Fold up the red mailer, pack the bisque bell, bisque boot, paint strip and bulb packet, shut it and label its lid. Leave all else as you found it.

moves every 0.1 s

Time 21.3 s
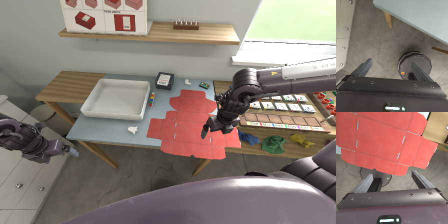C553 R554631317500600500597500524110e611521290 L382646294500600500597500524110e374532235 E486553

R501499499 L501499499
R501497499 L500497499
R501492499e498492502 L500491499e501492503
R500485499e498483503 L501484499e501484503
R500478499e499479501 L501478499e500479502
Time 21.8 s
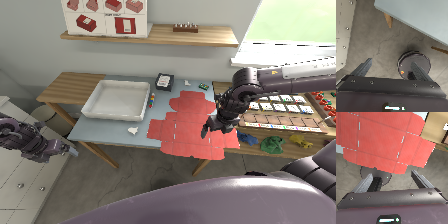C553 R554631317500600500597500524110e611522290 L382646294500600500597500524110e374533234 E486553

R501475499e500479499 L501475498e500478500
R501476499e500479500 L500476498e500479501
R501478499e498478501 L500477499e501478502
R501481499e498480502 L501480500e501480504
R501482499e498481503 L501482500e500482504
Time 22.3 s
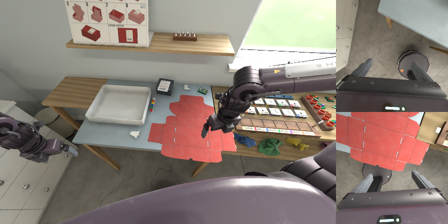C553 R554629317500600500597500524110e611522289 L382644294500600500597500524110e374532234 E486553

R501480499e498479502 L500480499e500480503
R501480499e498479502 L500479499e501479502
R501481499e498480502 L501480498e501480503
R501484499e498481503 L501483498e501481504
R501489499e497484505 L501489499e501484507
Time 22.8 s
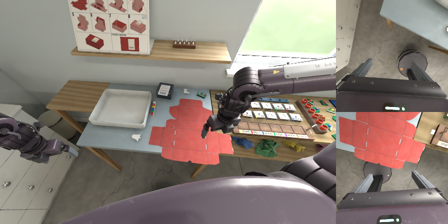C553 R555630317500600500597500524110e611522290 L382645294500600500597500524110e374532234 E486553

hold
hold
hold
L500498499
hold
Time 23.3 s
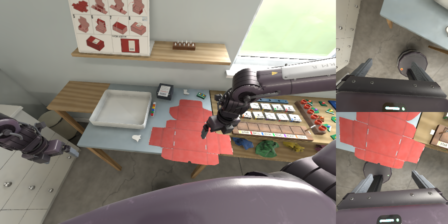C553 R555631317500600500597500524110e611521290 L382646294500600500597500524110e374531235 E486553

B500498497
B501489486
B503476469
B504463453
B504456442
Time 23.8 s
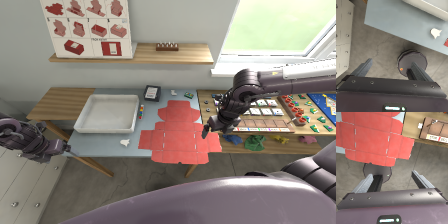C553 R556631318501600500597499524110e610521292 L384647295501600500597499524110e374531232 E486553

B504453439
B504456443
B503464454
B502476469
B501491486
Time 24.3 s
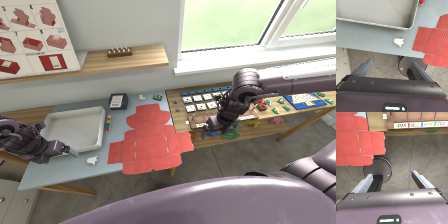C553 R553631316499600500597501524110e607521289 L380645293499600500597501524110e370531232 E486553

hold
hold
hold
hold
hold
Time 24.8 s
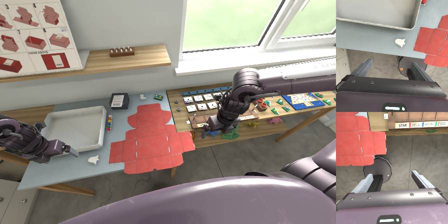C553 R555631317500600500597500524110e611521290 L382646294500600500597500524110e374531235 E486553

hold
hold
hold
hold
hold
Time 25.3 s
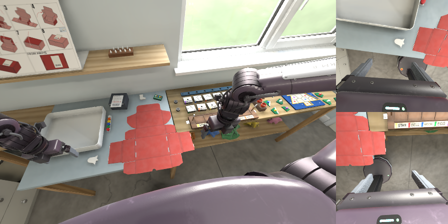C553 R555631317500600500597500524110e611521290 L382646294500600500597500524110e374531235 E486553

R502500500
R505500502501502500500
R508500504501504501500
R510499507501506501500
R513499510502508501500e507503492
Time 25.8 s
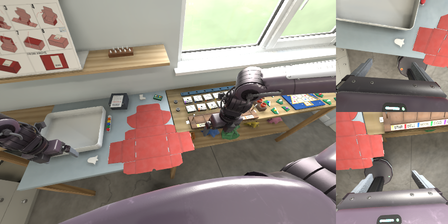C553 R558631320499600501599501517110e613523288 L382646294500600500597500524110e374531235 E486553

R517501512502509502500e509505489
R519502512502511503500e512509486
R521504512502512503500e514513485
R522506511502513503500e513515485
R522509510501514504500e513518485
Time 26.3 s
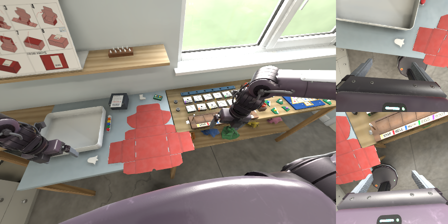C553 R568634327494600506600506494110e620529279 L382646294500600500597500524110e373531235 E486553

R520512509501514505500e513522484
R517516506500514506500e511527486
R511521503499513507500e509532489
R505525502498512507500e507537492
R498528500497510507500e504544496
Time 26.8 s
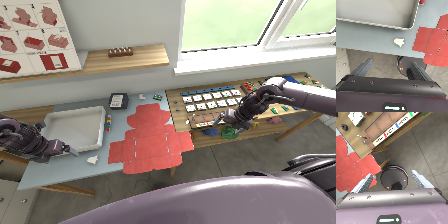C553 R574646331483598506593518470110e626544272 L382646294500600500597500524110e373531235 E486553

R490531499496508508500e500545498 Le501500503
R481533498496506508500e496544503
R471532499496503507500e491543510
R465532498495500506500e486542516
R460530499495497505500e481539521
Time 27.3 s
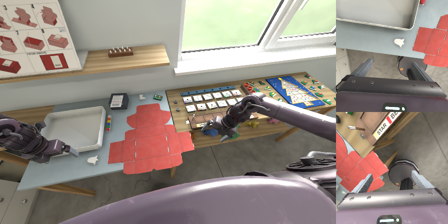C553 R560664331469595498588528462110e622567275 L382646294500600500597500524110e373531235 E486553

R456527499496495504500e477534525
R454524500497493503500e474528528
R455520501498491501500e471522531
R458516503499490499500e469516533
R462513504500489497500e467511533
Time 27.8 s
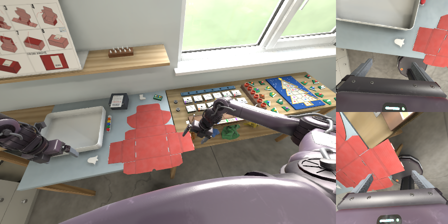C553 R535676332469594488593528475110e608581291 L382646294500600500597500524110e374531235 E486553

R467510506501488496500e466505533
R472506509503488495500e466500532
R477504512504488494500e467496529
R482501513504489493500e467493527
R487499515505490492500e469490524
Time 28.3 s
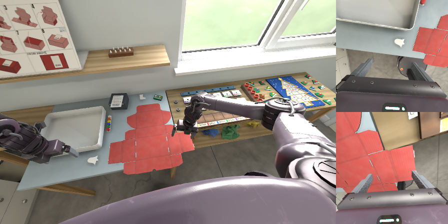C553 R522679338483598488599517498110e591581307 L382646294500600500597500524110e374531234 E486553

R491497517506491492500e472489520
R494496518506492493500e475488517
R497495517506493494500e478489515
R499494516505494494500e480490512
R500494513504495495500e483492509
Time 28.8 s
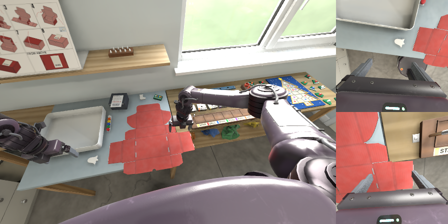C553 R519677348497600497599504513110e579574316 L382646294500600500597500524110e374531234 E486553

R500495510504496496500e488493506
R501497506e490496505
R501498503501499499500
hold
hold
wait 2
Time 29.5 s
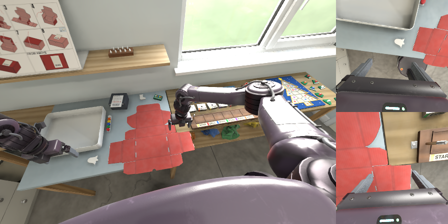C553 R519676351500600500599500517110e575572318 L382646294500600500597500524110e374531234 E486553

hold
R502499498
hold
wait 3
L499499498
L496498497500498501500
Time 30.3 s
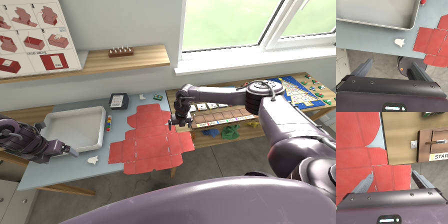C553 R519676351500600500599500517110e576572317 L382646294500600500597500524110e374531234 E486553

L493497495501497501500
L490498493501496501500
L487498492501494501500e500499496
L485498490501493501500e500498494
L483498489501492501500e499500490
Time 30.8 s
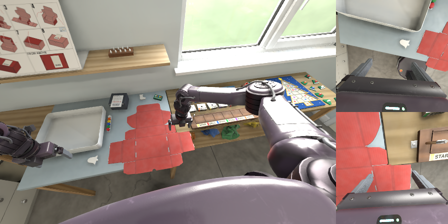C553 R519676351500600500599500517110e576572317 L375645290499600501594501533110e373532229 E486553

L483499486501491500500e498504486
L483500484501491500500e498505485
L485502483501490500500e499505486
L487505483501490499500e499507486
R502499499 L490507482501490498500e499511484
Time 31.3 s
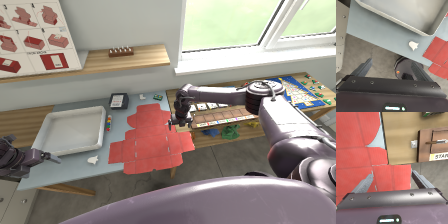C553 R519676351500600500599500517110e576572318 L366647283499600503587499550110e372536218 E486553

L494510482501489497500
L500514483501489496500e499518485
L505516485501490495500e499521486
Re496498501 L511519488501492494500e500526487
L517521492501493494500
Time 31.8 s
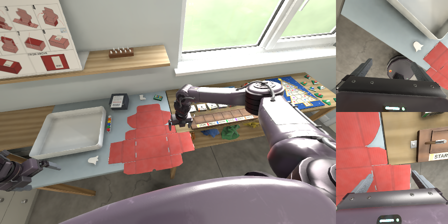C553 R519676351500600500599500517110e576572318 L366657275508600505575491565110e372547210 E486553

L524523497501494493500e502534493
L529523502501495492500e503537497
L535522508500497492500e503536503
L539520514501499492500e503535511
L543520516500501492500e504534514
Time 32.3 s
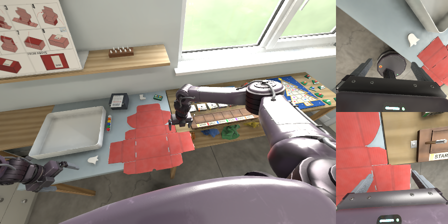C553 R519676351500600500599500517110e576572318 L383669279522597507568479571110e373563210 E486553

L545517520500503493500e505532520
L546514524501505494500e505527526
L546510525501506495500e506524528
R501500499 L544507525500508496500e507521532
L542504525500509497500e507515536
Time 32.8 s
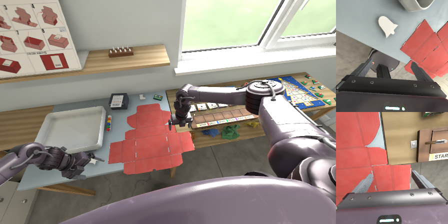C553 R519676351500600500599500517110e576572318 L407677291534594504572471563110e376577223 E486553

L539500526501510499500e507510537
L536498524501511501500e508506537
L531496523501511502500e509503538
L526495522501511504500e510498538
L520494520501511505500e510494537
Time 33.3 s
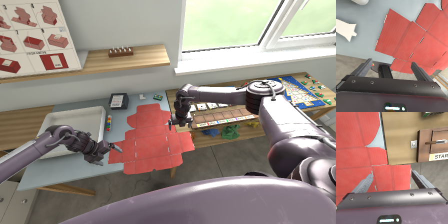C553 R519676350500600500599500517110e576572317 L425677305532595499584472547110e380579243 E486553

L516492520501510506500e510491534
L511491518502509507500e511490533
L507491517502509508500e511487531
L503491516502509508500e511486529
L500490516502508508500e511486526
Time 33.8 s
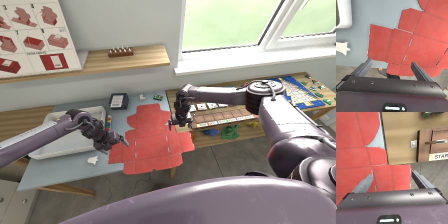C553 R519676350500600500599500517110e576572317 L431672316518598497594483530110e385572259 E486553

L497490514502507508500e511487523
L496491513502506507500e510487519
L496491511502505507500e509489516
L496491509502504506500e508490514
L495493507501503505500e508491513
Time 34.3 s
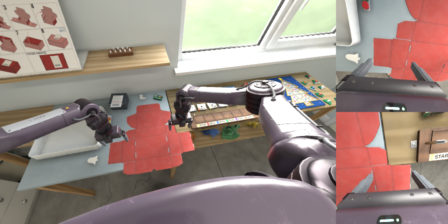C553 R519676350500600500599500517110e576572317 L428668323505600499598496519110e389565268 E486553

L496494506501502504500e507494510
L497496504501501503500e505496507
L499497501
hold
L500499499
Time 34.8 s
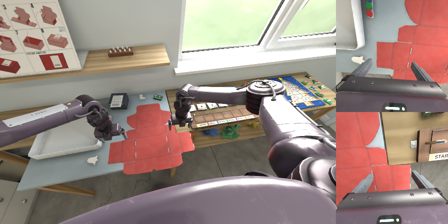C553 R519676350500600500599500517110e576571317 L427666325500600500599500517110e390562270 E486553

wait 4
L501499498
hold
L501499498
hold
hold
R500500500500500500460 L500501501500500500460
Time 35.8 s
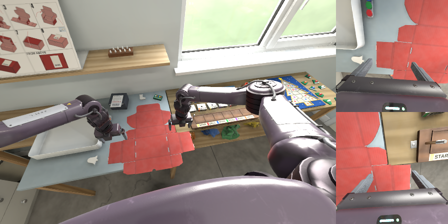C553 R519676350500600500599500517110e576571317 L427666325500600500599500517110e390562270 E486553

R499505507500500500460 L498509511500500500460
R498511515501501500460 L497519521500501500460
R497514517 L496523526500501500460
R497515515500500500460 L496524527500500500460
R498514511500500500460 L496523525500500501460
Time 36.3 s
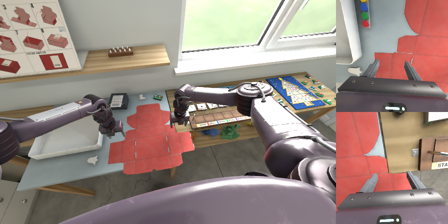C553 R518682357500600500599500516075e568575318 L425676336500600499599500516069e399568278 E486553

R499513507501500500460 L497522522501500501460
R500513503501500500460 L497522516501500500460
R500512501500500500460 L498522509501500500460
R500510500500500500469 L499518503
R500508499 L500514501
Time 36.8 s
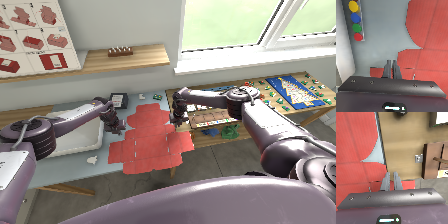C553 R517689360500600500599500516003e562579317 L424688345500600500599500516000e413577283 E486553

R501504498 L500508499
hold
hold
R500499499
hold
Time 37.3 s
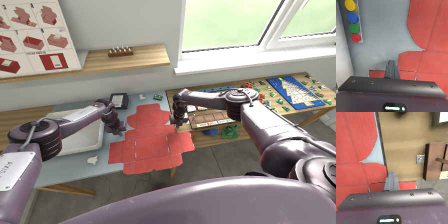C553 R517690360500600500599500516000e562579317 L424691345500600500599500516000e415578284 E486553

hold
hold
L500498497
R500498498
hold
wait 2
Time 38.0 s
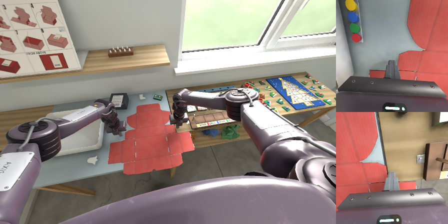C553 R517690360500600500599500516000e562579317 L424690345500600500599500516000e414578283 E486553

R500501499 L500500498
R501503499 L501502498
R501504499 L501504498
R501504499 L501504498
R501504498 L501504498
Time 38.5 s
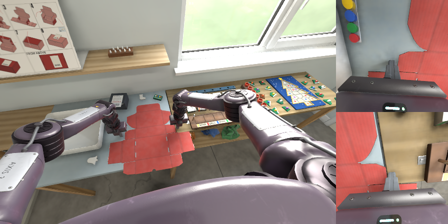C553 R517693360500600500599500516000e561580316 L424693345500600500599500516000e416579284 E486553

R501504498 L501504498
R501504498 L500504497
R501505499 L500504497
R500505499 L500504498
R500499499 L500498498
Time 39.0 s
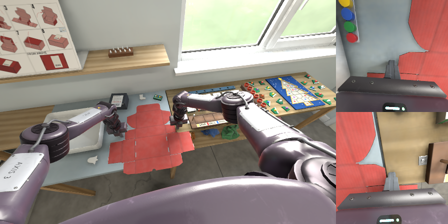C553 R517694361500600500599500516000e559582317 L424694345500600500599500516000e418581285 E486553

hold
L500499500
R500499499
hold
hold
R496499498500499501500 L507499499500499500500
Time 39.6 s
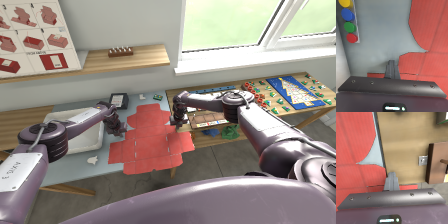C553 R517694360500600500599500516000e560582316 L424694345500600500599500516000e418581284 E486553

R491499497 L512499499
R492498497 L510497499
R496496498 L504496498
R493495502500497501500 L503494496500498499500
R490494506500495501500 L502494493500495499500
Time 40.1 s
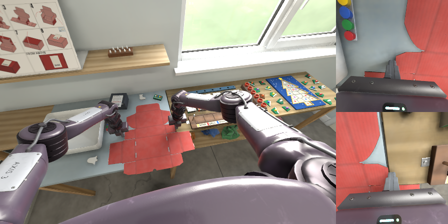C553 R515693361500600500598500519000e558582316 L426693344499600500598501519000e417580284 E486553

R489495508500494501500 L501496492500494499500
R489496508500494501500 L502497492500495498500
R491494504 L504495494500497498500
R493490499 L505490498
R493485497 L508486500
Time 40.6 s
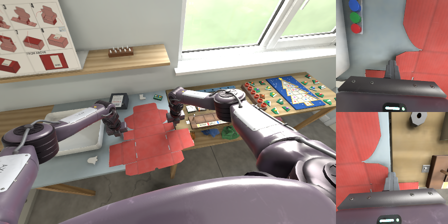C553 R513690365501600500597499525000e553580317 L426690342499600499597501526000e412579282 E486553

R492483496 L510483500
R490484495500499502500 L512483501
R490487496 L510488501
R501501499 L499502498
R512515502 L488515495
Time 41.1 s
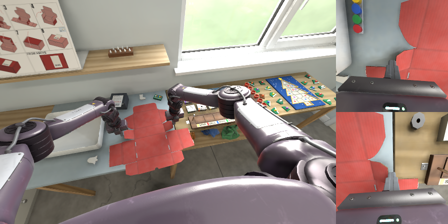C553 R511687365500600500597500526000e555578318 L427687343500600499597500525000e410576282 E486553

R513522501 L488522495
R508520501 L493521497
R503512499 L498512498
R501502498
hold
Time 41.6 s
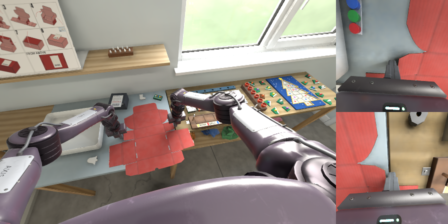C553 R514694365499600500597501526000e553582316 L424694342500600499597500525000e413581281 E486553

hold
R496499497 L505499499
R492499495 L509499499501500500500
R492497495499500503500 L508496499502500497500
R494492495498500508500 L506492499502500492500
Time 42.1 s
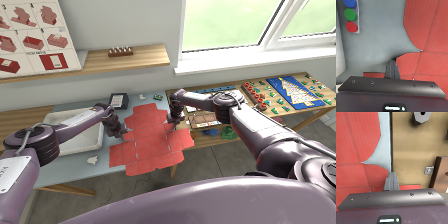C553 R512693364496600499597504525000e553582316 L426693342503600501597497526000e412581281 E486553

R491486495496500515500 L510486500504500485500e481493492
R487482495495500521500e526495502 L515482501506500479500e476494488
R482481493494500524500 L519481503506501476500e481501484
R478482492493499525500 L522483504506501476500e489506487
R475488492495500518500 L526488505505500482500e498506495
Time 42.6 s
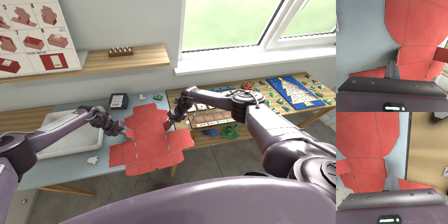C553 R503685362458590489587543523000e567581316 L434685344541591511588458523000e400580273 E486553

R471494492498500510500 L529494507503499490500
R468501489500500503500 L533501508501500497500
R468507490501500498500 L534507507499500502500
R470515491501500495500 L531515506499500504500
R475520492501500496500 L526520505499500504500
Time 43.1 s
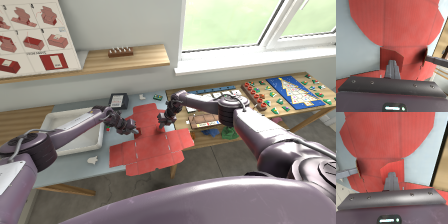C553 R486689358458590489587544523000e557585315 L452689348542590511587456523000e409584277 E486553

R485514494501500498500 L515514503500500503500
R495502497 L506502500
R500484498501500498500 L501483498500500502500
R502466497501500496500 L500466496499500504500
R511454493502501493500 L494455489498500507500e474475497
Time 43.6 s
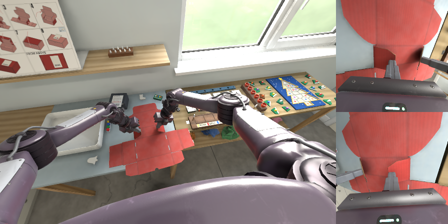C553 R484682356463592491589538524000e556583315 L454682348537592510589462523000e410582278 E486553

R521454485502500491500e534475509 L490454477498500509500e470473493
R533471472502500490500e537481503 L485471460497500510500e469481483
R543490462502500490500 L481490446497500510500e470491477
R547499458502500490500 L480500440497500509500e472495474
R547501457502500490500 L480501440497500509500e476495474
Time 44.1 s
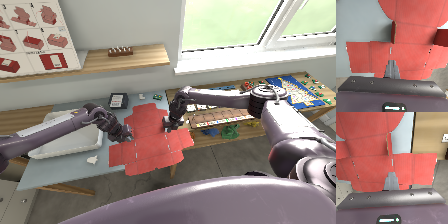C553 R505671339481598496595520525000e579575315 L445671323519598506595480525000e391573268 E486553

R546504457502500491500 L481504440497500509500e480496475
R544509458502500491500 L482508442497500509500
R539521460502499491500 L486520447497500509500
R531532465502499492500 L491532454498500508500
R522536472501500494500 L495536464498500506500
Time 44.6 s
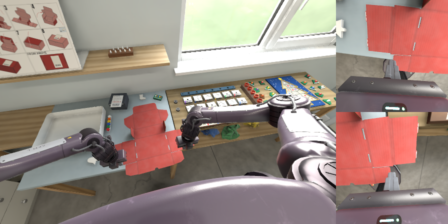C553 R526683319497600500597503526000e592577308 L437683295503600501597497526000e383575256 E486553

R513532480501500496500 L497532476498500504500
R506518489500500497500 L499519488
R502505496
L501499499
hold
hold
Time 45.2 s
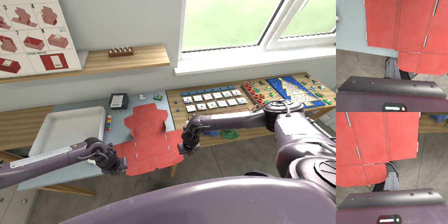C553 R528689315500600500597500525000e592581306 L436689290500600500597500526000e384579255 E486553

hold
hold
R500500500 L500500501
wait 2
R500499499
hold
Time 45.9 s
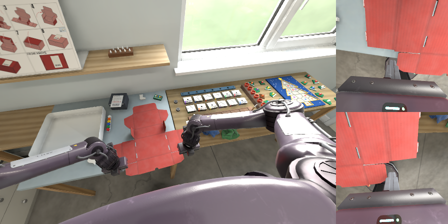C553 R528689315500600500597500525000e591581306 L436690291500600500597500526000e385579255 E486553

R499503499 L500503498
R499509499e495502502 L500509498e503502505
R500512499e495503502 L500512498
R500510500 L500510499501500501500
R497506498 L503506500
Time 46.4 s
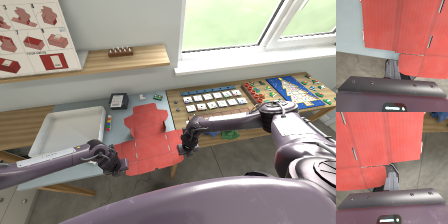C553 R527694315500600500597500525000e590582307 L436694290499600500597500526000e386580256 E486553

R492502497 L508502501
R492499496 L510499502
R496497498 L507498501
R496493498 L505494501
R495488498 L506488500
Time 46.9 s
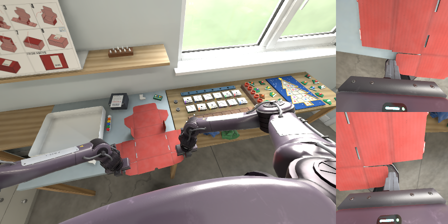C553 R526693314501600500597499525000e588583307 L438693291498600500597502526000e387581257 E486553

R493484497500500502500 L507484501
R492483497 L509483502
R491484497 L510483502
R489485496 L512484502
R495494498 L505494501
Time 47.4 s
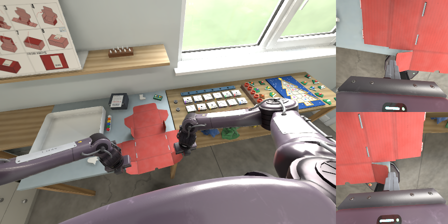C553 R523685314501600500597499525000e588581308 L441685292498600500597502526000e386579258 E486553

R508509501 L493509497
R514520503e505501497 L487520496
R510522502 L490523497e501505498
R504516501 L495517498
R502508499 L499507499
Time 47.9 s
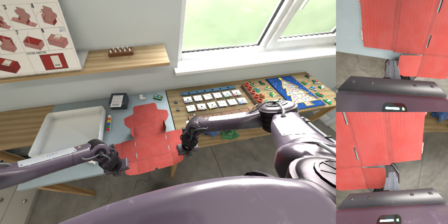C553 R527694314500600500597500525000e589582307 L437694291499600500597501526000e386581256 E486553

hold
hold
hold
R495499497 L504500501500501500500
R490499496 L508499503500501499500
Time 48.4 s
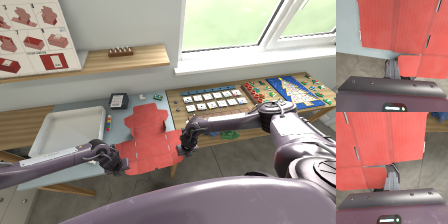C553 R525694314500600500597500525000e589583307 L438694291500600500597500525000e387581257 E486553

R491497497499500503500 L508496502501500496500
R493493497498500508500 L508492501502500491500
R490487496496500515500 L511488502504500485500
R486483495495500521500 L515484502505500479500
R481483493494500525500 L520482504506500475500
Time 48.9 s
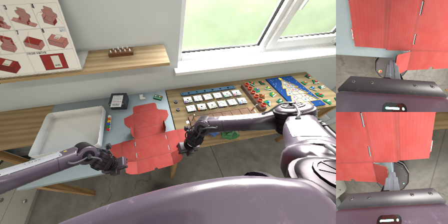C553 R522688313476597494594525524000e597580303 L442688293524597506594475525000e381578249 E486553

R477484493494500526500 L524483505507500475500e489492479
R474487493496500519500 L526488507506500482500
R471492493498500510500 L529492508503500490500
R468500491499500503500e482510510 L533500507501500497500
R467507491500500498500 L533507508500500502500
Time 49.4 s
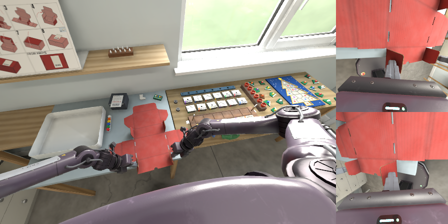C553 R505685309455588488586547522000e599581301 L458685297545588512586453522000e380579246 E486553

R470515492501500496500 L530515507499500504500
R474520492501500496500 L526520505499500504500
R485515495 L516515502
R495503497501500499500 L506503500500500501500
R500484499501500498500 L501484499500500502500
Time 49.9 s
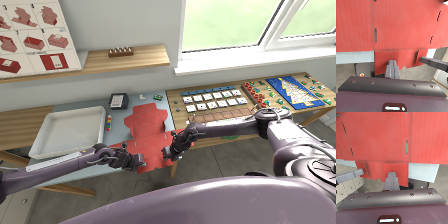C553 R496690306460591489588542523000e588588304 L467690299540591510588458522000e388586254 E486553

R502466500501500496500e504484508 L499466499499500504500e493483505
R510455506502500494500e507476510 L488456501498500507500e490475506
R520455513502500491500 L475456503498500509500
R533472524502500490500 L459471505497500510500
R544490534503500490500 L445489508497500510500
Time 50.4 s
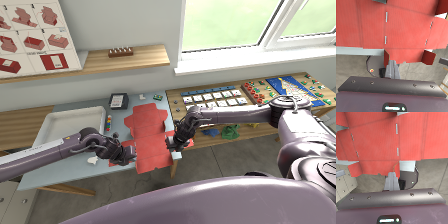C553 R507672315473596493593528524000e593577307 L453672301526596507593473524000e382575255 E486553

R549499538503500490500 L440498510497500509500
R549500538502500490500e508485500 L439501510497500509500e493486496
R548502538502500490500e505487502 L440503510498500510500e496488499
R547507537502500491500e501492502 L441507510498500510500e498493501
R542520534502500491500 L447519510498500509500e504501508
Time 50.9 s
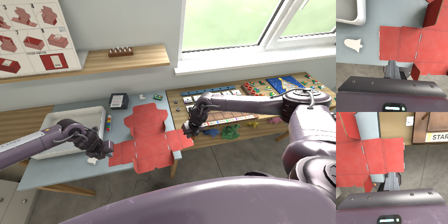C553 R534674336491600497596510525000e598570307 L420674307509600503596490525000e378568251 E486553

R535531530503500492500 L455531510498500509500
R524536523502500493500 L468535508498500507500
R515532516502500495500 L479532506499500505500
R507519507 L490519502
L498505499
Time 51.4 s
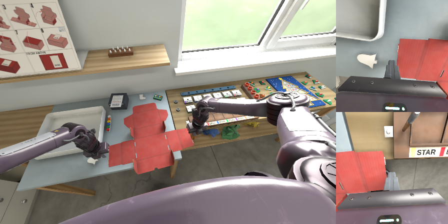C553 R543689345500600500597500525000e592576308 L407689310500600500597500525000e383573256 E486553

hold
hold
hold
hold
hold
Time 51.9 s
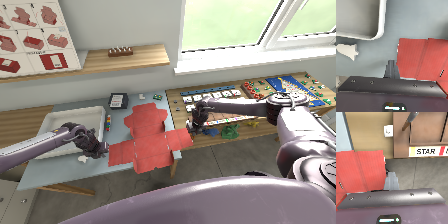C553 R543689345500600500597500525000e592576309 L407689310500600500597500525000e383573256 E486553

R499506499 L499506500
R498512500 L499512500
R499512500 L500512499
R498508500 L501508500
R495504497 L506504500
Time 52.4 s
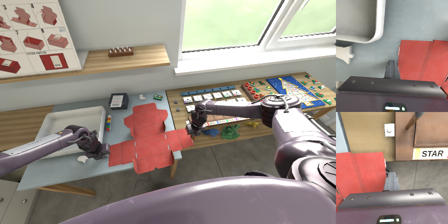C553 R542695346500600500597500525000e589579309 L407694311500600500597500525000e385576258 E486553

R491500496 L510500501
R493497497 L509498501
R497494499500500500500 L504495501
R495489499 L505489501
R494484498 L506484501
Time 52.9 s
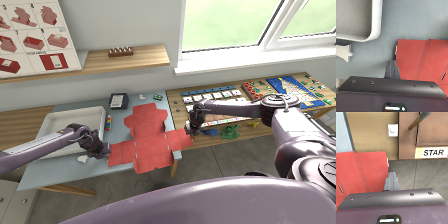C553 R540692345501600501597499525000e588578309 L409692311499600500597501525000e385576258 E486553

R492481497e500491504 L509482501
R490481496 L511480502
R488482496 L513481503
R486483496 L514483503e501494506
R484485495 L516485504e502494507
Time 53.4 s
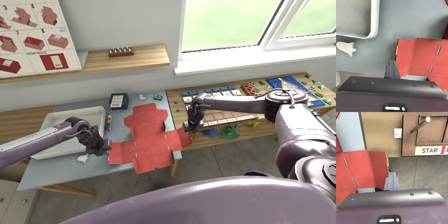C553 R536682344501600501597499525000e590574311 L413682312499600500597501525000e383572258 E486553

R483487495 L517487504
R484491495 L517491504
R486495496 L515495503
R490499497 L511499502
R498501499499500502500 L503501500501500498500
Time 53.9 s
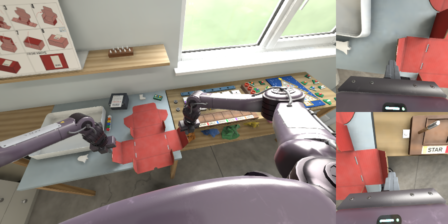C553 R530679343500600500597500525000e588573312 L419679314500600500597500525000e385571260 E486553

R512503501498500507500 L489502496502500493500
R524505504497500513540 L476504492503500487540
R527506505495500520540 L474506491505500480540
R523506504494500524540 L478506493507500476540
R514506503494500526540 L486507496507500475540
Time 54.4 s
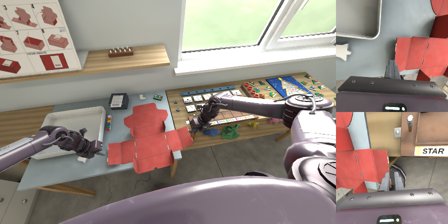C553 R541682346468594491591534523020e600573304 L408682311532594508591467523002e377571247 E486553

R506507502494500526531 L494507499507500474540
R501507500493500526500 L499507500507500474535
R497506499493500526500 L503506501507500474500
R496506498494500526500 L504506500507499474500
R496505498494500524500e471523508 L504505499506500476500
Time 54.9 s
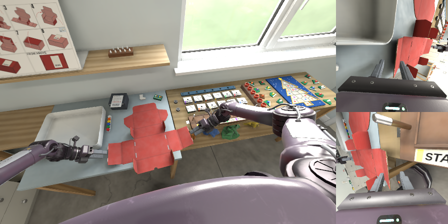C553 R541686346427566481564575517044e597582301 L408686311573566519564425517044e381580246 E486553

R498502498496500515500 L503502499504500485500
R500499499
hold
hold
hold
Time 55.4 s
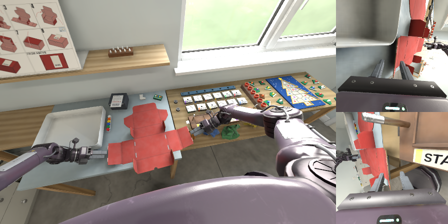C553 R541686345422559480557581515044e592585303 L409686311578559521557419514044e385585250 E486553

hold
R487500497 L512500503
R476501494 L523501506
R475499492 L523500505e501500502
R481497493 L518497503
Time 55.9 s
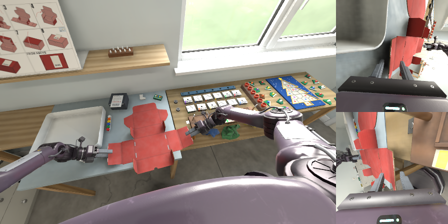C553 R532687343422559479557581515044e593587302 L417687313578559520557419515044e385585249 E486553

R490497496 L511496501
R497498498500501500460 L504497500500500500460
R500498499500501500460 L500499500500500500460
R501499499500500500460 L500499499500500500460
L501499499500500500460
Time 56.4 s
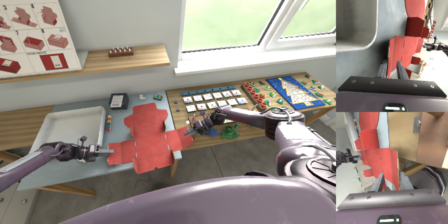C553 R530686343422559480557581515041e593587301 L419686314578559520557419515019e384585248 E486553

hold
R500499498500500500467
hold
hold
hold
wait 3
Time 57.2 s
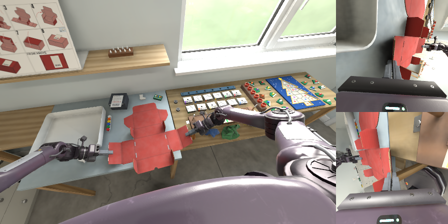C553 R530686343422559480557581515002e593587301 L419686314578559520557419515002e384585249 E486553

hold
hold
R500498499501500499500 L501498499500500501500
R496488498502500492500 L504488500498500509500
R492475497504500483500 L509475501496500517500
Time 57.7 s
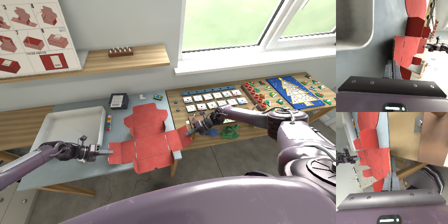C553 R530684342425564481562577516002e597584300 L419684314574564519562423516002e382582246 E486553

R485466495506500477500 L516466502494500522500
R478464492506500474500 L523464504493500525500
R470466491506499474500e490482518 L530466506493500526500
R466470492506499474500e472488528 L534471509493501527500e510488535
R462476491506499473500e453494535 L539477510493501527500e523493553
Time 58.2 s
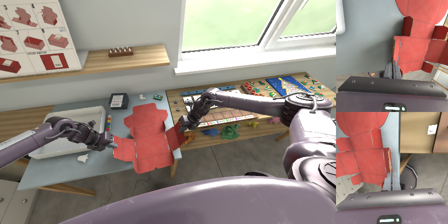C553 R518667340466594491591535523002e597572307 L431667318534594509591465524002e378569251 E486553

R458482489507499473500e433497538 L542482511493500527500e537497565
R458489489506500474500 L543489510493500525500
R460495489506500476500e411497525 L541496510494501523500
R484500495502500491500e461488512 L517501503498501508500e526499525
R517503503497500512500e537488495 L483505494503500488500e470496474
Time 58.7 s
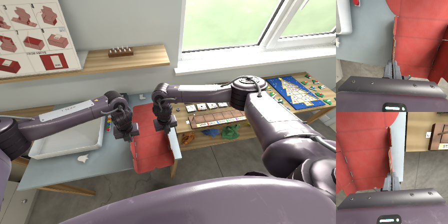C553 R500661335507600502597493525002e564569321 L449661322493600498597507525002e400568279 E486553

R538508508493500525528e582497478 L463510488506500475528
R543516508492500529500e580506466 L460518487507500470500
R538510508493500525500e560502467 L464512488506500475500
R527486507497500513500 L475491492503500487500
R518471494501501504500 L484475502502503497500
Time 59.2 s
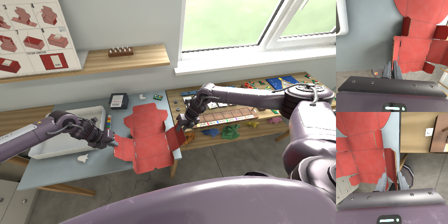C553 R519662340468594492591533524030e598566307 L430663317533594508591466523013e378566250 E486553

R516479468505502501500 L487477511504512503500
R515491450507502500470 L487485519506519507473
R511498443508503500500 L489493525508523508500
R501503444509503500500 L490499529508525509500
R485508448508502500500 L489501530508525509500
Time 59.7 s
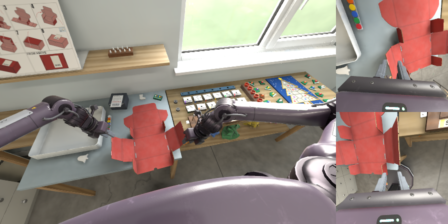C553 R524657316467594506592531524028e614563292 L423656329525596509596477485030e380562258 E486553

R469511456507502500500e485517513 L489501530508525509500e516493525
R456513466506502499500 L491502530508525509500e516494525
R449514473505501499500 L496504529508525509500e517496523
R447515475505501500500 L502509526508526508500e518499522
R448514475505501500500 L509512525509526508500e519502521
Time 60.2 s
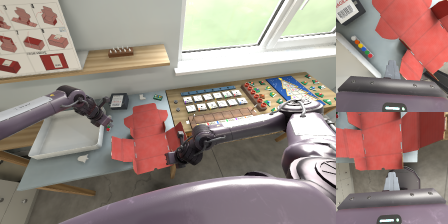C553 R501665297468593518593527524000e596579304 L420659345515598514579497439000e389560270 E486553

R449514475505501500500 L516515524509525509500e522505521
R448514475505502501500e444544497 L521518524509525509500e526507523
R447514475505502501500e453550480 L523520524509525509500
R451512477505501500500e455541477 L523519523508524509500
R458511480504501500500 L522518521508523508500
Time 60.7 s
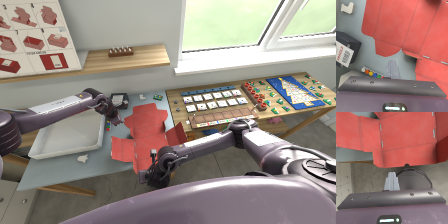C553 R472673284469591527594525524000e566603301 L431669359508597524540519411000e403563282 E486553

R470508485503501500500 L517514516506518506500
R486503493 L509506507503508503500
R497500498 L503500501
hold
hold
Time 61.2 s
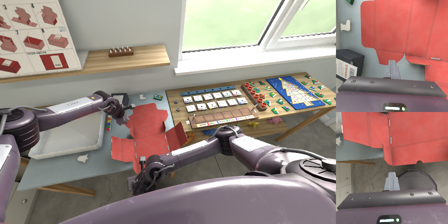C553 R464675280469590530594524524000e558606298 L435673364507596529524526407000e408566285 E486553

hold
hold
R502500500
hold
hold
hold
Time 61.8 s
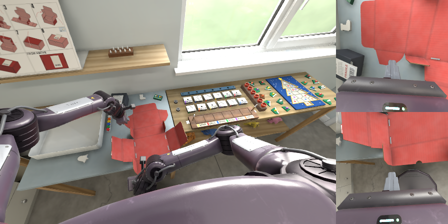C553 R464675280469590530594524524000e558606298 L435673364507596529524526407000e408566285 E486553

R492515499 L504514496
R485529500 L507529493500501500500
R485526505e478494506 L507528489
R489516509 L505516487
R494507511 L505507486
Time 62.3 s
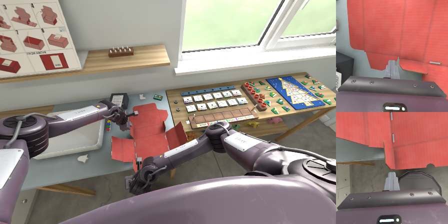C553 R458686283470590530594524524000e550604300 L438685359507596528524526406000e410572284 E486553

R498501510 L505501486
R499496508502500501500 L504495490
R499492508503501501500 L503492491
R499488511505502502500 L504490489
R498485515507502503500 L504489487
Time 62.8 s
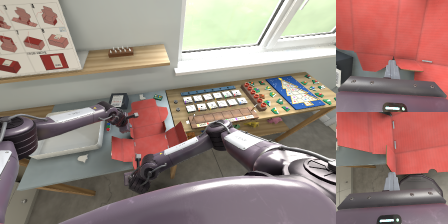C553 R457682287468588534594525524000e550603302 L439681355507595530524527407000e405570282 E486553

R498485519508502503500 L506488483
R497486523509502502500 L507488479e489490495
R497489525511497500500 L508489477e490491495
R497492526513492497500 L508492476e491493495
R497495526515489495500 L508495476
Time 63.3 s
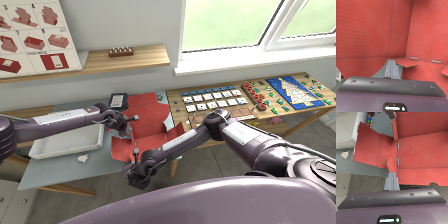C553 R454676298464580547591520536000e547596308 L442674346507595530524528407000e399565279 E486553

R497497524515488494500e480477513 L507498476
R498499524515489493500e479477511 L507501476
R498501524514490494500 L506503477499500500512
R498504523511495497500 L506505480
R499506519507499499500 L505506482498501500522
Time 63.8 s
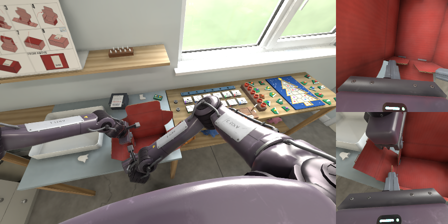C553 R451674310461570560585503552000e537585313 L445675335507595530524527407000e394564275 E486553

R501507511504501500500 L505504482495501499500
R502506505 L505502482492500498527
R503506501 L504502484490500498500
L503501488491500498509
L503501489492500498500
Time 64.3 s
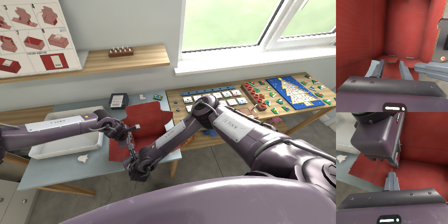C553 R451675312461568562586502552000e535584313 L447676327511598516524513404042e394565275 E486553

L503501489492500498505
L503500489492500498500
L503500489493500499500
L502500491495500499500
L502501493497500499500
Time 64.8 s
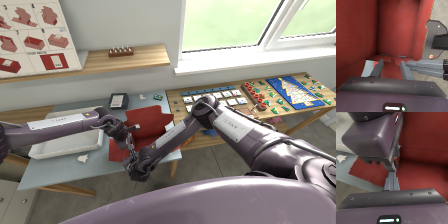C553 R451675312461568562586502552000e535584313 L448676323514599505525501403047e395565276 E486553

L501503495
R504502496 L501505496499501500506
R517489485498499500500 L502506496
R533477474496499502500 L503507497499500501511
R546479480492499505500e532472519 L507507498
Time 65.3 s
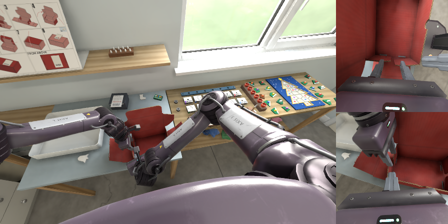C553 R460668305458570558585507552000e542582316 L449676323513599504525500403047e396565276 E486553

R554490489488498507540e531455521 L510507498e509504507
R550496495487498506540e529457516 L511510498e510504507
R542498497489499505540e530470509 L510511499
R538499496490499505540e550490501 L508510498
R541499497489498506540e578505489 L505509496
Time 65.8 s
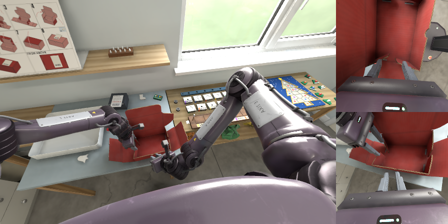C553 R485667302449576540581527551026e561564322 L453676324514599504524500403057e399565279 E486553

R545500498488498507537e590507476 L503509495500500500500
R549502501487498508500e587497466
R552506505485498510500e581491455
R554510509483497510500e572491446 L499508495
R554513511482497510500e555493448
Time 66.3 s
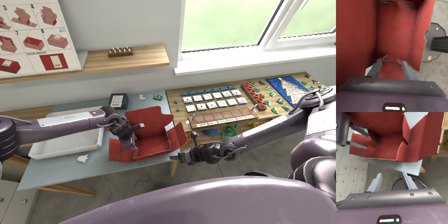C553 R512670306435574516572554543056e606563301 L453676324514599504525500403057e398566279 E486553

R554514513481497510500e535497459
R553514515481497510500e519502473
R546514521481497511500e505510489
R531515533481497511500
R513515543483497509500
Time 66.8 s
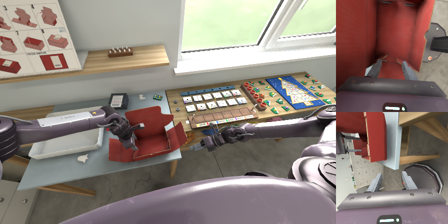C553 R536679320421560488557579522056e614567291 L453676324514599504525500403057e398566279 E486553

R495513551487498507500
R483511549491499505500
R476507541495499503500
R478504529
R488502513
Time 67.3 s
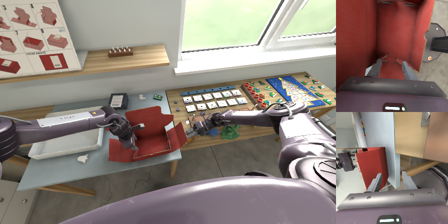C553 R528683341417552479551585513056e595581304 L453676324514599504525500403057e398566278 E486553

R497500502
R500499499
hold
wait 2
R498499499
hold
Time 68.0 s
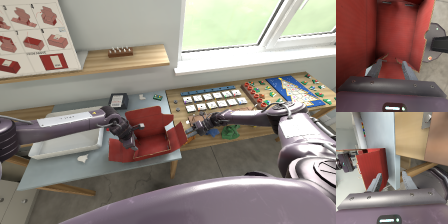C553 R527684341418553479551585513056e594581304 L453676324514599504525500403057e398566279 E486553

R498499499
hold
hold
L499507494500501501493
hold
hold
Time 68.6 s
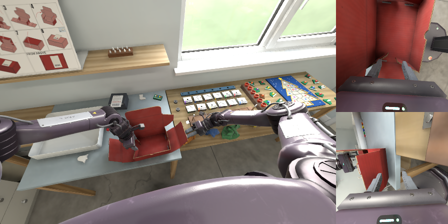C553 R527684341418553479551585513056e594581304 L453677323513599504525500403051e398566279 E486553

hold
hold
R482500493499500502500
R464500488499501503500
R458497487499501502500
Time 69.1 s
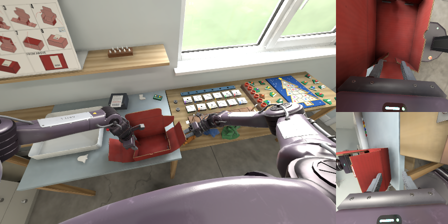C553 R519684339416550479549586512056e593583304 L453677323513599504524500403050e398566278 E486553

R461493488e492500505
R465487490500500499500
R469482492501500497500
R472482493503500491500
R475487493504500485500
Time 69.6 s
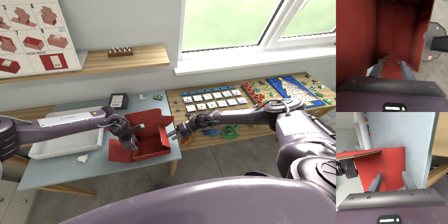C553 R501677334419556481554583513055e592578307 L453677323513599504524500403050e398566279 E486553

R480493494505500480500
R488498496505500477497
R494501498505499476500e478483518
R497505499506500477494e472485519
R498509500510501477500
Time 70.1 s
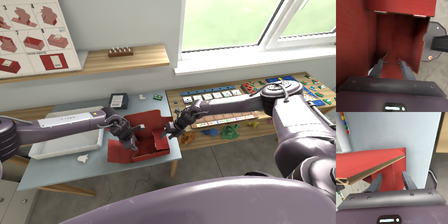C553 R496676333448584488582554520053e584569315 L453677323513599504524501403050e399566279 E486553

R499513502514501477493
R499514506518502478500
R500514509521503479496
R501516510523504483500e467516503
R501517511523505488500e478526496
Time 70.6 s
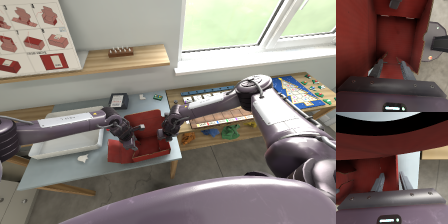C553 R495683337484596522596510526042e567571320 L454677323513599504524501403050e399566279 E486553

R503518510518504494500e487524494
R502516508512502498466e494518494
R503510505506500500500e499511496
R504503502502500500500
R504500502
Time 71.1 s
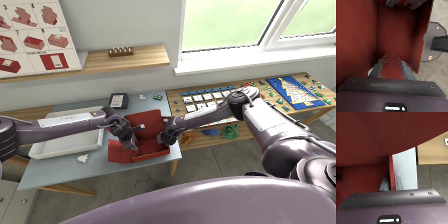C553 R496689340490591541597500524012e565578318 L454677323513599504524501403050e399566279 E486553

R504498502
R505497502
R506496502
hold
hold
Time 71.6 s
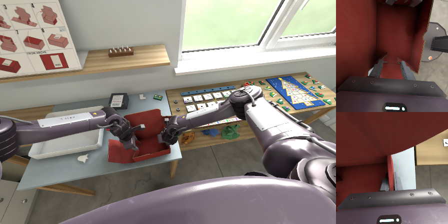C553 R497688340489591541597501524010e566578318 L454677323514599504524501403049e399566279 E486553

R503498501
hold
hold
hold
hold
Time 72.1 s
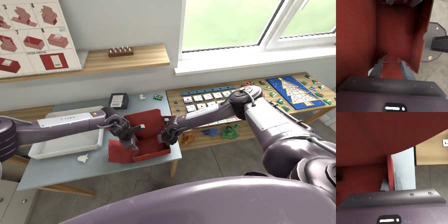C553 R498688340490591541597500524010e566578318 L454677323514599504524501403049e399566279 E486553

R503503501
R502507501
R502509501
R502511501
R502514500
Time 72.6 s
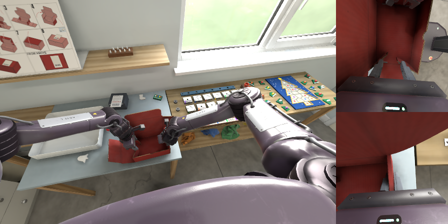C553 R497690341489590541597500524010e565579318 L454677324514599505524501403049e399566279 E486553

R502514500
R502514500
R502515500
R502514500
R502513500
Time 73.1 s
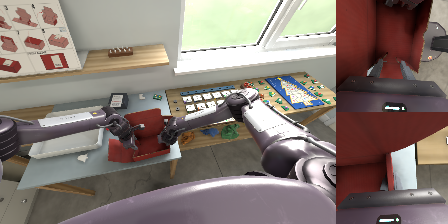C553 R497692342490591540597500524010e564580318 L454677324514599504524501403050e399566280 E486553

R502513500501500500500
hold
hold
R502507500501500500495e497500500
R502502500501500500495 L498502496499500500500
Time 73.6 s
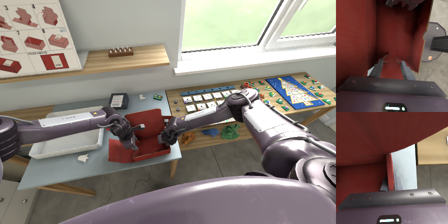C553 R497692341490591540597500524010e564580318 L454677324514599504524501403049e399566280 E486553

R501501500502500500495 L500484486498497498500
L502466473496492496500
R502501500502501501500 L506468457493486491500
L506482444490480487506e468500463
L502491442488476485500e467503454
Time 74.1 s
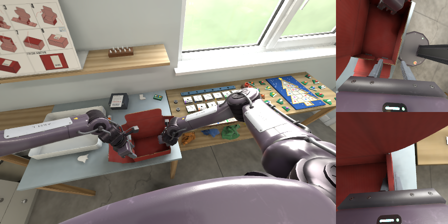C553 R498692341490591540597500524009e565579317 L456666305526596497543486411050e386563266 E486553

L495495447487475483500e469504446
L481502460487475483500e474503444
R501501499501500500500 L467509472487475483500e481501449
L459513480487474483500
L456514485487474483500
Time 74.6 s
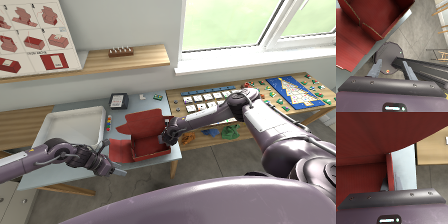C553 R498692341490591540597500524009e566579317 L443668285558582496568449447056e373564237 E486553

L456515489487474483500
L459516496487475484500
L466517515487476484500
L475518537488477485500
L485518551490480488500
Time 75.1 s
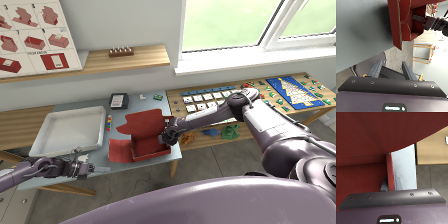C553 R498692341490591540597500524009e566580318 L422677291579560511561421496056e375571234 E486553

L492516555492484490500
L501512552495490494500
L508507546499495498500
R494501495502493503495 L508503528500497500500
R493502495502493504494
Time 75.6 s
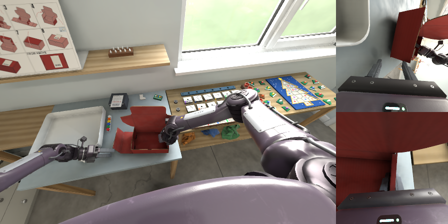C553 R499692342495592540598498518013e564580317 L421683313583552520551415513056e384584249 E486553

R495502495502493503494
R497502495502494502494
hold
hold
hold
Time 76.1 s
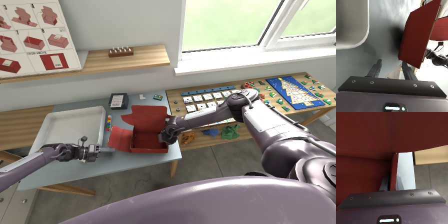C553 R499692342493592540598499519013e565580317 L421684314583553520551415513056e385584249 E486553

L497499501501500501489
L492500500
L490500500
L491500499
L491500499
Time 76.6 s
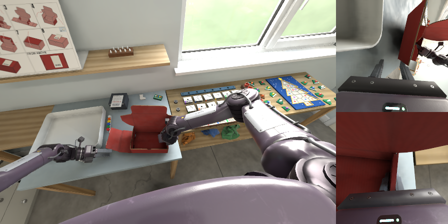C553 R499692342492591540598499520013e565580317 L416684313583553520551415512045e385584250 E486553

L492500499
L495499499
hold
hold
hold
L508497496
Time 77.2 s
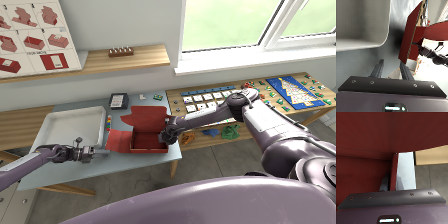C553 R499692342492591540598499521013e565580317 L414685312583553520551415513045e385585250 E486553

L514496490
R499502496502497501500 L516496486e491493488
L517497485
L517497485
L516497484
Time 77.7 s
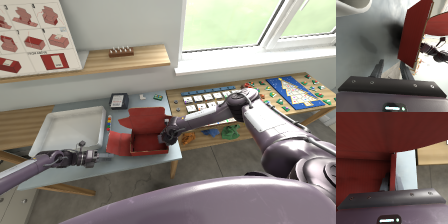C553 R498692341490591540597500523012e566580317 L422683306582553520552415512045e381581243 E486553

R503502499 L513496483
L511497481
L509498480
L509498480
L508497480
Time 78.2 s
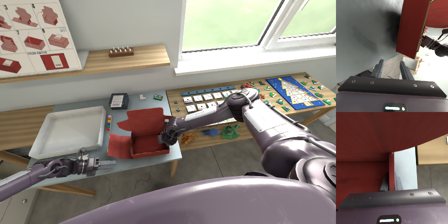C553 R498692341490591540597500523011e565580317 L428682296582553520552415512045e378579234 E486553

L504498480
L485501482
L464504486
L455504497
L459504511
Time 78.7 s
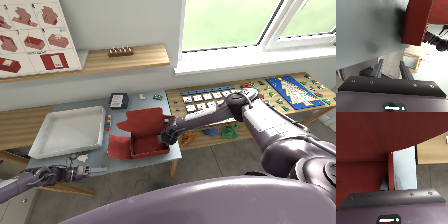C553 R498692341490591540597500523010e565580317 L415683289582553521552415512045e377578232 E486553

L473504528
L485502542
L492501543
L494501537e520513535
L497500521
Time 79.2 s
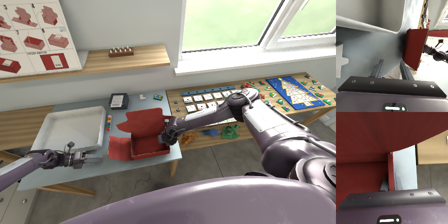C553 R498692340490591539597500523010e566580317 L405685308583553520551415512045e385584249 E486553

hold
L501499499
hold
L504499500
L517499503500503500500
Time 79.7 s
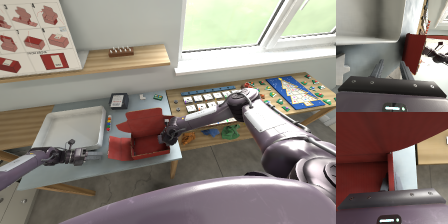C553 R498692341491591540597500523010e566580317 L405685310582553520552415512045e386585251 E486553

R503501500502499501495 L530498505500505500511
L539497507500504499500
L542496508
L541497509500500498500
L538496510
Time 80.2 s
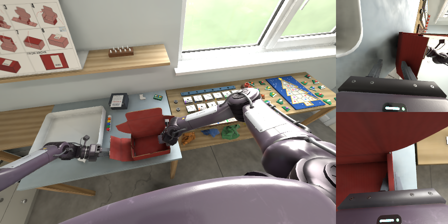C553 R498692341490591540597500523009e566579317 L425684314584551516550414509056e387585252 E486553

L538495512500500499500
L538492513
L535486511500500501500e500496504
L530481510500500503500e496490502
L527483510499500509500e495488504
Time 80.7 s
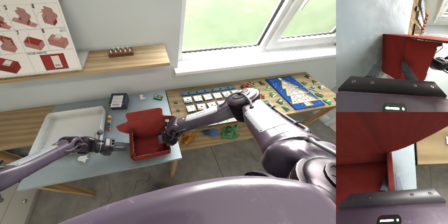C553 R498692341490591540597501523009e566580317 L443679321584552516551415510056e386584253 E486553

L525488509497500515500
L519493507496500520500
L513498504496500523497
L507501501495500524500
L503504500496500524494
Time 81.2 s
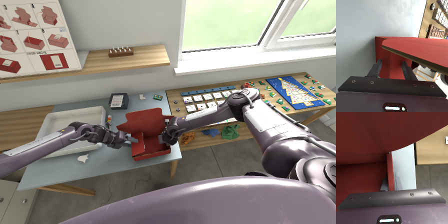C553 R498692341490591540597500523009e566580317 L451675324559580512578440515053e385577258 E486553

L501509501499500525500e512493523
L499512503503499526496e515496524
L498513506507497527500e517500522
L497514507511496527496
L496516508515496525500
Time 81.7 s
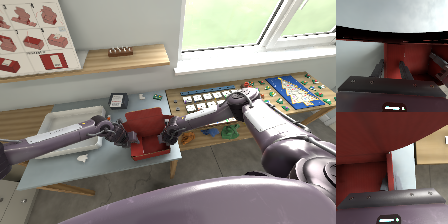C553 R498692341490591540597500523009e565579317 L451681327514597521597482516042e393576269 E486553

L495517509516496520497
L494517507514497513500
L494516506510498507469
L495510503505499503500
R499501499 L496504501
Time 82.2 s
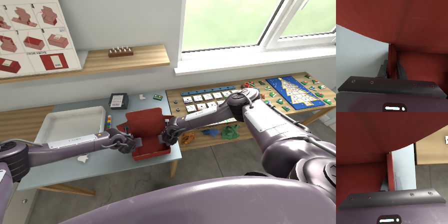C553 R498692341491591540597500523009e565580317 L448689331491591541598500520017e398581271 E486553

L499500500
L498499500500501500500
L497497499e499495502
L497497499500501500497
L497497500
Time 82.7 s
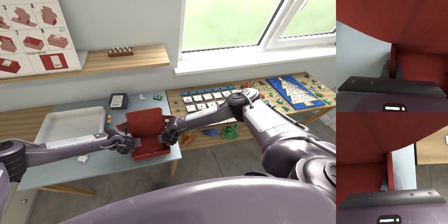C553 R498692341490591540597501523009e565580317 L447689330492590542598500519011e397580270 E486553

hold
hold
hold
hold
hold
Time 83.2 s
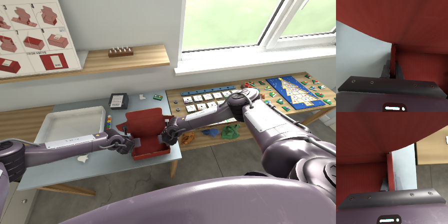C553 R498692341490591540597501523009e565580317 L446688330491590542598500519010e397580270 E486553

hold
hold
L499503499
L499507499
L499510499
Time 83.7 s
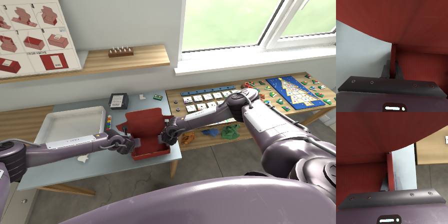C553 R498692341491591540597500522009e565580317 L447689330492590542598500519010e397580270 E486553

L499512499
L499514498
L499515498
L499515498
L499515498
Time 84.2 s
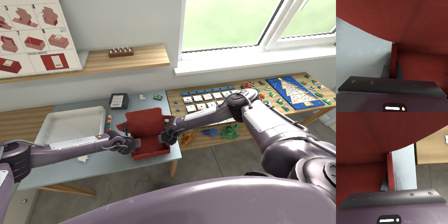C553 R498692342491591540598500522009e564580318 L446692332491590542598500520010e398582271 E486553

hold
hold
E502500
E519504
E548510
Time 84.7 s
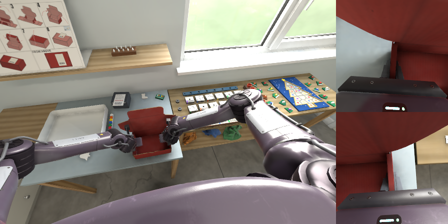C553 R502692342493591540598500518009e568580315 L450692334493591542599500516010e400582276 E489554

E581516
E603521
L499512499 E607522
R500501500502498500500 E591519
E559512
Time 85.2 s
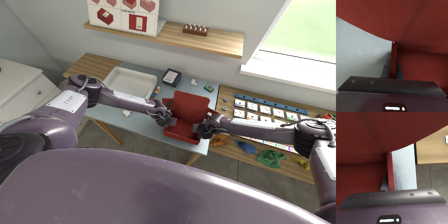C559 R556690329513591539595500467009e600578274 L507690347514591539594500465009e434580322 E518560

hold
hold
hold
hold
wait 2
R498498499502499499523 L498503497501500500523
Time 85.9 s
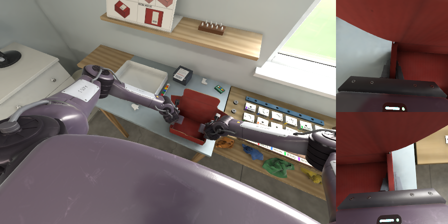C560 R562690325516591538592500461009e602578267 L514690347517591538591500459009e440580326 E522560

R497495498502501499500 L497496494501499500500
R497494497502501500500 L497493494501499499500
R497491496 L498491493e498494502
R495479490 L496480489
R493465484e512485496 L494467485
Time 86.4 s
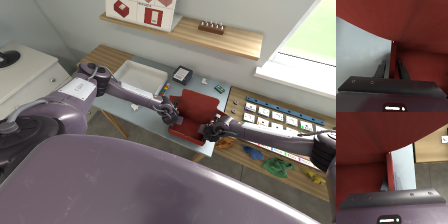C560 R560685321517591539592500461009e604576264 L512685342517591539592500460032e436578325 E522560

R490453480e515489489 L492456482
R491447480499500500500e515494486 L491451486500501500500
R504452483496500497500e509491494 L492459511500506500500
R518463487493501495500e505486501 L491473536500511501512
R535486485491501493500e508488495 L479487544500511501500
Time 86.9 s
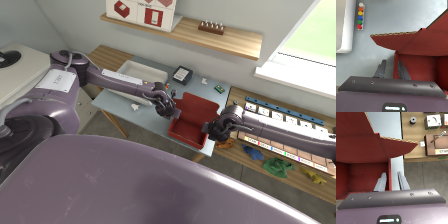C560 R561660313520592534592494460032e611570261 L507664345520591537588500452032e425566327 E522560

R547507481489501492500e512494487 L464497539500509500527
R546514480490501493500e511497486 L452505527
R536512482493501495500e508498489 L446509517500502500526
R521507489497500497500 L443511511
R506502496499500499500 L443511511501501499506
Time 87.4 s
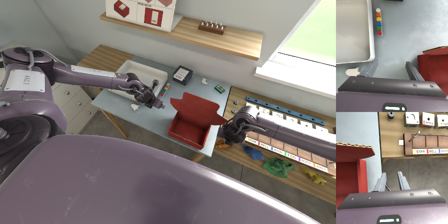C560 R581664304531593521590479461032e616567254 L481666360523591535583500445078e404560316 E522560

R500500499 L443512512
L443512513500501500500e481493483
L445511512
L447510512
L454510509
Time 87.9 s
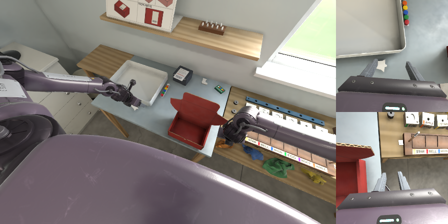C560 R581665305531593520590479461032e617568254 L450673367524591535582500443079e393557305 E522560

L464507507
L480503503
hold
L501499499
hold
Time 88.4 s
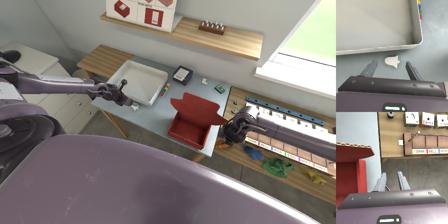C560 R581665305531593520590479461032e617568254 L440675369524591535582500443079e391557303 E522560

hold
L500499498500501500500
hold
R501500498
L501499499
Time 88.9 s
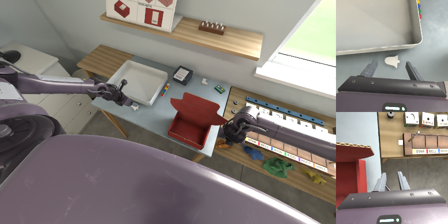C560 R581665304531593520590479461032e617568254 L440675369525591535582500443079e391557303 E522560

hold
hold
hold
L503520501
L505539502500501500500
L505537502
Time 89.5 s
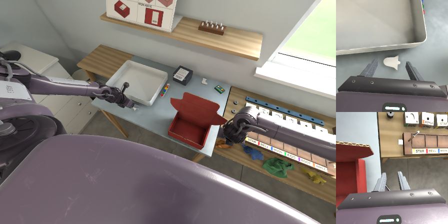C560 R581665304531593520590479461032e617568254 L442684370525591534582499442079e396562308 E522560

L503524502e517514513
L502511500
hold
L500499498
L500499498500500501473
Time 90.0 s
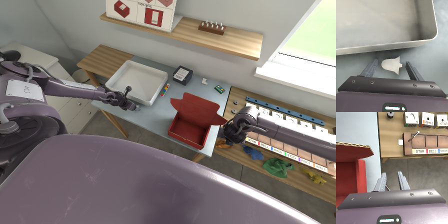C560 R581665304531593520590479461032e617568254 L442691370525591534581500442079e400565310 E522560

hold
hold
hold
hold
hold
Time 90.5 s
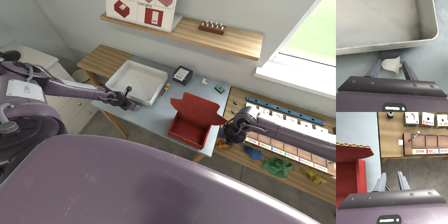C560 R581665304531593520590479461032e617568254 L442691370524591534581500442059e400565310 E522560

hold
hold
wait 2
L501483496
L505467491
L520465484
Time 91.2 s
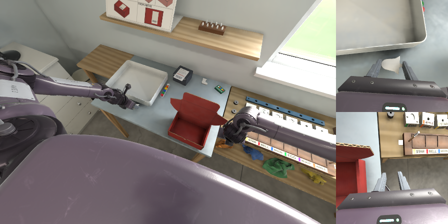C560 R581665304531593520590479461032e617567254 L444682368524591534582500442059e396561307 E522560

L537471477
L548478475
L553484474500501500500e511501512
L555487474e517503517
L554488475e520507518
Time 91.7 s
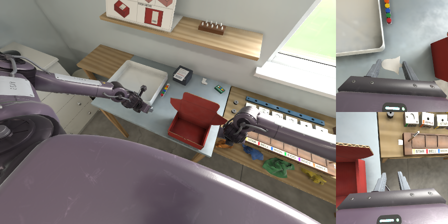C560 R581665304531593520590479461032e617568254 L471672354524591534581500441059e397560310 E522560

L553488473e524508520
L553488473e529508522
L554487474e534509523
L555487474500501500500e538512522
L554488473e544512521
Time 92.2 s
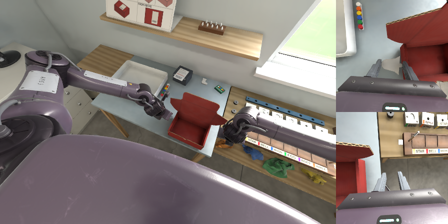C560 R581665304531593520590479461032e616568254 L501665340525591534581500441059e414565321 E522560

L554489473e548512520
L554492474500502500500e553514515
L554496475500503500500e554516510
L554501475500504500500e556516505
L552508476500505500500e553517499
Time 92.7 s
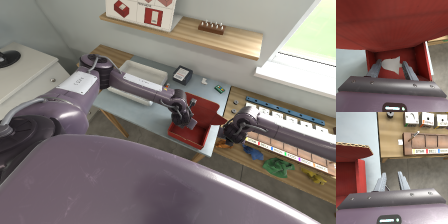C560 R581665304531593520590479461032e616567254 L531664327526591533577500436059e442572328 E522560

L541522484500504499500e543517494
L527536492500502499500e531516492
L515544500
L506545505
L501537506
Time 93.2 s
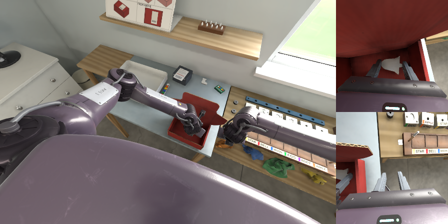C560 R581665304531593520590479461032e616568254 L543685325527591532576500435059e459583324 E522560

L500525504501501500510
L499513502500501500509
L499504501e503499500
hold
hold
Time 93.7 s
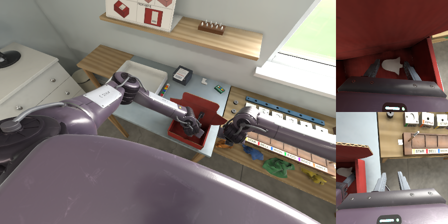C560 R581665304531593520590479461032e616568254 L544690326528591531575500434068e461585322 E522560

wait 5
L498500500
hold
hold
L499499499
hold
R502496498501501499500 L499496499
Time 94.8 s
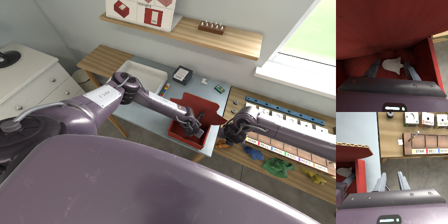C560 R581665304531593520590479461032e616568254 L543690326528591531575500434068e461585322 E522560

R519479495505504499500 L497483497
R537462492509507500500 L495468495
R544454490511508500500 L494456492e488484510
R545453489511509500500 L494450489e490482510
R545454490511509499500 L490454482e491486507
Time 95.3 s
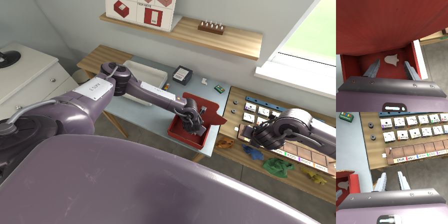C560 R602643300535588532583487446032e627557232 L541669322528591532575500434068e455578326 E522560

R545454492511509499500 L485464474
R544454491511509499500 L483475469
R543454491511508499500 L484485470
R539459492510507500500 L490493481
R532466493508506500500 L497498493
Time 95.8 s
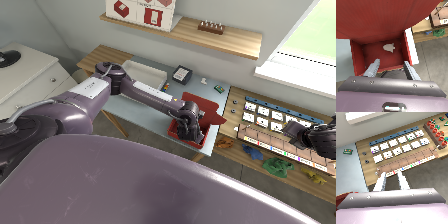C560 R626619296541580543574499432032e627549200 L534659310528591532575500434068e452578327 E522560

R518481496505504499500
R505494499
hold
R498499500
hold
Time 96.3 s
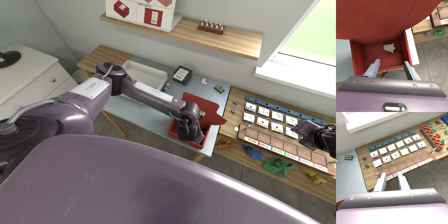C560 R629617295543579544572500431032e626548195 L534660310528591531575500434068e452578327 E522560

hold
R498499499 L499499498
L499500498
hold
hold
hold
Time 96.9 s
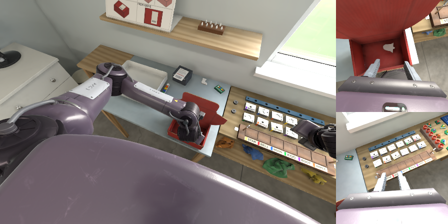C560 R629617295543579544572500431032e626548195 L534660309528591531575500434068e452579327 E522560

L498499499 B501502501
B505508505
B511518511
B516527518
B521535523
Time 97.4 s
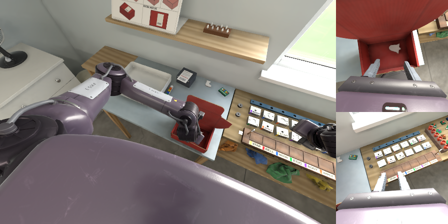C560 R628617296542579545572501431032e624548198 L533660310527591532575501434068e449579329 E522560

R495498503 B525543527
B528549530
B529552533
B531555535
B532556536
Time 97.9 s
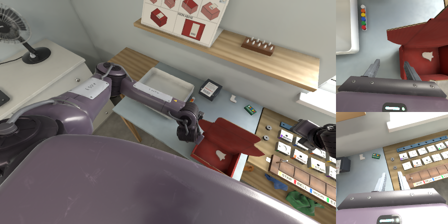C560 R628617295543579544572500431032e626548196 L534660309528591531575500434068e451579327 E522560

B532556536
B531555536
B529552533
B527546530
B523540526
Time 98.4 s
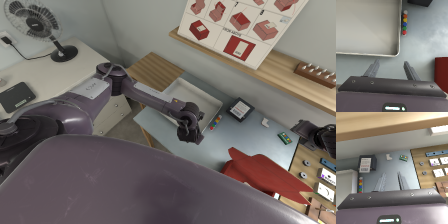C560 R629616295543579544572500431032e627548194 L534660308528591531575500434068e453579325 E522560

B519533521
B515525516
B510516511
B504507505
hold
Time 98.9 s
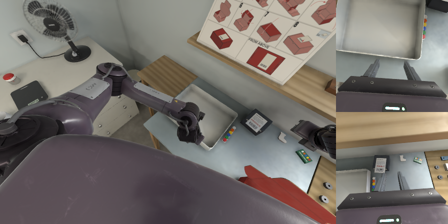C560 R629616294543579544572500431032e627548193 L535660308528591531575500434068e453579325 E522560

hold
B500500500 E496500
E479500
E451500
E418500
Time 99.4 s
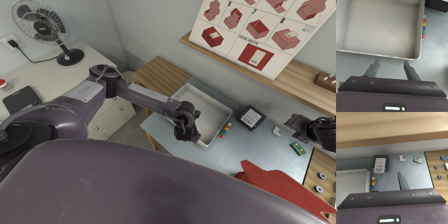C560 R623617306539579548577500437032e629548206 L528660312525591534580500440068e444579322 E517560

E389500
E366500
E353500
E349500
E357500
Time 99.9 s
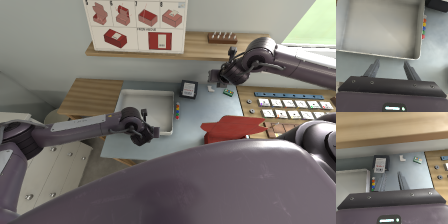C560 R547617368498579562600500503032e616548296 L471660310497591542600500507068e400579264 E476560

E374500
E401500
E434500
hold
hold
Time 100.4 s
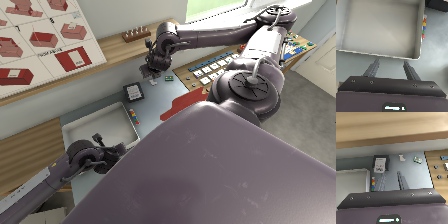C560 R475617373468579553586500551032e571548345 L437660286477591535583500555068e398579211 E447560

hold
hold
hold
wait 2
R503524510500500500536
R506550522
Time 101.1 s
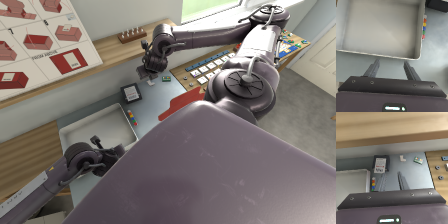C560 R473621375468579552585500553032e569549346 L436660285476591535582500557068e399579209 E446560

R508559527
R508558527
R508557526501501500500
R507557527
R503554532
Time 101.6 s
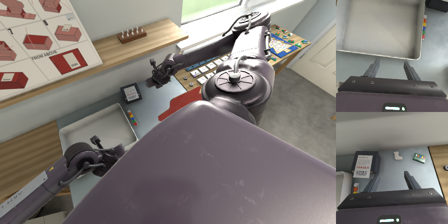C560 R477653391469579553586499552068e563554349 L436660285476591535582500557068e399579209 E446560

R498549537e465519512
R492542544e458522511
R486535548e454523508
R486528542e456523504
R488519534
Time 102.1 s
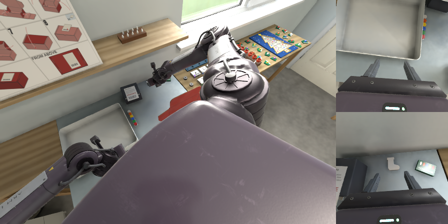C560 R472676414468579553586500552068e542566353 L436660284476591535582500557068e399579209 E446560

R493509518
R498501504
hold
hold
hold
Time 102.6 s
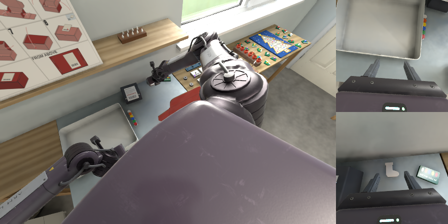C560 R470679420468579553586500552068e537569353 L436660284476591535583500556068e399579209 E446560

hold
R499499499
R498499499
hold
hold
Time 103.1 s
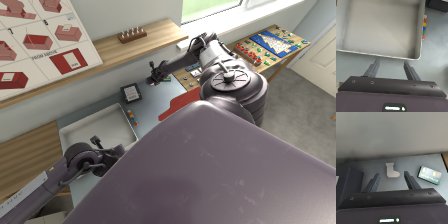C560 R470679420468579553586500552068e536569353 L436660284476591535582500557068e399579209 E446560

hold
R499513505500501500500
R496526510
R495526507
R497517504
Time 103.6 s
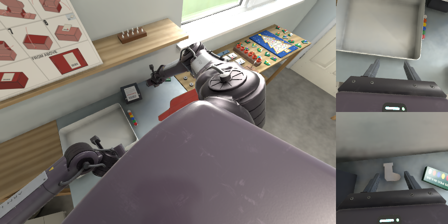C560 R468689423469579553586500551068e528577350 L436660284476591535582500557068e399579209 E446560

R500507501
hold
R501498498
R500499498500501500473
R500499499
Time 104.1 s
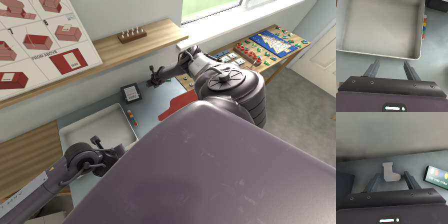C560 R468690424469579553586500550068e526579349 L436660284476591535583500556068e399579209 E446560

hold
hold
hold
hold
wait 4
R501498498
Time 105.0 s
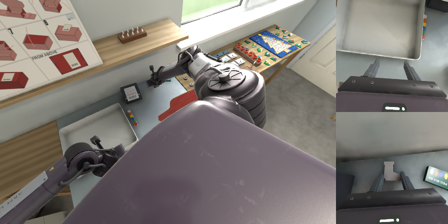C560 R468690424469579553586500550047e526579349 L436660284476591535583500557068e399579209 E446560

hold
R501497498
hold
hold
R502484491501500500500
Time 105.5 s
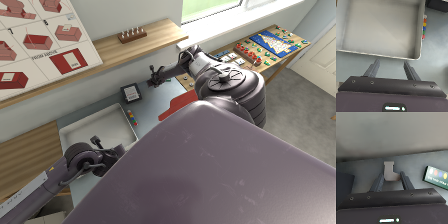C560 R469690423469579553586500550047e526579349 L436660284476591535582500557068e399579209 E446560

R503469481501501500500e525471512
R504464468503503499500
R502466454504505498500
R498469447505505498500
R494472445506504497500
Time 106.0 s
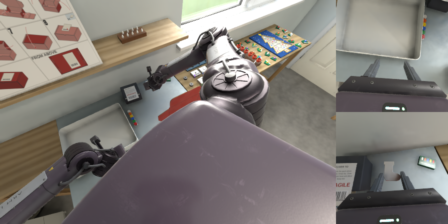C560 R469672402475576561590494544047e542565353 L436659284476591535583500557068e399579209 E446560

R487475445506502498500e500495501
R480478445505500499500e491498502
R473482445505497500500
R468484447505494500500
R468486447504492500500e477510500
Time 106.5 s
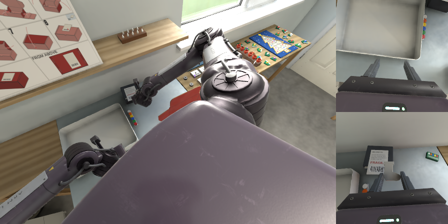C560 R456661372473570566587489548047e539566354 L436660285476591535582500557068e399579209 E446560

R471489446503490501500e475507499
R479492443502487501500e479502500
R487495439500484501500e481494502
R497498437498481501500e477482504
R505501438497478501500e472477503
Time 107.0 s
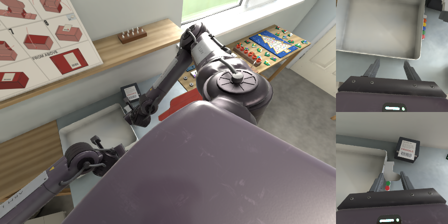C560 R448659340453569555569490572047e527564355 L436660285476591535583500556068e399579209 E446560

R509504441496478501500e476483501
R512505443496479500500e483499498
R513505442496478500500e499516497
R515504441495478501500e510526496
R526503450495482500500e523525496
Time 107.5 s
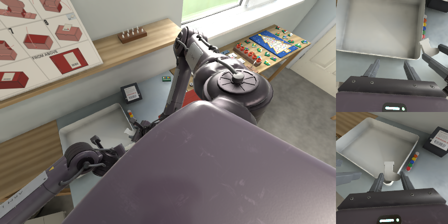C560 R455661308436573525534498594047e521565354 L436660285476591535583500557068e399579209 E446560

R540503462495488498500e539520497
R551503485495498496500e557510497
R556501508495507495500e571495494
R557500521496512494500e575483489
R557501525497514493500e569475484
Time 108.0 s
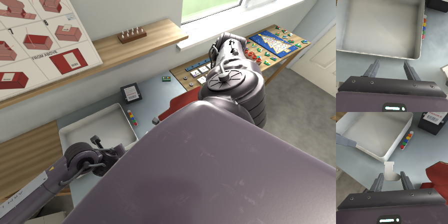C560 R484662308445580522541503591047e553568350 L436660285476591535583500557068e399579209 E446560

R556501525497514493500e559467482
R556500525497514493500e547461481
R556500526497515492500e537459482
R556500526497514492500e528456481
R551500524497513494500e520460484
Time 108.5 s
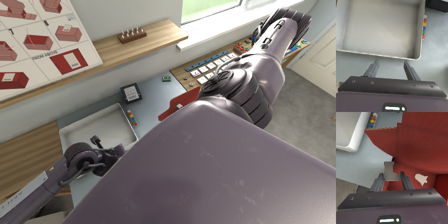C560 R515663323463589529564501577047e577547340 L436660285476591535582500557068e399579209 E446560

R544500520497512495500e514469485
R528499512498507496500
R510499504500503498500
hold
hold
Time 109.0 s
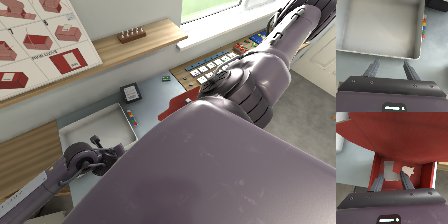C560 R525663328471591530571500571047e581538335 L436660285476591535582500557068e399579209 E446560

hold
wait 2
R501500498
hold
R500500499
hold
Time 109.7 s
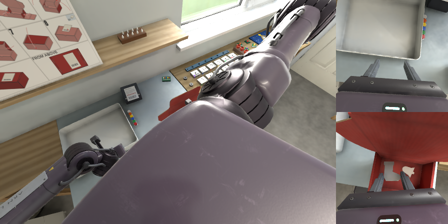C560 R525663328470591530571500571047e581538336 L436660285476591535582500557068e399579209 E446560

hold
R496523502
R491546505500499500500
R490550506
R493544506
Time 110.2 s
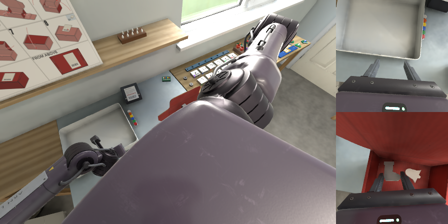C560 R522679330470591530570500571047e573553343 L436660285476591535582500557068e399579209 E446560

R496533503
R499521500500500500510
R500510499500500500509
R500503500
hold
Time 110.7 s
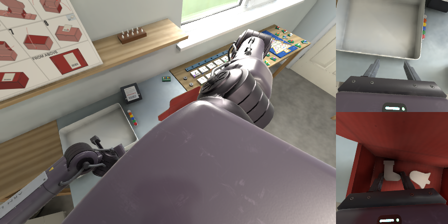C560 R520690332470591530570500571056e567563345 L436660285476591535582500557068e399579209 E446560

hold
hold
hold
hold
R503480496
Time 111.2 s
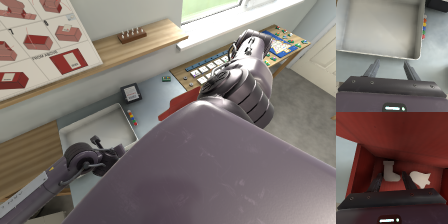C560 R520689331470591529570500571056e567563345 L436660285476591535582500557068e399579209 E446560

R504460493
R502448489500499501500
R495446485499497501500
R476459478498494501500
R457477472496491502500
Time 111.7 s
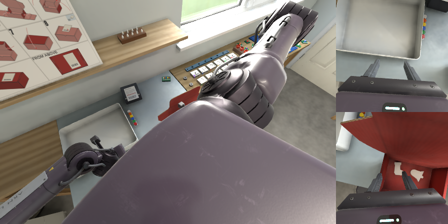C560 R514665324467591525565503576056e578544340 L436660285476591535582500557068e398579210 E446560

R449489470495489502500
R448495470495488502491
R448497469495489502500
R449498469496489502485
R449499470496489502500e461532517
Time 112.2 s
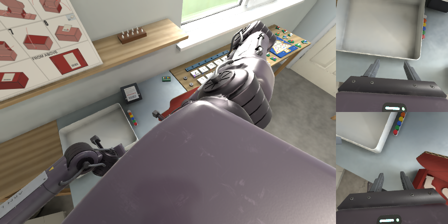C560 R485663307460591509547512587041e567558346 L436660285476591535582500557068e399579209 E446560

R448501475495491502490
R447504492494497501500
R449508510494503499496
R459509530495510497500
R470510544496516495500e474504504
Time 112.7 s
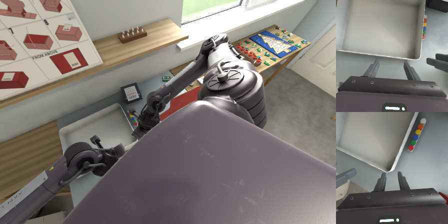C560 R459667312461592502552520583032e545570351 L436660285476591535582500557068e399579209 E446560

R476510551497518495500e477501503
R477510552497519495500e477503502
R477510551497519495500e476505501
R478510550497518496500e476505500
R481509543498515496500
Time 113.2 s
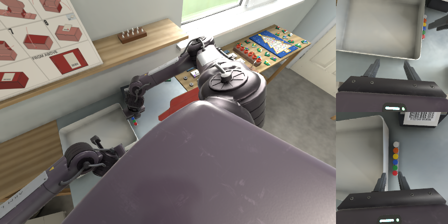C560 R446673341472596508579519559032e533572352 L436660285476591535582500557068e399579209 E446560

R485506533499512497500
R492502518499507498500
hold
hold
hold
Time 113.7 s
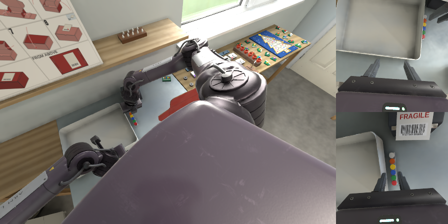C560 R443674348475596508584518551032e527573352 L436660285476591535583500557068e399579209 E446560

R499511499501500499500
R497522499502500498500
R496525498502499498500
R497524498
R498523499501500500500
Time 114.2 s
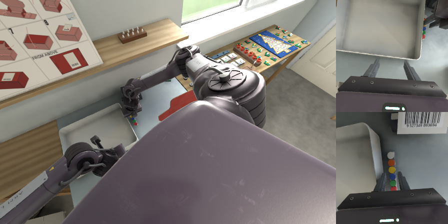C560 R442686348477597510584514552032e522579349 L436660285476591535582500557068e400579209 E446560

R499519500
R500510499e491504497
R500502499
R499499499500500500500
R500499498500500500497
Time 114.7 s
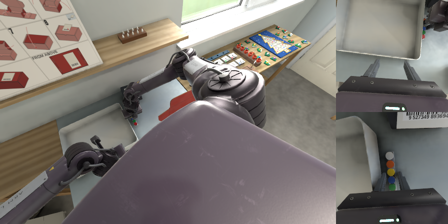C560 R441691348477597510584514552032e519581348 L436660285476591535583500556068e399579209 E446560

hold
R501499499
hold
hold
R500499499500500500497
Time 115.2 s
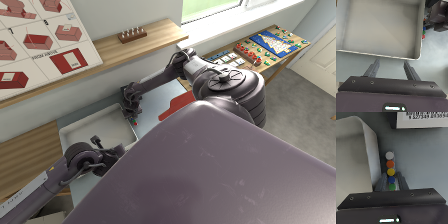C560 R441691348477597510584514552026e520581348 L436660285476591535583500557068e399579209 E446560

hold
R500499499500500500497
hold
R501499498500500500497
hold
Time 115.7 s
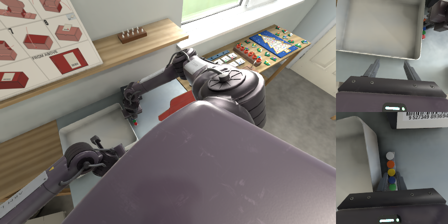C560 R441690348477597510584514552022e520581348 L436660285476591535583500557068e399579209 E446560

hold
R500500499500500500497
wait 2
R504483498501499500500
R509467495501497500500
R514461482503490500500
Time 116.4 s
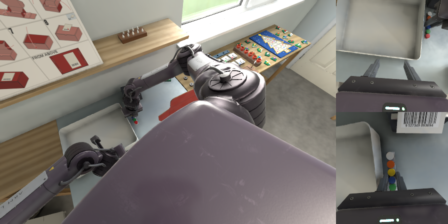C560 R444681346477597511582514556022e524578350 L437660285476591535582500557068e400579209 E446560

R519463465505481500500
R523467456507475501500e519483506
R525472452507473501500e516485504
R528478451505472500500
R533483453503471499500
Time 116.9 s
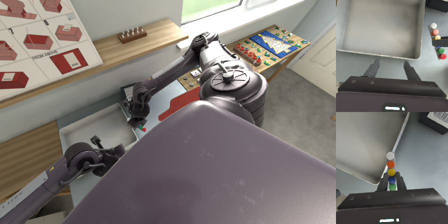C560 R458666322471595508545506589022e536569353 L436660285476591535582500557068e399579209 E446560

R539490455502472498500
R543496458501473497500
R549499466500474497500
R554500475499474497500
R557501490500476497500
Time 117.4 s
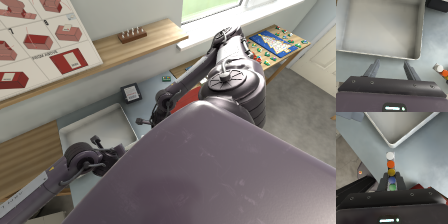C560 R484664304475597495496504600022e553564351 L436660285476591535583500557068e399579209 E446560

R558501504501479498500
R557501515501482499500
R556501522501484499500
R555501524502485499500e539466472
R554501525502485500500e533469470
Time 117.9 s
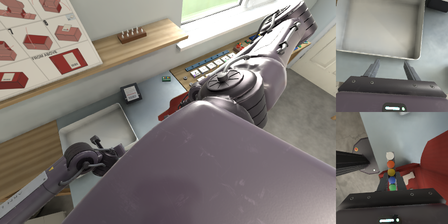C560 R515665315479597490464502593022e579545338 L436660285476591535582500557068e399579209 E446560

R554500525502485500500
R553502523502485499500
R540515518502488499500
R525531512501492499500
R510542506
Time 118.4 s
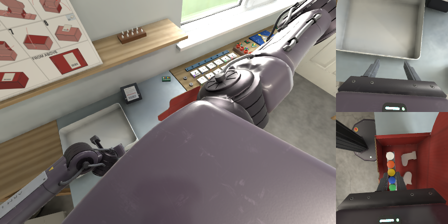C560 R536675326483598488445500584022e584538333 L436660285476591535583500557068e398579209 E446560

R500545502
R497537499501500500500
R498525498501500500508
R500512498
hold
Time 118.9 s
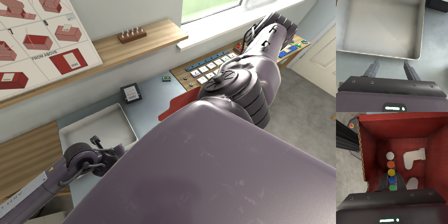C560 R536690326483598489445500584025e574551342 L436660285476591535582500557068e399579209 E446560

hold
hold
R500500499
hold
hold
hold
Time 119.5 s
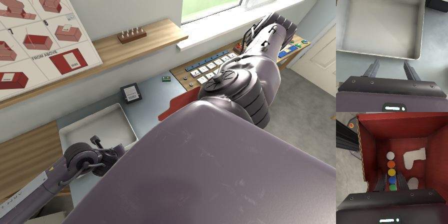C560 R536690326483598489445500584030e574551342 L436660285476591535582500557068e399579209 E446560

R502478499
R505456499
R512444501500502501500e536457462
R522444503500505503500e536454451
R538463507500511505500
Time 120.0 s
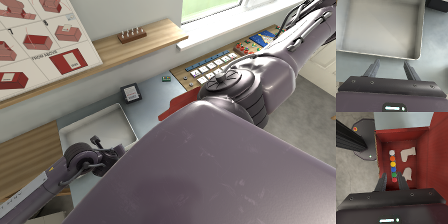C560 R541668327481598490448499586030e588533326 L436660285476591535582500557068e399579209 E446560

R553484513499516507500
R559496517499518509500
R560499519500518509500e510497480
R555499527500520508500e511506483
R545497536499521508500e510513489
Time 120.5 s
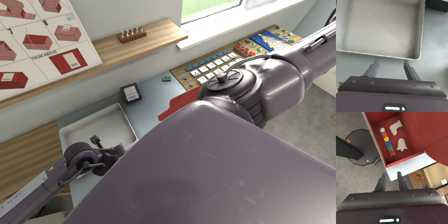C560 R571664338464593498481494598030e594526313 L436660285476591535583500557068e398579209 E446560

R523495548498520507500
R501493558498518505509
R486493561498515503500
R480493560498514502526
R479493559498514502500
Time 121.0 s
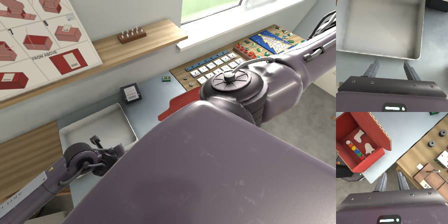C560 R573662369456590507514499599035e595535317 L435660285476591534583500557068e398579209 E446560

R480492559498513503533
R479492558499514503500
R475494556500515502513
R466497551502518501500
R457500546504522500511
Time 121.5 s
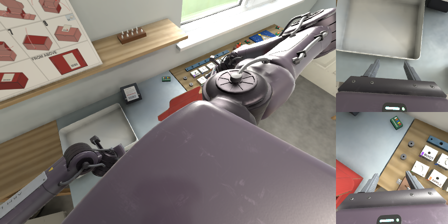C560 R558659401456588519542502591076e588545329 L435660285476591535582500557068e398579208 E446560

R450503536507526499500
R445506527509527497500
R443507522510528497503
R443509521509528499500
R444514521508528502500
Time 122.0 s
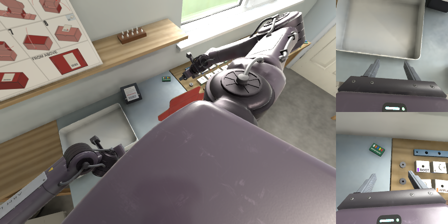C560 R528663418477584550581489557090e576550341 L436660285476591535582500557068e398579209 E446560

R447520523507527504500e439519535
R450525523505526507500
R453527521504525508500
R459523519504521508500
R468519514503517507500
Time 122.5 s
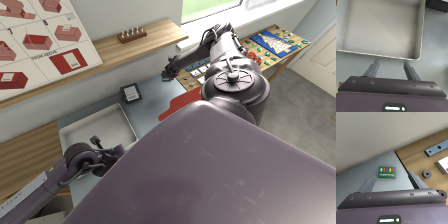C560 R501676431494576564599497512090e543564353 L436660284476591535582500557068e399579208 E446560

R484510507501510504500
R496502500
hold
hold
R501499499
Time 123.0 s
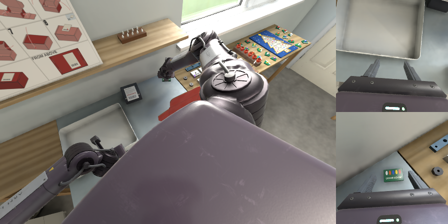C560 R497679433497576565600500503090e536568353 L436660284476591535583500556068e399579209 E446560

hold
R500506501
R502519506
R502526507
R501522505
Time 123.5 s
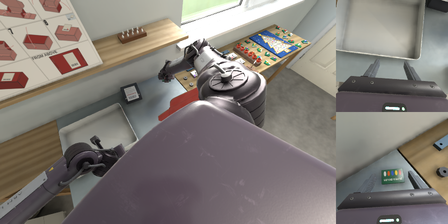C560 R497687436498576565600500504090e530576351 L436660284476591535582500557068e399579209 E446560

R501512503
R501503500
hold
hold
R501498498501500500497
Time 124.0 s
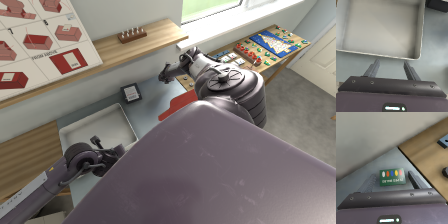C560 R497690437497576565600500504090e527581348 L436660284476591535582500557068e399579209 E446560

hold
hold
hold
R500498499500500500497
hold
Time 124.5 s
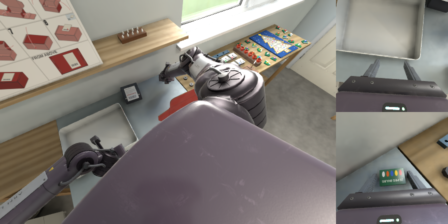C560 R497690437497575566600500504084e527581348 L436660284476591535582500557068e399579209 E446560

R500498498500500500497
hold
R501498498500500500497
hold
R501498498500500500497
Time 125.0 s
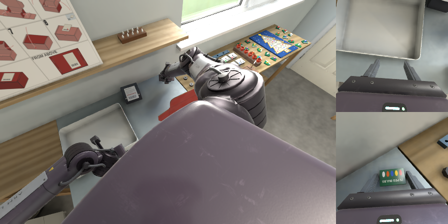C560 R497690437497575566600500504078e527581348 L436660284476591535582500557068e399579209 E446560

hold
R500498498500500500497
hold
R500498498500500500497
hold
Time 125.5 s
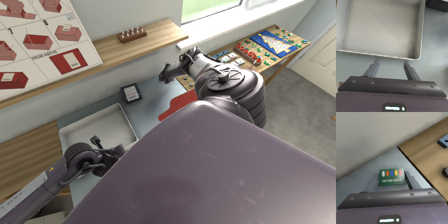C560 R498690437498576565600500504070e527581348 L436660284476591535582500557068e399579209 E446560

R500498498500500500497
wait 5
R501497498
hold
hold
hold
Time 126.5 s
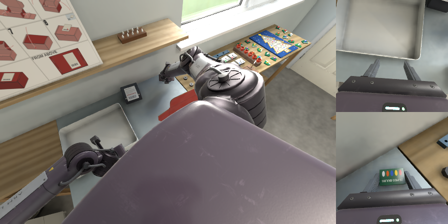C560 R498690437498576565600500504069e527580349 L436660284476591535582500557068e399579209 E446560

R505483493
R513468487499499500500
R528463482497499500500
R541465478495498499500
R548465477494498499500
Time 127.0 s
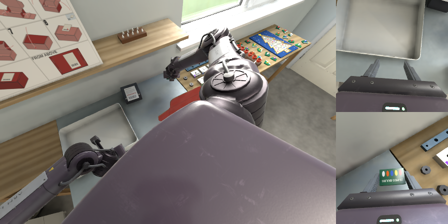C560 R509676430497578562600499505069e548564352 L436660284476591535583500556068e399579208 E446560

R549466477494498500500
R548467477494498500500
R549467477493498499500
R549467477493498499500
R549468476494498500500e542481467
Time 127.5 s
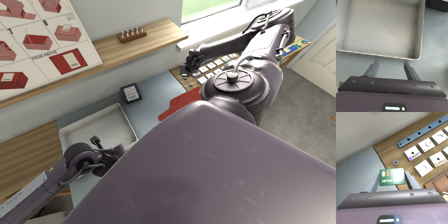C560 R535659418496585552600499509069e577548340 L436660284476591535582500557068e399579208 E446560

R549470474494498500500e538483463
R549474470495497500500e532484464
R547481465496496500500e528481461
R544489459497496500500e524483460
R540498454499495500500
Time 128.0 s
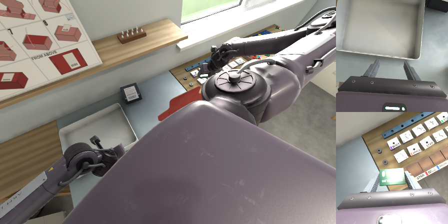C560 R561647401493590544599500515069e595538318 L436660285476591535583500557068e398579209 E446560

R536505450501495500500
R534508449501495501500
R531510448501494501500
R518512446501494501500
R502513445500495501500e497483494
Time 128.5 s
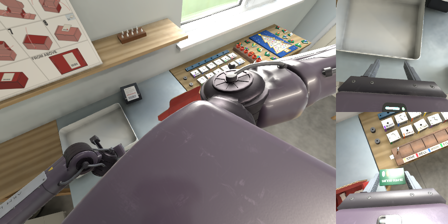C560 R578652373487589544597501526069e600529299 L435660285476591535582500557068e398579209 E446560

R480513451500496500500e490482517
R461513459499496499500e490492525
R450512466498497499500e494505522
R449511468498498499500
R449511469499498499500e494518527
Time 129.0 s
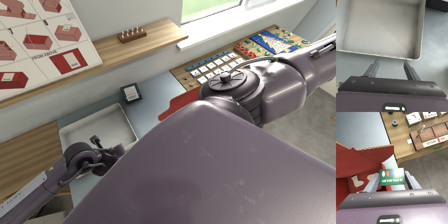C560 R557659351486590541595500532069e597527309 L436660285476591534582500557068e399579209 E446560

R450510470499498500500e484518542
R456508474499498500500e477517547
R465507479499498499500e478517539
R480504488e486510523
Re495504507
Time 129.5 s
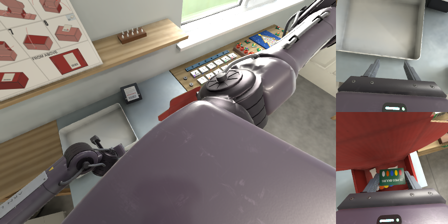C560 R537664339486591539594500535069e588536328 L436660285476591534582500557068e399579209 E446560

hold
hold
hold
hold
R499500500
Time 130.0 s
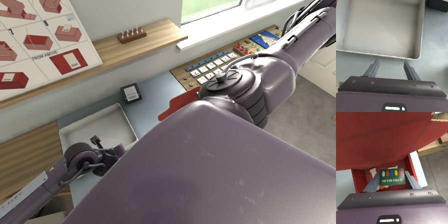C560 R537664339486591540594500535069e587536328 L436660285476591535583500556068e398579209 E446560

R499501500
hold
hold
R501521503e483518521
R501542507500499500500e468534537
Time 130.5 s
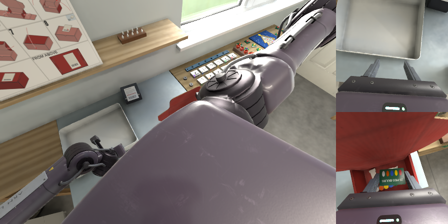C560 R537668341486591540594500535069e584539333 L436660285476591535582500557068e398579210 E446560

R498545508e468538531
R497537507
R498528503
R500519500500500500509
R500509499
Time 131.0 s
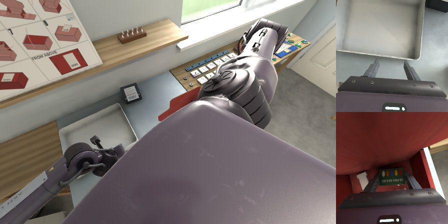C560 R536687344485591539593500536070e571556343 L436660285476591535582500557068e399579209 E446560

hold
R500501499500500500500
hold
hold
hold
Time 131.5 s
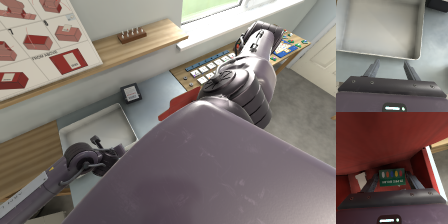C560 R535689344485591539593500536078e571557344 L436660285476591535583500557068e399579209 E446560

R501498498
hold
hold
hold
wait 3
R501488496 L486497480504509500460
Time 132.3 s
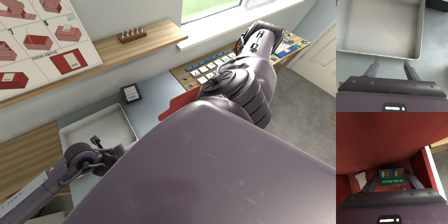C560 R536688344485591539593500536078e571556344 L436660285476591535582500557068e399579209 E446560

R502478494 L471494462508517500460e476465422
R502468491 L465491453510520499460e484455409
R503461490e518467487 L465489453511521499500e501459410
R505457491 L465489455511522500500e515466414
R507455491 L464489455511522500464e529476420
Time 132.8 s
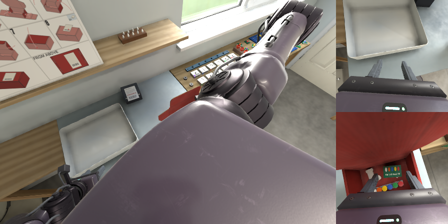C560 R538670340485591539593500536078e580540338 L418656262494583555597493522047e396559163 E446560

R504464494 L472491465510518500500
R502483497 L487496482
hold
hold
hold
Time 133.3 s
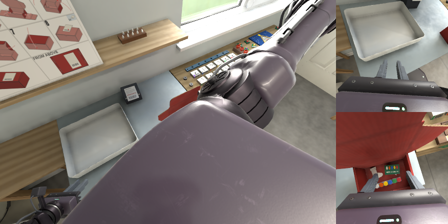C560 R538661339485591539593500536078e583531332 L410654253503578563599491506025e403555148 E446560

hold
hold
hold
hold
R500500499
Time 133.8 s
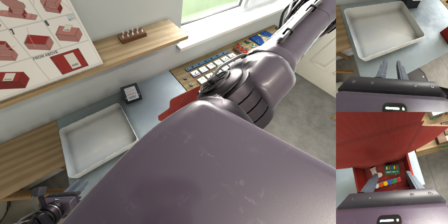C560 R538661339485591539593500536078e583531333 L410654253503578562599491506025e403555148 E446560

hold
hold
L499500500
hold
hold
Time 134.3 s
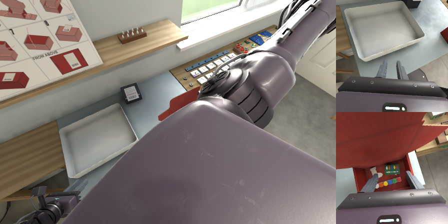C560 R538661339485591539593500536078e583531332 L410654253503578562599491506025e403555148 E446560

hold
B499498498
B494492493
B487483485
B480474477
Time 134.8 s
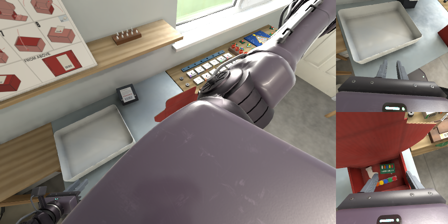C560 R540660339486591540593499536078e583531333 L411654254503578563599491506025e404555148 E446560

B474467470
B469461464
B465456460
B462452457
B460450454
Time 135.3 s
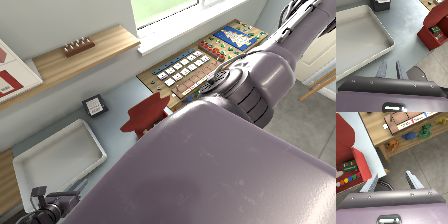C560 R539661338485591539593500536078e578531332 L410654253503578562599491506025e401555145 E446560

B459450453
B460451454
B462454457
B465457460
B469462465
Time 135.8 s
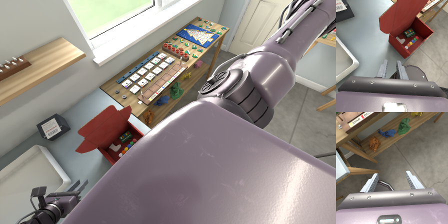C560 R538661338485591539593500536078e578531332 L409654253503578562599492506025e400555145 E446560

B475468471
L498500498 B481476477
B488484485
B495492493
hold
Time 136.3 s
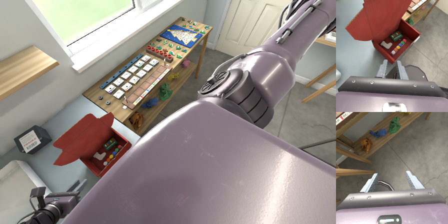C560 R537661338485591539593500536078e582531332 L409654253503578562599492506025e401555148 E446560

hold
hold
hold
hold
hold
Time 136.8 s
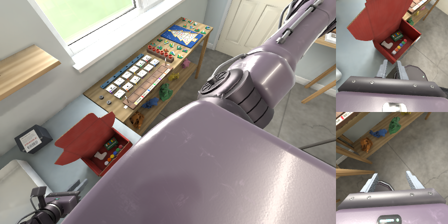C560 R538661339485591539593500536078e583531332 L410654253503578562599492506025e403555148 E446560

hold
hold
hold
E511500
E536500
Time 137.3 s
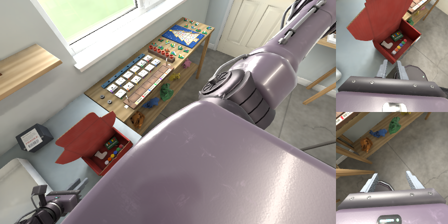C560 R541661338486591540594500533078e586531330 L410654256505578562600491503025e401555151 E447560

E569500
E601500
E623500
E632500
E627500
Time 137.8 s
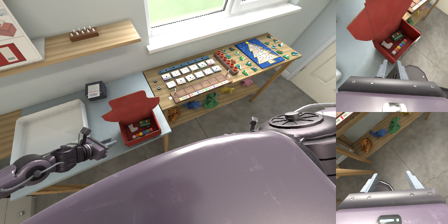C560 R592661298510591541597500476078e625531267 L437654302538578549585491448025e371555220 E481560

E607500
E576500
hold
hold
hold
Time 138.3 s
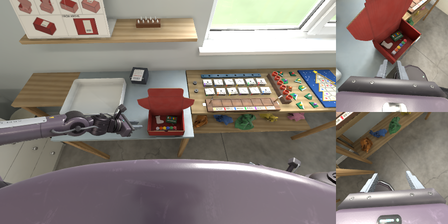C560 R608661265523591535584500445078e629531225 L463654319552578534563491423025e374555263 E500560

hold
hold
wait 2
R491487521498489499460 L493498505501503499500
R482474544496477498460 L485496512502507497500
R479469552496473498460 L482496515502508497500
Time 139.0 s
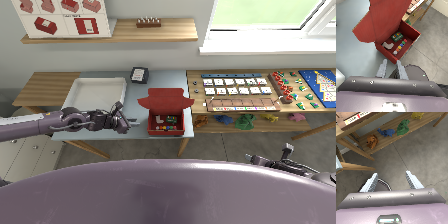C560 R603654278517592537594497465076e628528222 L459653323556576532558491419025e373555262 E500560

R479469552496473498500 L483496514502508497500
R480470550496473498460 L485495515503509497500
R482470549495473498471 L486495515503509497500
R483470549495473497500 L488496515502509496500
R481471549496474497500 L490495516502510496500
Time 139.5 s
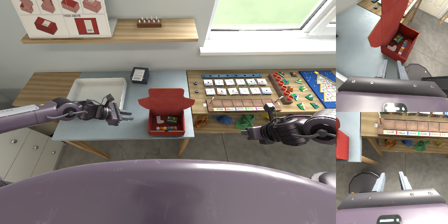C560 R592637306502594534598492517034e630535227 L452651331566571524542492410025e374554263 E500560

R477474549495473497500 L490495517503510497500
R473479547495472497500 L490495517503509497500
R466487542495471497500 L495495517502510496500
R459496536495470497500e487537564 L501495516503510496500
R453504531495471498500e480530563 L504495516503510496500
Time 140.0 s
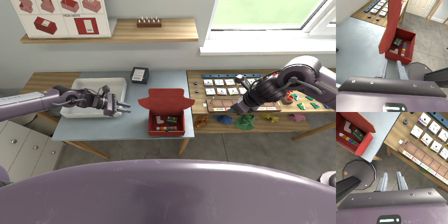C560 R573630330490597523574491567025e629556256 L449648341575565514523495403025e377554270 E500560

R450508528496471498500e474518562 L504495516503510497500
R448511525496471497500e469503562 L505495515503509497500
R449510526496471497500e463489562 L506496514502508497500
R449509527496471498500e456483559 L506496512502508497500
R451509526496471498500e450479554 L507496511502507497500
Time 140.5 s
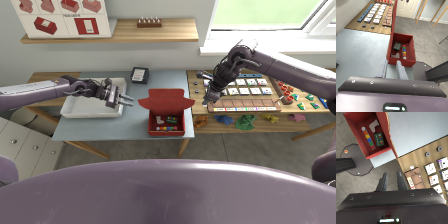C560 R545636345486599507526497597025e611557289 L453646349580560504506498400025e384555281 E500560

R457508522497475498500e449478546 L507496510502507497500
R466506518498480498500e454482534 L507496509502506498500
R481503509499489499500e471490519 L505497505501503499500
hold
hold
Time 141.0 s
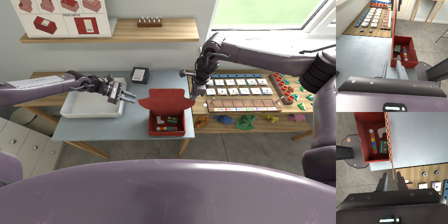C560 R533638352488599500501500600025e594548303 L455645352582557499499500400025e389556286 E500560

R502499497500500501500
L501499499
hold
hold
hold
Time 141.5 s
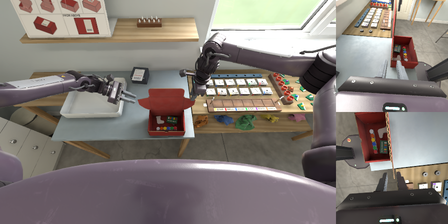C560 R533638352488599500501500600025e594548303 L455645353582557499499500400025e389556286 E500560

R502499498
R503500498 L501498497
R503500498
L501499499
hold
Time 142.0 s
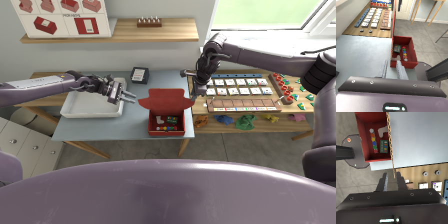C560 R533638352488599500501500600025e594549303 L455645352582557499499500400025e388556286 E500560

hold
R499511500 L511506499
R497522501 L521513499
R497524501499499500500 L521514499
R498518501499499500475 L517510500499500500475
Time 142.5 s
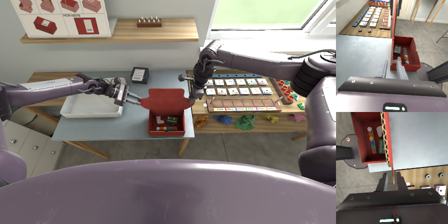C560 R532647352488599499500501600025e591552304 L462650353582557499499499400025e391559288 E500560

R499509500 L510505499
hold
R501499498
hold
hold
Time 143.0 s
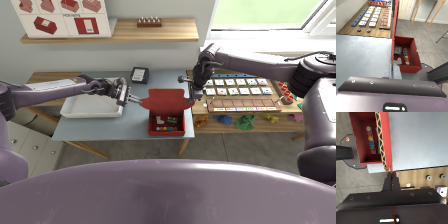C560 R532649353488599499500501600002e590554304 L464651353582557499499499400003e393561290 E500560

hold
hold
R501499498500502500500 L501500498500498500500
R501499495500512500500 L501500495500488501500e488500487
R500499492500521500500 L501500491501478501500
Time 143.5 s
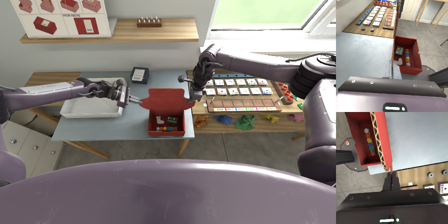C560 R532649351488599500513501599002e591554303 L464651352581558509511499401002e390561286 E500560

R499499490501525500500 L502500488501474500500
R498500489500527500500 L503500488500474500500
R497500491500527500500 L504500489500474500500
R496500492501526500500 L505500490501474500500
R496500491502526500500e501504499 L507500490502474499500
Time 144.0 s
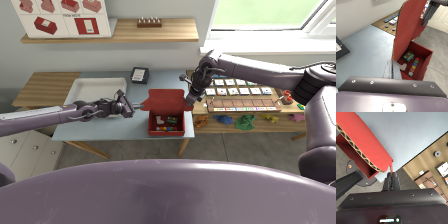C560 R530649347490599508559499581002e595558301 L466651347566557548558501419002e379563270 E500560

R495500490502526500500e500504499 L508501490503474499500e499509494
R495500490502526501500e498506500 L509501490503474499500
R494501491503526501500 L509501491503475499500
R494502491504526502500 L510501491505475498500
R493502490505526502500 L510502491506475498500
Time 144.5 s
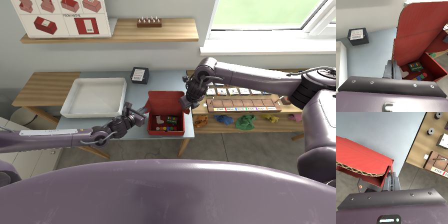C560 R527649343495598519591496542002e595561301 L470652342535551578591503458002e382573269 E500560

R493502491506526503500 L510502491506476497500
R493503491507525503500 L510503492507477497500
R494505489511522504500 L510505491511479496500
R494508487515518504500e501511496 L509508488516482496500e551558489
R497512485520511504500e504512493 L506511486520489497500e543554467
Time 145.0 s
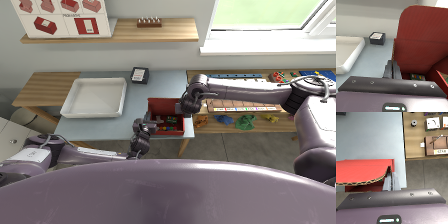C560 R523652337500591541600498502002e594567300 L474655337503531595600500497002e403600271 E500560

R498514483523504503500e509517488 L503512485523495499500e532543452
R499515484521500501500e508512490 L501513487522500500500e526532454
R498514486519499500500e499496502 L500513489520501501500e527523462
R500512490516499499518e490485512 L500511492516501502500e527517470
R502506495508499499500e491488510 L500506495509501501500e517509484
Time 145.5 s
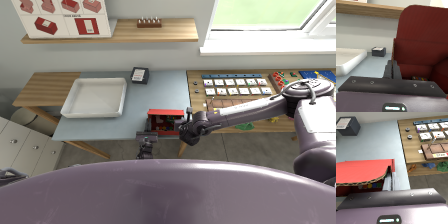C560 R523660331501571571600498501002e594569300 L474663331503495600600502497002e419617249 E500560

R502502498e498495504
Re501499501 L500499500
hold
hold
R500495495
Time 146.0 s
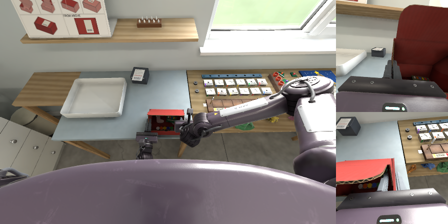C560 R523659330500571571600498501020e593568300 L474662331503495600600501497002e420618248 E500560

R500483484
R506474477498496498500
R524472487494484493500e540469479
R533473501490474490536e546447473
R523475511487470489500e533454476
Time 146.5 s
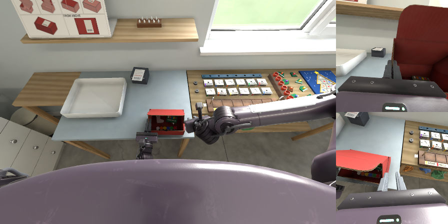C560 R532646326490579561595489530020e610558290 L473662332503495600600502497002e419618248 E500560

R510479516486469487500e512466491
R499481520486469486500e495472507
R491482523486469486500e482473518
R486482522486469487500e474476524
R486484518488473489500e472481523
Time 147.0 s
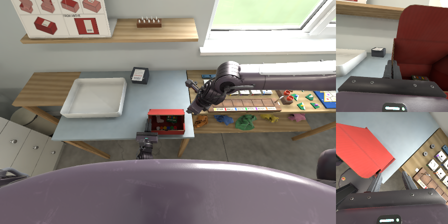C560 R530636337484594530557484581056e607542293 L474663331503495600600502497002e420618248 E500560

R492490508494485494500e481488514
R498497500498496498500e493496505
hold
hold
hold
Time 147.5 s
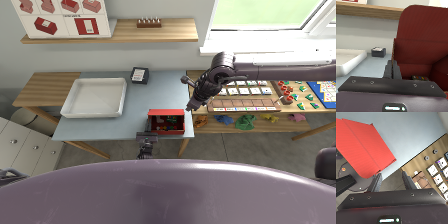C560 R529635338486596525550485586056e602539297 L473663331503495600600502497002e420618248 E500560

hold
R498500500
hold
hold
hold
R478496501495486494500
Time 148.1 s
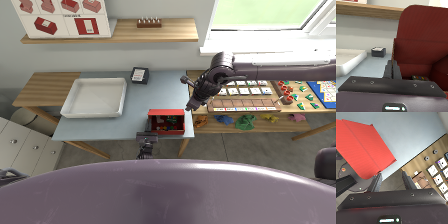C560 R528635338486596525550485586056e602539297 L474663331503495600600502497002e420618248 E500560

R456492503489473489500
R442492500488471488500e424488533
R440496494489475489500e419493525
R453503485492482492500e438499514
R469510479497490496500
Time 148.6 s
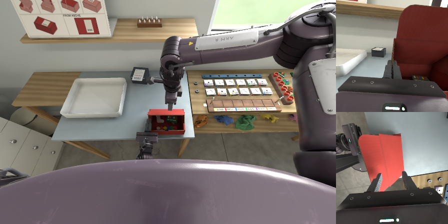C560 R502633336499600501504499600056e567535311 L474663331503495600600502497002e421618247 E500560

R487512480502496498500
R499510485505499500500
R502512488507500501500
R501514490508500501500
R500516492508500500500
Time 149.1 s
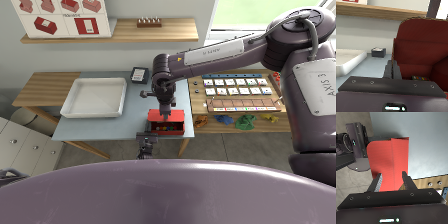C560 R498640329500599510500490599056e563537312 L474663331503494600600502497002e420618248 E500560

R500517494509500500500
R500517498510500500500
R501517501510500500500
R501517505510500501500
R501515507510500501500
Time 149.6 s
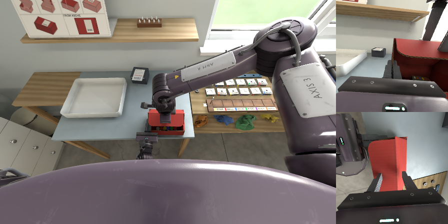C560 R498648329500596527500473596056e560542313 L474663331503495600600502497002e420618248 E500560

R501509505507501500500
L501499499500500500518
R501500497499500500500 L501499498
R501498493496500500500 L501499495e500501493
R502496491495500501500 L500500481e498501480
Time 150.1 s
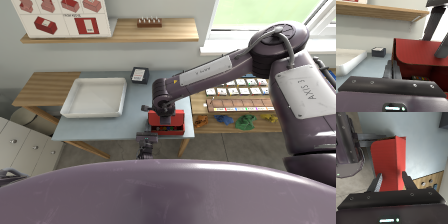C560 R498650329501595530500470595056e559543313 L474663331503495600600502497002e420618247 E500560

R501495492495500501500 L498501468499502498500e492499471
R501497495 L492502473492507490500e470488471
R501499498 L487501487484512481480e450476478
L485500495481515477500e443466492
L485500497481516477500
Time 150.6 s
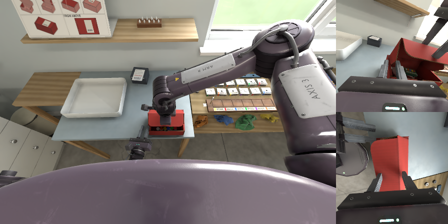C560 R498649327500597525500475597056e561543313 L469663321519512597596475484020e401609235 E500560

L486500498481516477500
L489501499481516477500
L495502502480516477500
L501501506480516477500
L506502509481516477500
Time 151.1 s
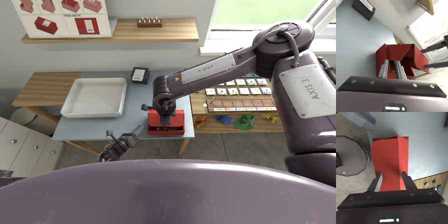C560 R498649327500597525500475597056e561543313 L465664322556528578567430477014e382589241 E500560

L509503511481515477500
L510503511480516477500
L511503511480516477500
L510503511480516478500
L510505510482515479500
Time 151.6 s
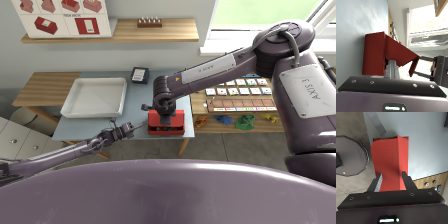C560 R498649327500597525500475597056e561543313 L470666328587520546524403495000e385591251 E500560

L509512506489509486500
L508517501495504494500
L504512498
hold
hold
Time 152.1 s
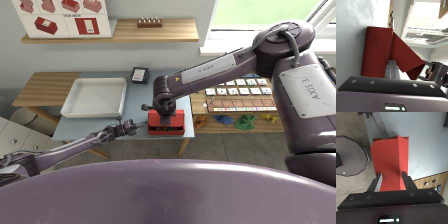C560 R498649327500597526500474597056e561543313 L472671330593511536510401504000e393598256 E500560

hold
R500508505505501500500
R500516510510501500500e488509501
R500518509509501500500e487509501
R500516505506500500500
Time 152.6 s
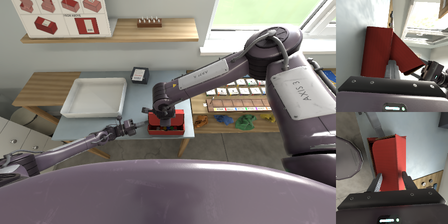C560 R498654330501594535501465594056e557545313 L472671330593511536510401504000e392598257 E500560

R500516501
R501517499
R501518498501501500500
R502519497
R501519496500500500500 L501504498
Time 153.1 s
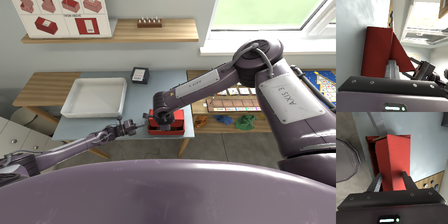C560 R498663330501593538501462593057e555552313 L472671330593511536510401504000e393598257 E500560

R502517497
R502511498
hold
hold
hold
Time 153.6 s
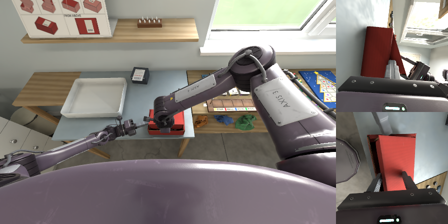C560 R498668329501592538501462592057e554555313 L472671330593510536510401504000e393598257 E500560

R502502498489500500505
R501503496479500500500e508496501
R501504495476500501500
R501506495475500501500
R501509496477500500500
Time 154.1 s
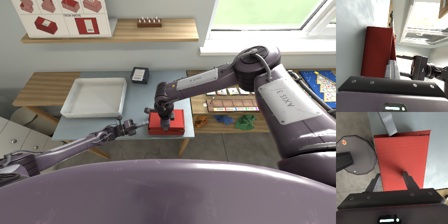C560 R498669327500600502501498600062e556555313 L472671330593510536510401504000e393598257 E500560

R501511496480500500500 L498502499500499502500
R501509497488500501500 L488493505500497502500
R501506497 L477483515501493502500e487487495
R501503498499500500500 L475477533502485500500e492492494
R502500498 L480477549502478499530
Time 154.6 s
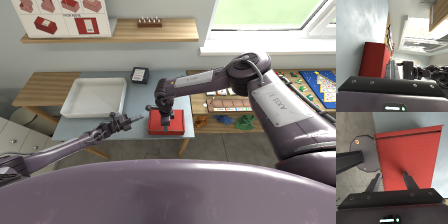C560 R498672326500599489501511599062e554559312 L463664341585510551509401505000e389595254 E500560

R503488499 L483479557502475499500
R505473502500500500460 L484480560503474499500
R511460510502500500460e513471503 L485480559503474499500
R516454516502500500460 L484480559503473498500
R519453520503500500500 L484479559503473498500
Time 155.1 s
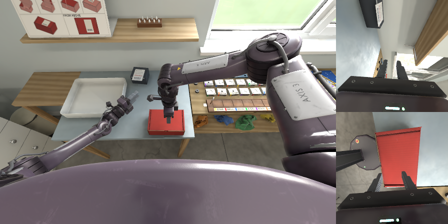C560 R503654332500600491501509600047e561548313 L454653374552505586504400503030e397603254 E500560

R521454522504500500460 L484480559502473499500e531517522
R522454523504500500461 L483480560502473499500e537514529
R521454523503500500500 L484481558502474499500e544513533
R521454522503500500500 L487483550502477499500e544508534
R520457520504500499500 L490486539502482499500
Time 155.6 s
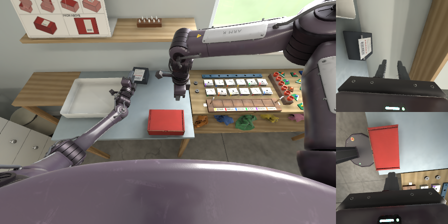C560 R514629345500600499501501600000e571531309 L444643405509500600500400500030e416609268 E500560

R512474511 L495491520501489500500
R504491502 L499496504
R500499499500500500500
L500499499
hold
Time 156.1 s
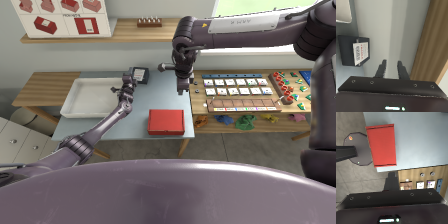C560 R516624347500600500501500600000e574528308 L444642408502500600500400500030e422610273 E500560

hold
hold
hold
R501499497 L501498498
hold
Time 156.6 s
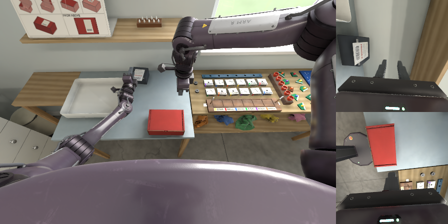C560 R516624346500600500501500600000e574528308 L444642408502500600500400500030e422610272 E500560

hold
R501499499
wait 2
R501501499 L501500499
R501506498e498506501 L501505498e502505503
R501514498e498514500 L500512498e501514502
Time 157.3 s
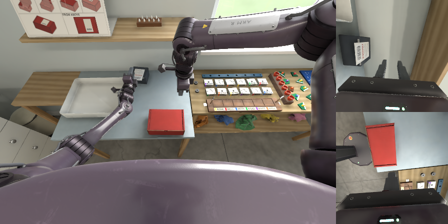C560 R516625347500600500501500600000e574527308 L444642408502500600500400500030e422609273 E500560

R501520499e498521501 L500519499e502520502
R500524500e497525501 L500523499e505521504
R500525499e497525502 L501524499e506520504
R501521498e498522501 L501521499e505520503
R501520498e499522501 L501520499e504520503
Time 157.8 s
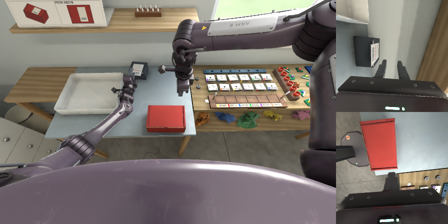C560 R516626347500600500501500600000e573527308 L444644408502500600500400500030e423609273 E500560

R501519498e498522501 L500519498e502520503
R501520499e498522501 L500519498e502520503
R501520499e498522501 L500519499e502520503
R501521499e498523501 L501520499e503520503
R500520499e498522501 L501519499e503520502
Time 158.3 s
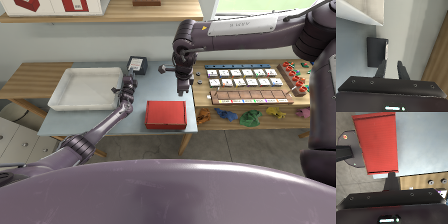C560 R516626347500600500501500600000e574527308 L444644408502500600500400500030e423609273 E500560

R500516499e498520500 L501516498e501520501
R500510498e499515499 L500510498e498517501
R501504498 L500503499
hold
hold
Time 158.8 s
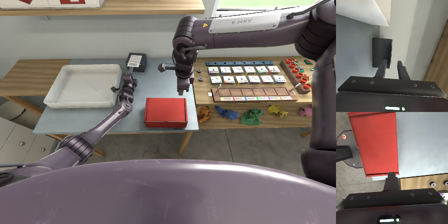C560 R516624347500600500501500600000e574527308 L444642408502500600500400500030e422610273 E500560

hold
hold
L500500516
L499500531
L500500531
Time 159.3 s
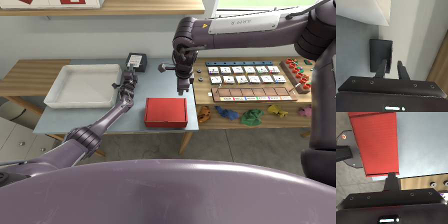C560 R516624347500600500501500600000e574527308 L444642417502499600500400499030e428607280 E500560

L501501521499500500496
L500499510
hold
L500498497
L500498497500500500496
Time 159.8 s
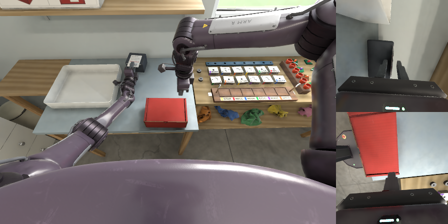C560 R516624346500600500501500600000e574527308 L444643422502500600500400500022e434603286 E500560

hold
L501499498500500500496
hold
L500498498500500500496
hold
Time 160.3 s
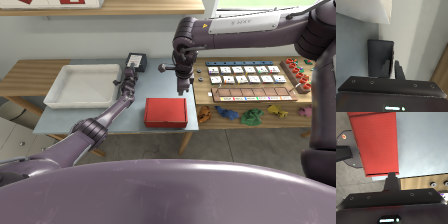C560 R516624346500600500501500600000e574527308 L443643422502500600500400500014e434603286 E500560

L500498498500500500496
hold
L500498498500500500497
hold
L500498498501499500497
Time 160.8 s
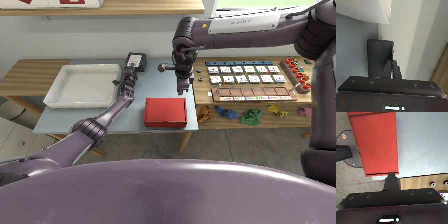C560 R516624347500600500501500600000e574527308 L443642422502500600500400500001e434603286 E500560

hold
L500497498500500500500
L500485496
L502471491
L508465479e468507478
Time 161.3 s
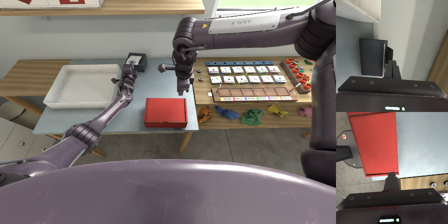C560 R516625346500600500501500600000e574527307 L444635419502500600500400500000e428605282 E500560

L515466469499499500500e469507475
L522472461498499500500
L529479455499499500500
L532484452499498500500
L533485450498498500500e496508477
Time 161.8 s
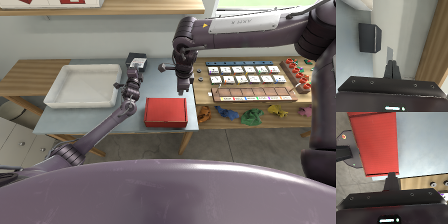C560 R516624347500600500501500600000e574527308 L458623396499504600500400504000e416611266 E500560

L533486449e499507480
L532488450499499501500e505509481
L533492450498498500500e511511482
L533496449499498500500e516512482
L533501449499498501500e520512481
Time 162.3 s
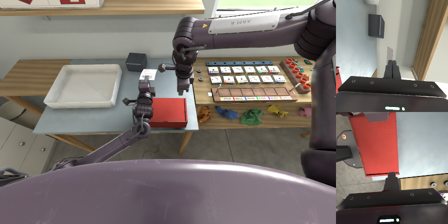C560 R516624347500600500501500600000e573527308 L476619368497508600500400508000e417616254 E500560

L533504449499498500500e524512480
L533507449499498500500e526512479
L533510450498498500500e528510477
L533511450498498500500e533509467
L532511450499498501500e537506455
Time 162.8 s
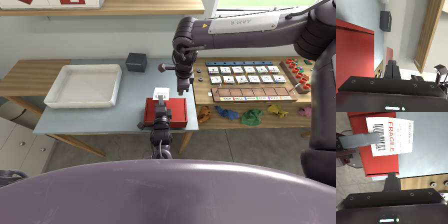C560 R516625347500600500501500600000e573527308 L494625340494512599500401512000e431621239 E500560

L528510456499498501500e534502457
L523507464499499500500e528498463
L514505477499499500500e518497476
L504502491e507499491
hold
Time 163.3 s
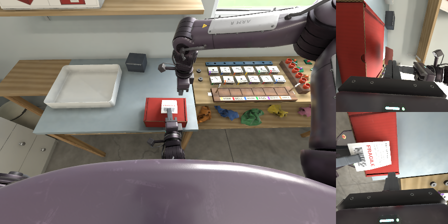C560 R516625347500600500501500600000e573528309 L502628327492514599500401514000e443621223 E500560

hold
hold
hold
hold
L499500500
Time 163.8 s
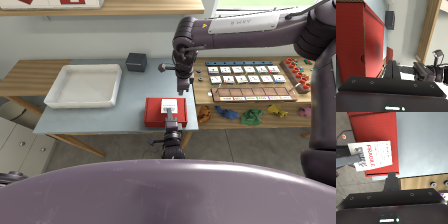C560 R516624347500600500501500600000e573528308 L502627327492514599500401514000e443621223 E500560

hold
L499500499
hold
hold
R488508498 L500504502
R477516497 L500509506
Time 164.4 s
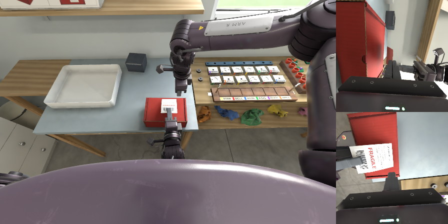C560 R512627347500600500501500600000e571529309 L501629328492514599500401514000e443621223 E500560

R475519497500499500500 L499511506
R478518497 L498511502
R483518497 L499512497
R488517498 L501512494
R492515499 L501512495
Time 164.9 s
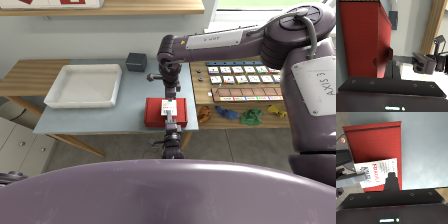C560 R503637346500600500500500600000e562536312 L502636328492514599500401514000e444621223 E500560

R495513499 L500511496
R498511499 L500506498
R499510499 L500501499500500500512
R500505499 L500498499
L500497499
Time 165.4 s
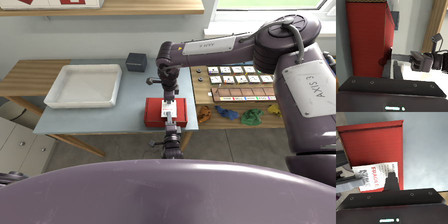C560 R502642346500600500500500600000e559539313 L501638328492514599500401514012e444621223 E500560

R500502500 L500496499
L500496496
L501496483
L502498471500500500497
L501509469498500500497
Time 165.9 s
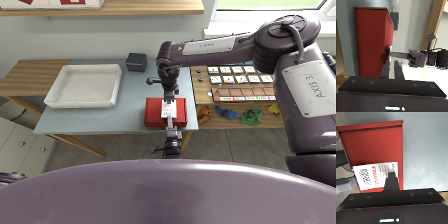C560 R502642346500600500500500600000e559539313 L502637320492515599500401515012e443620219 E500560

L500520475495500500497e502493477
L498522490495500500500e507494481
R500502498 L498518504497500500500e506498494
R500503489e503499500 L498510506498500500497
R500503478e508496499
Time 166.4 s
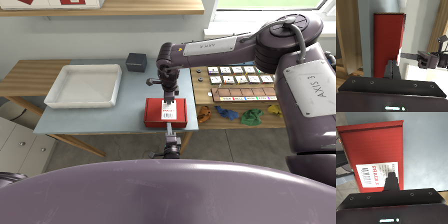C560 R502642344500600501500499600000e560539312 L502646316492521597500402521000e445618212 E500560

R500504469 L500500499
R500504467
R500504468
R501504469
R501504469
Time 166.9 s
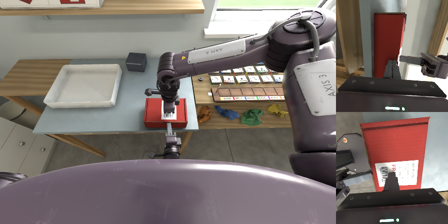C560 R502642330500600502500498600000e565538312 L502646316492521597500402521000e445618212 E500560

R500504471
R500504480
hold
hold
R501503494
hold
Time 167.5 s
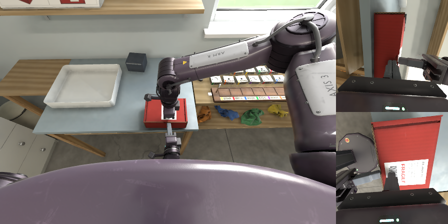C560 R502642325500600502500498600000e566538312 L502646316492521597500402521000e445618212 E500560

R502501494498500500540 L499498500501500500540
R506489494 L496494490
R514475495 L491488480
R529467494e531477490 L480482476
R543467492e544476484 L468476479
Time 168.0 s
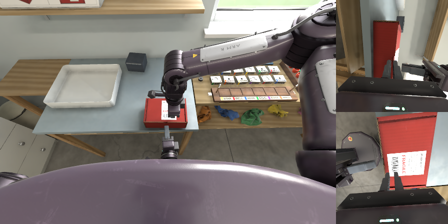C560 R509633323500600500500500600019e574533309 L497641309492521598500402521013e438616207 E500560

R551470492e550480478 L461474484
R553473492e550485473 L459474488
R552474493e548488469 L458473490500499500500
R548476493e543491468 L460475490
R529485495 L476485493
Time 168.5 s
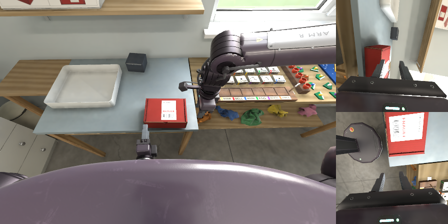C560 R537619319499600500500500600040e602525294 L475627303492521597500402521040e415606201 E500560

R509495497 L492495497
hold
hold
hold
hold
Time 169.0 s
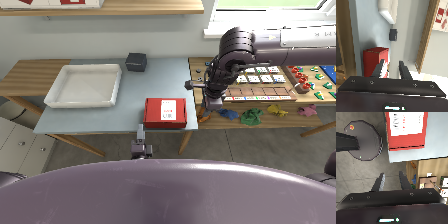C560 R539618319500600500500500600040e604524292 L473626302492521597500402521040e414605201 E500560

hold
hold
hold
hold
hold
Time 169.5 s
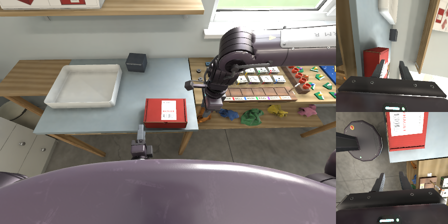C560 R539618319500600500500500600040e604524292 L473626302492521597500402521040e414605201 E500560

R499499499
hold
hold
hold
hold
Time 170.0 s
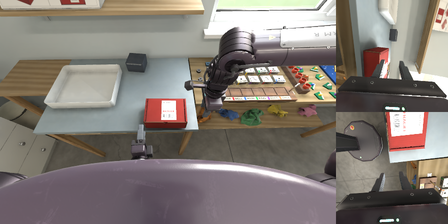C560 R539618319500600500500500600040e603524292 L473626302492521597500402521040e414605201 E500560

done
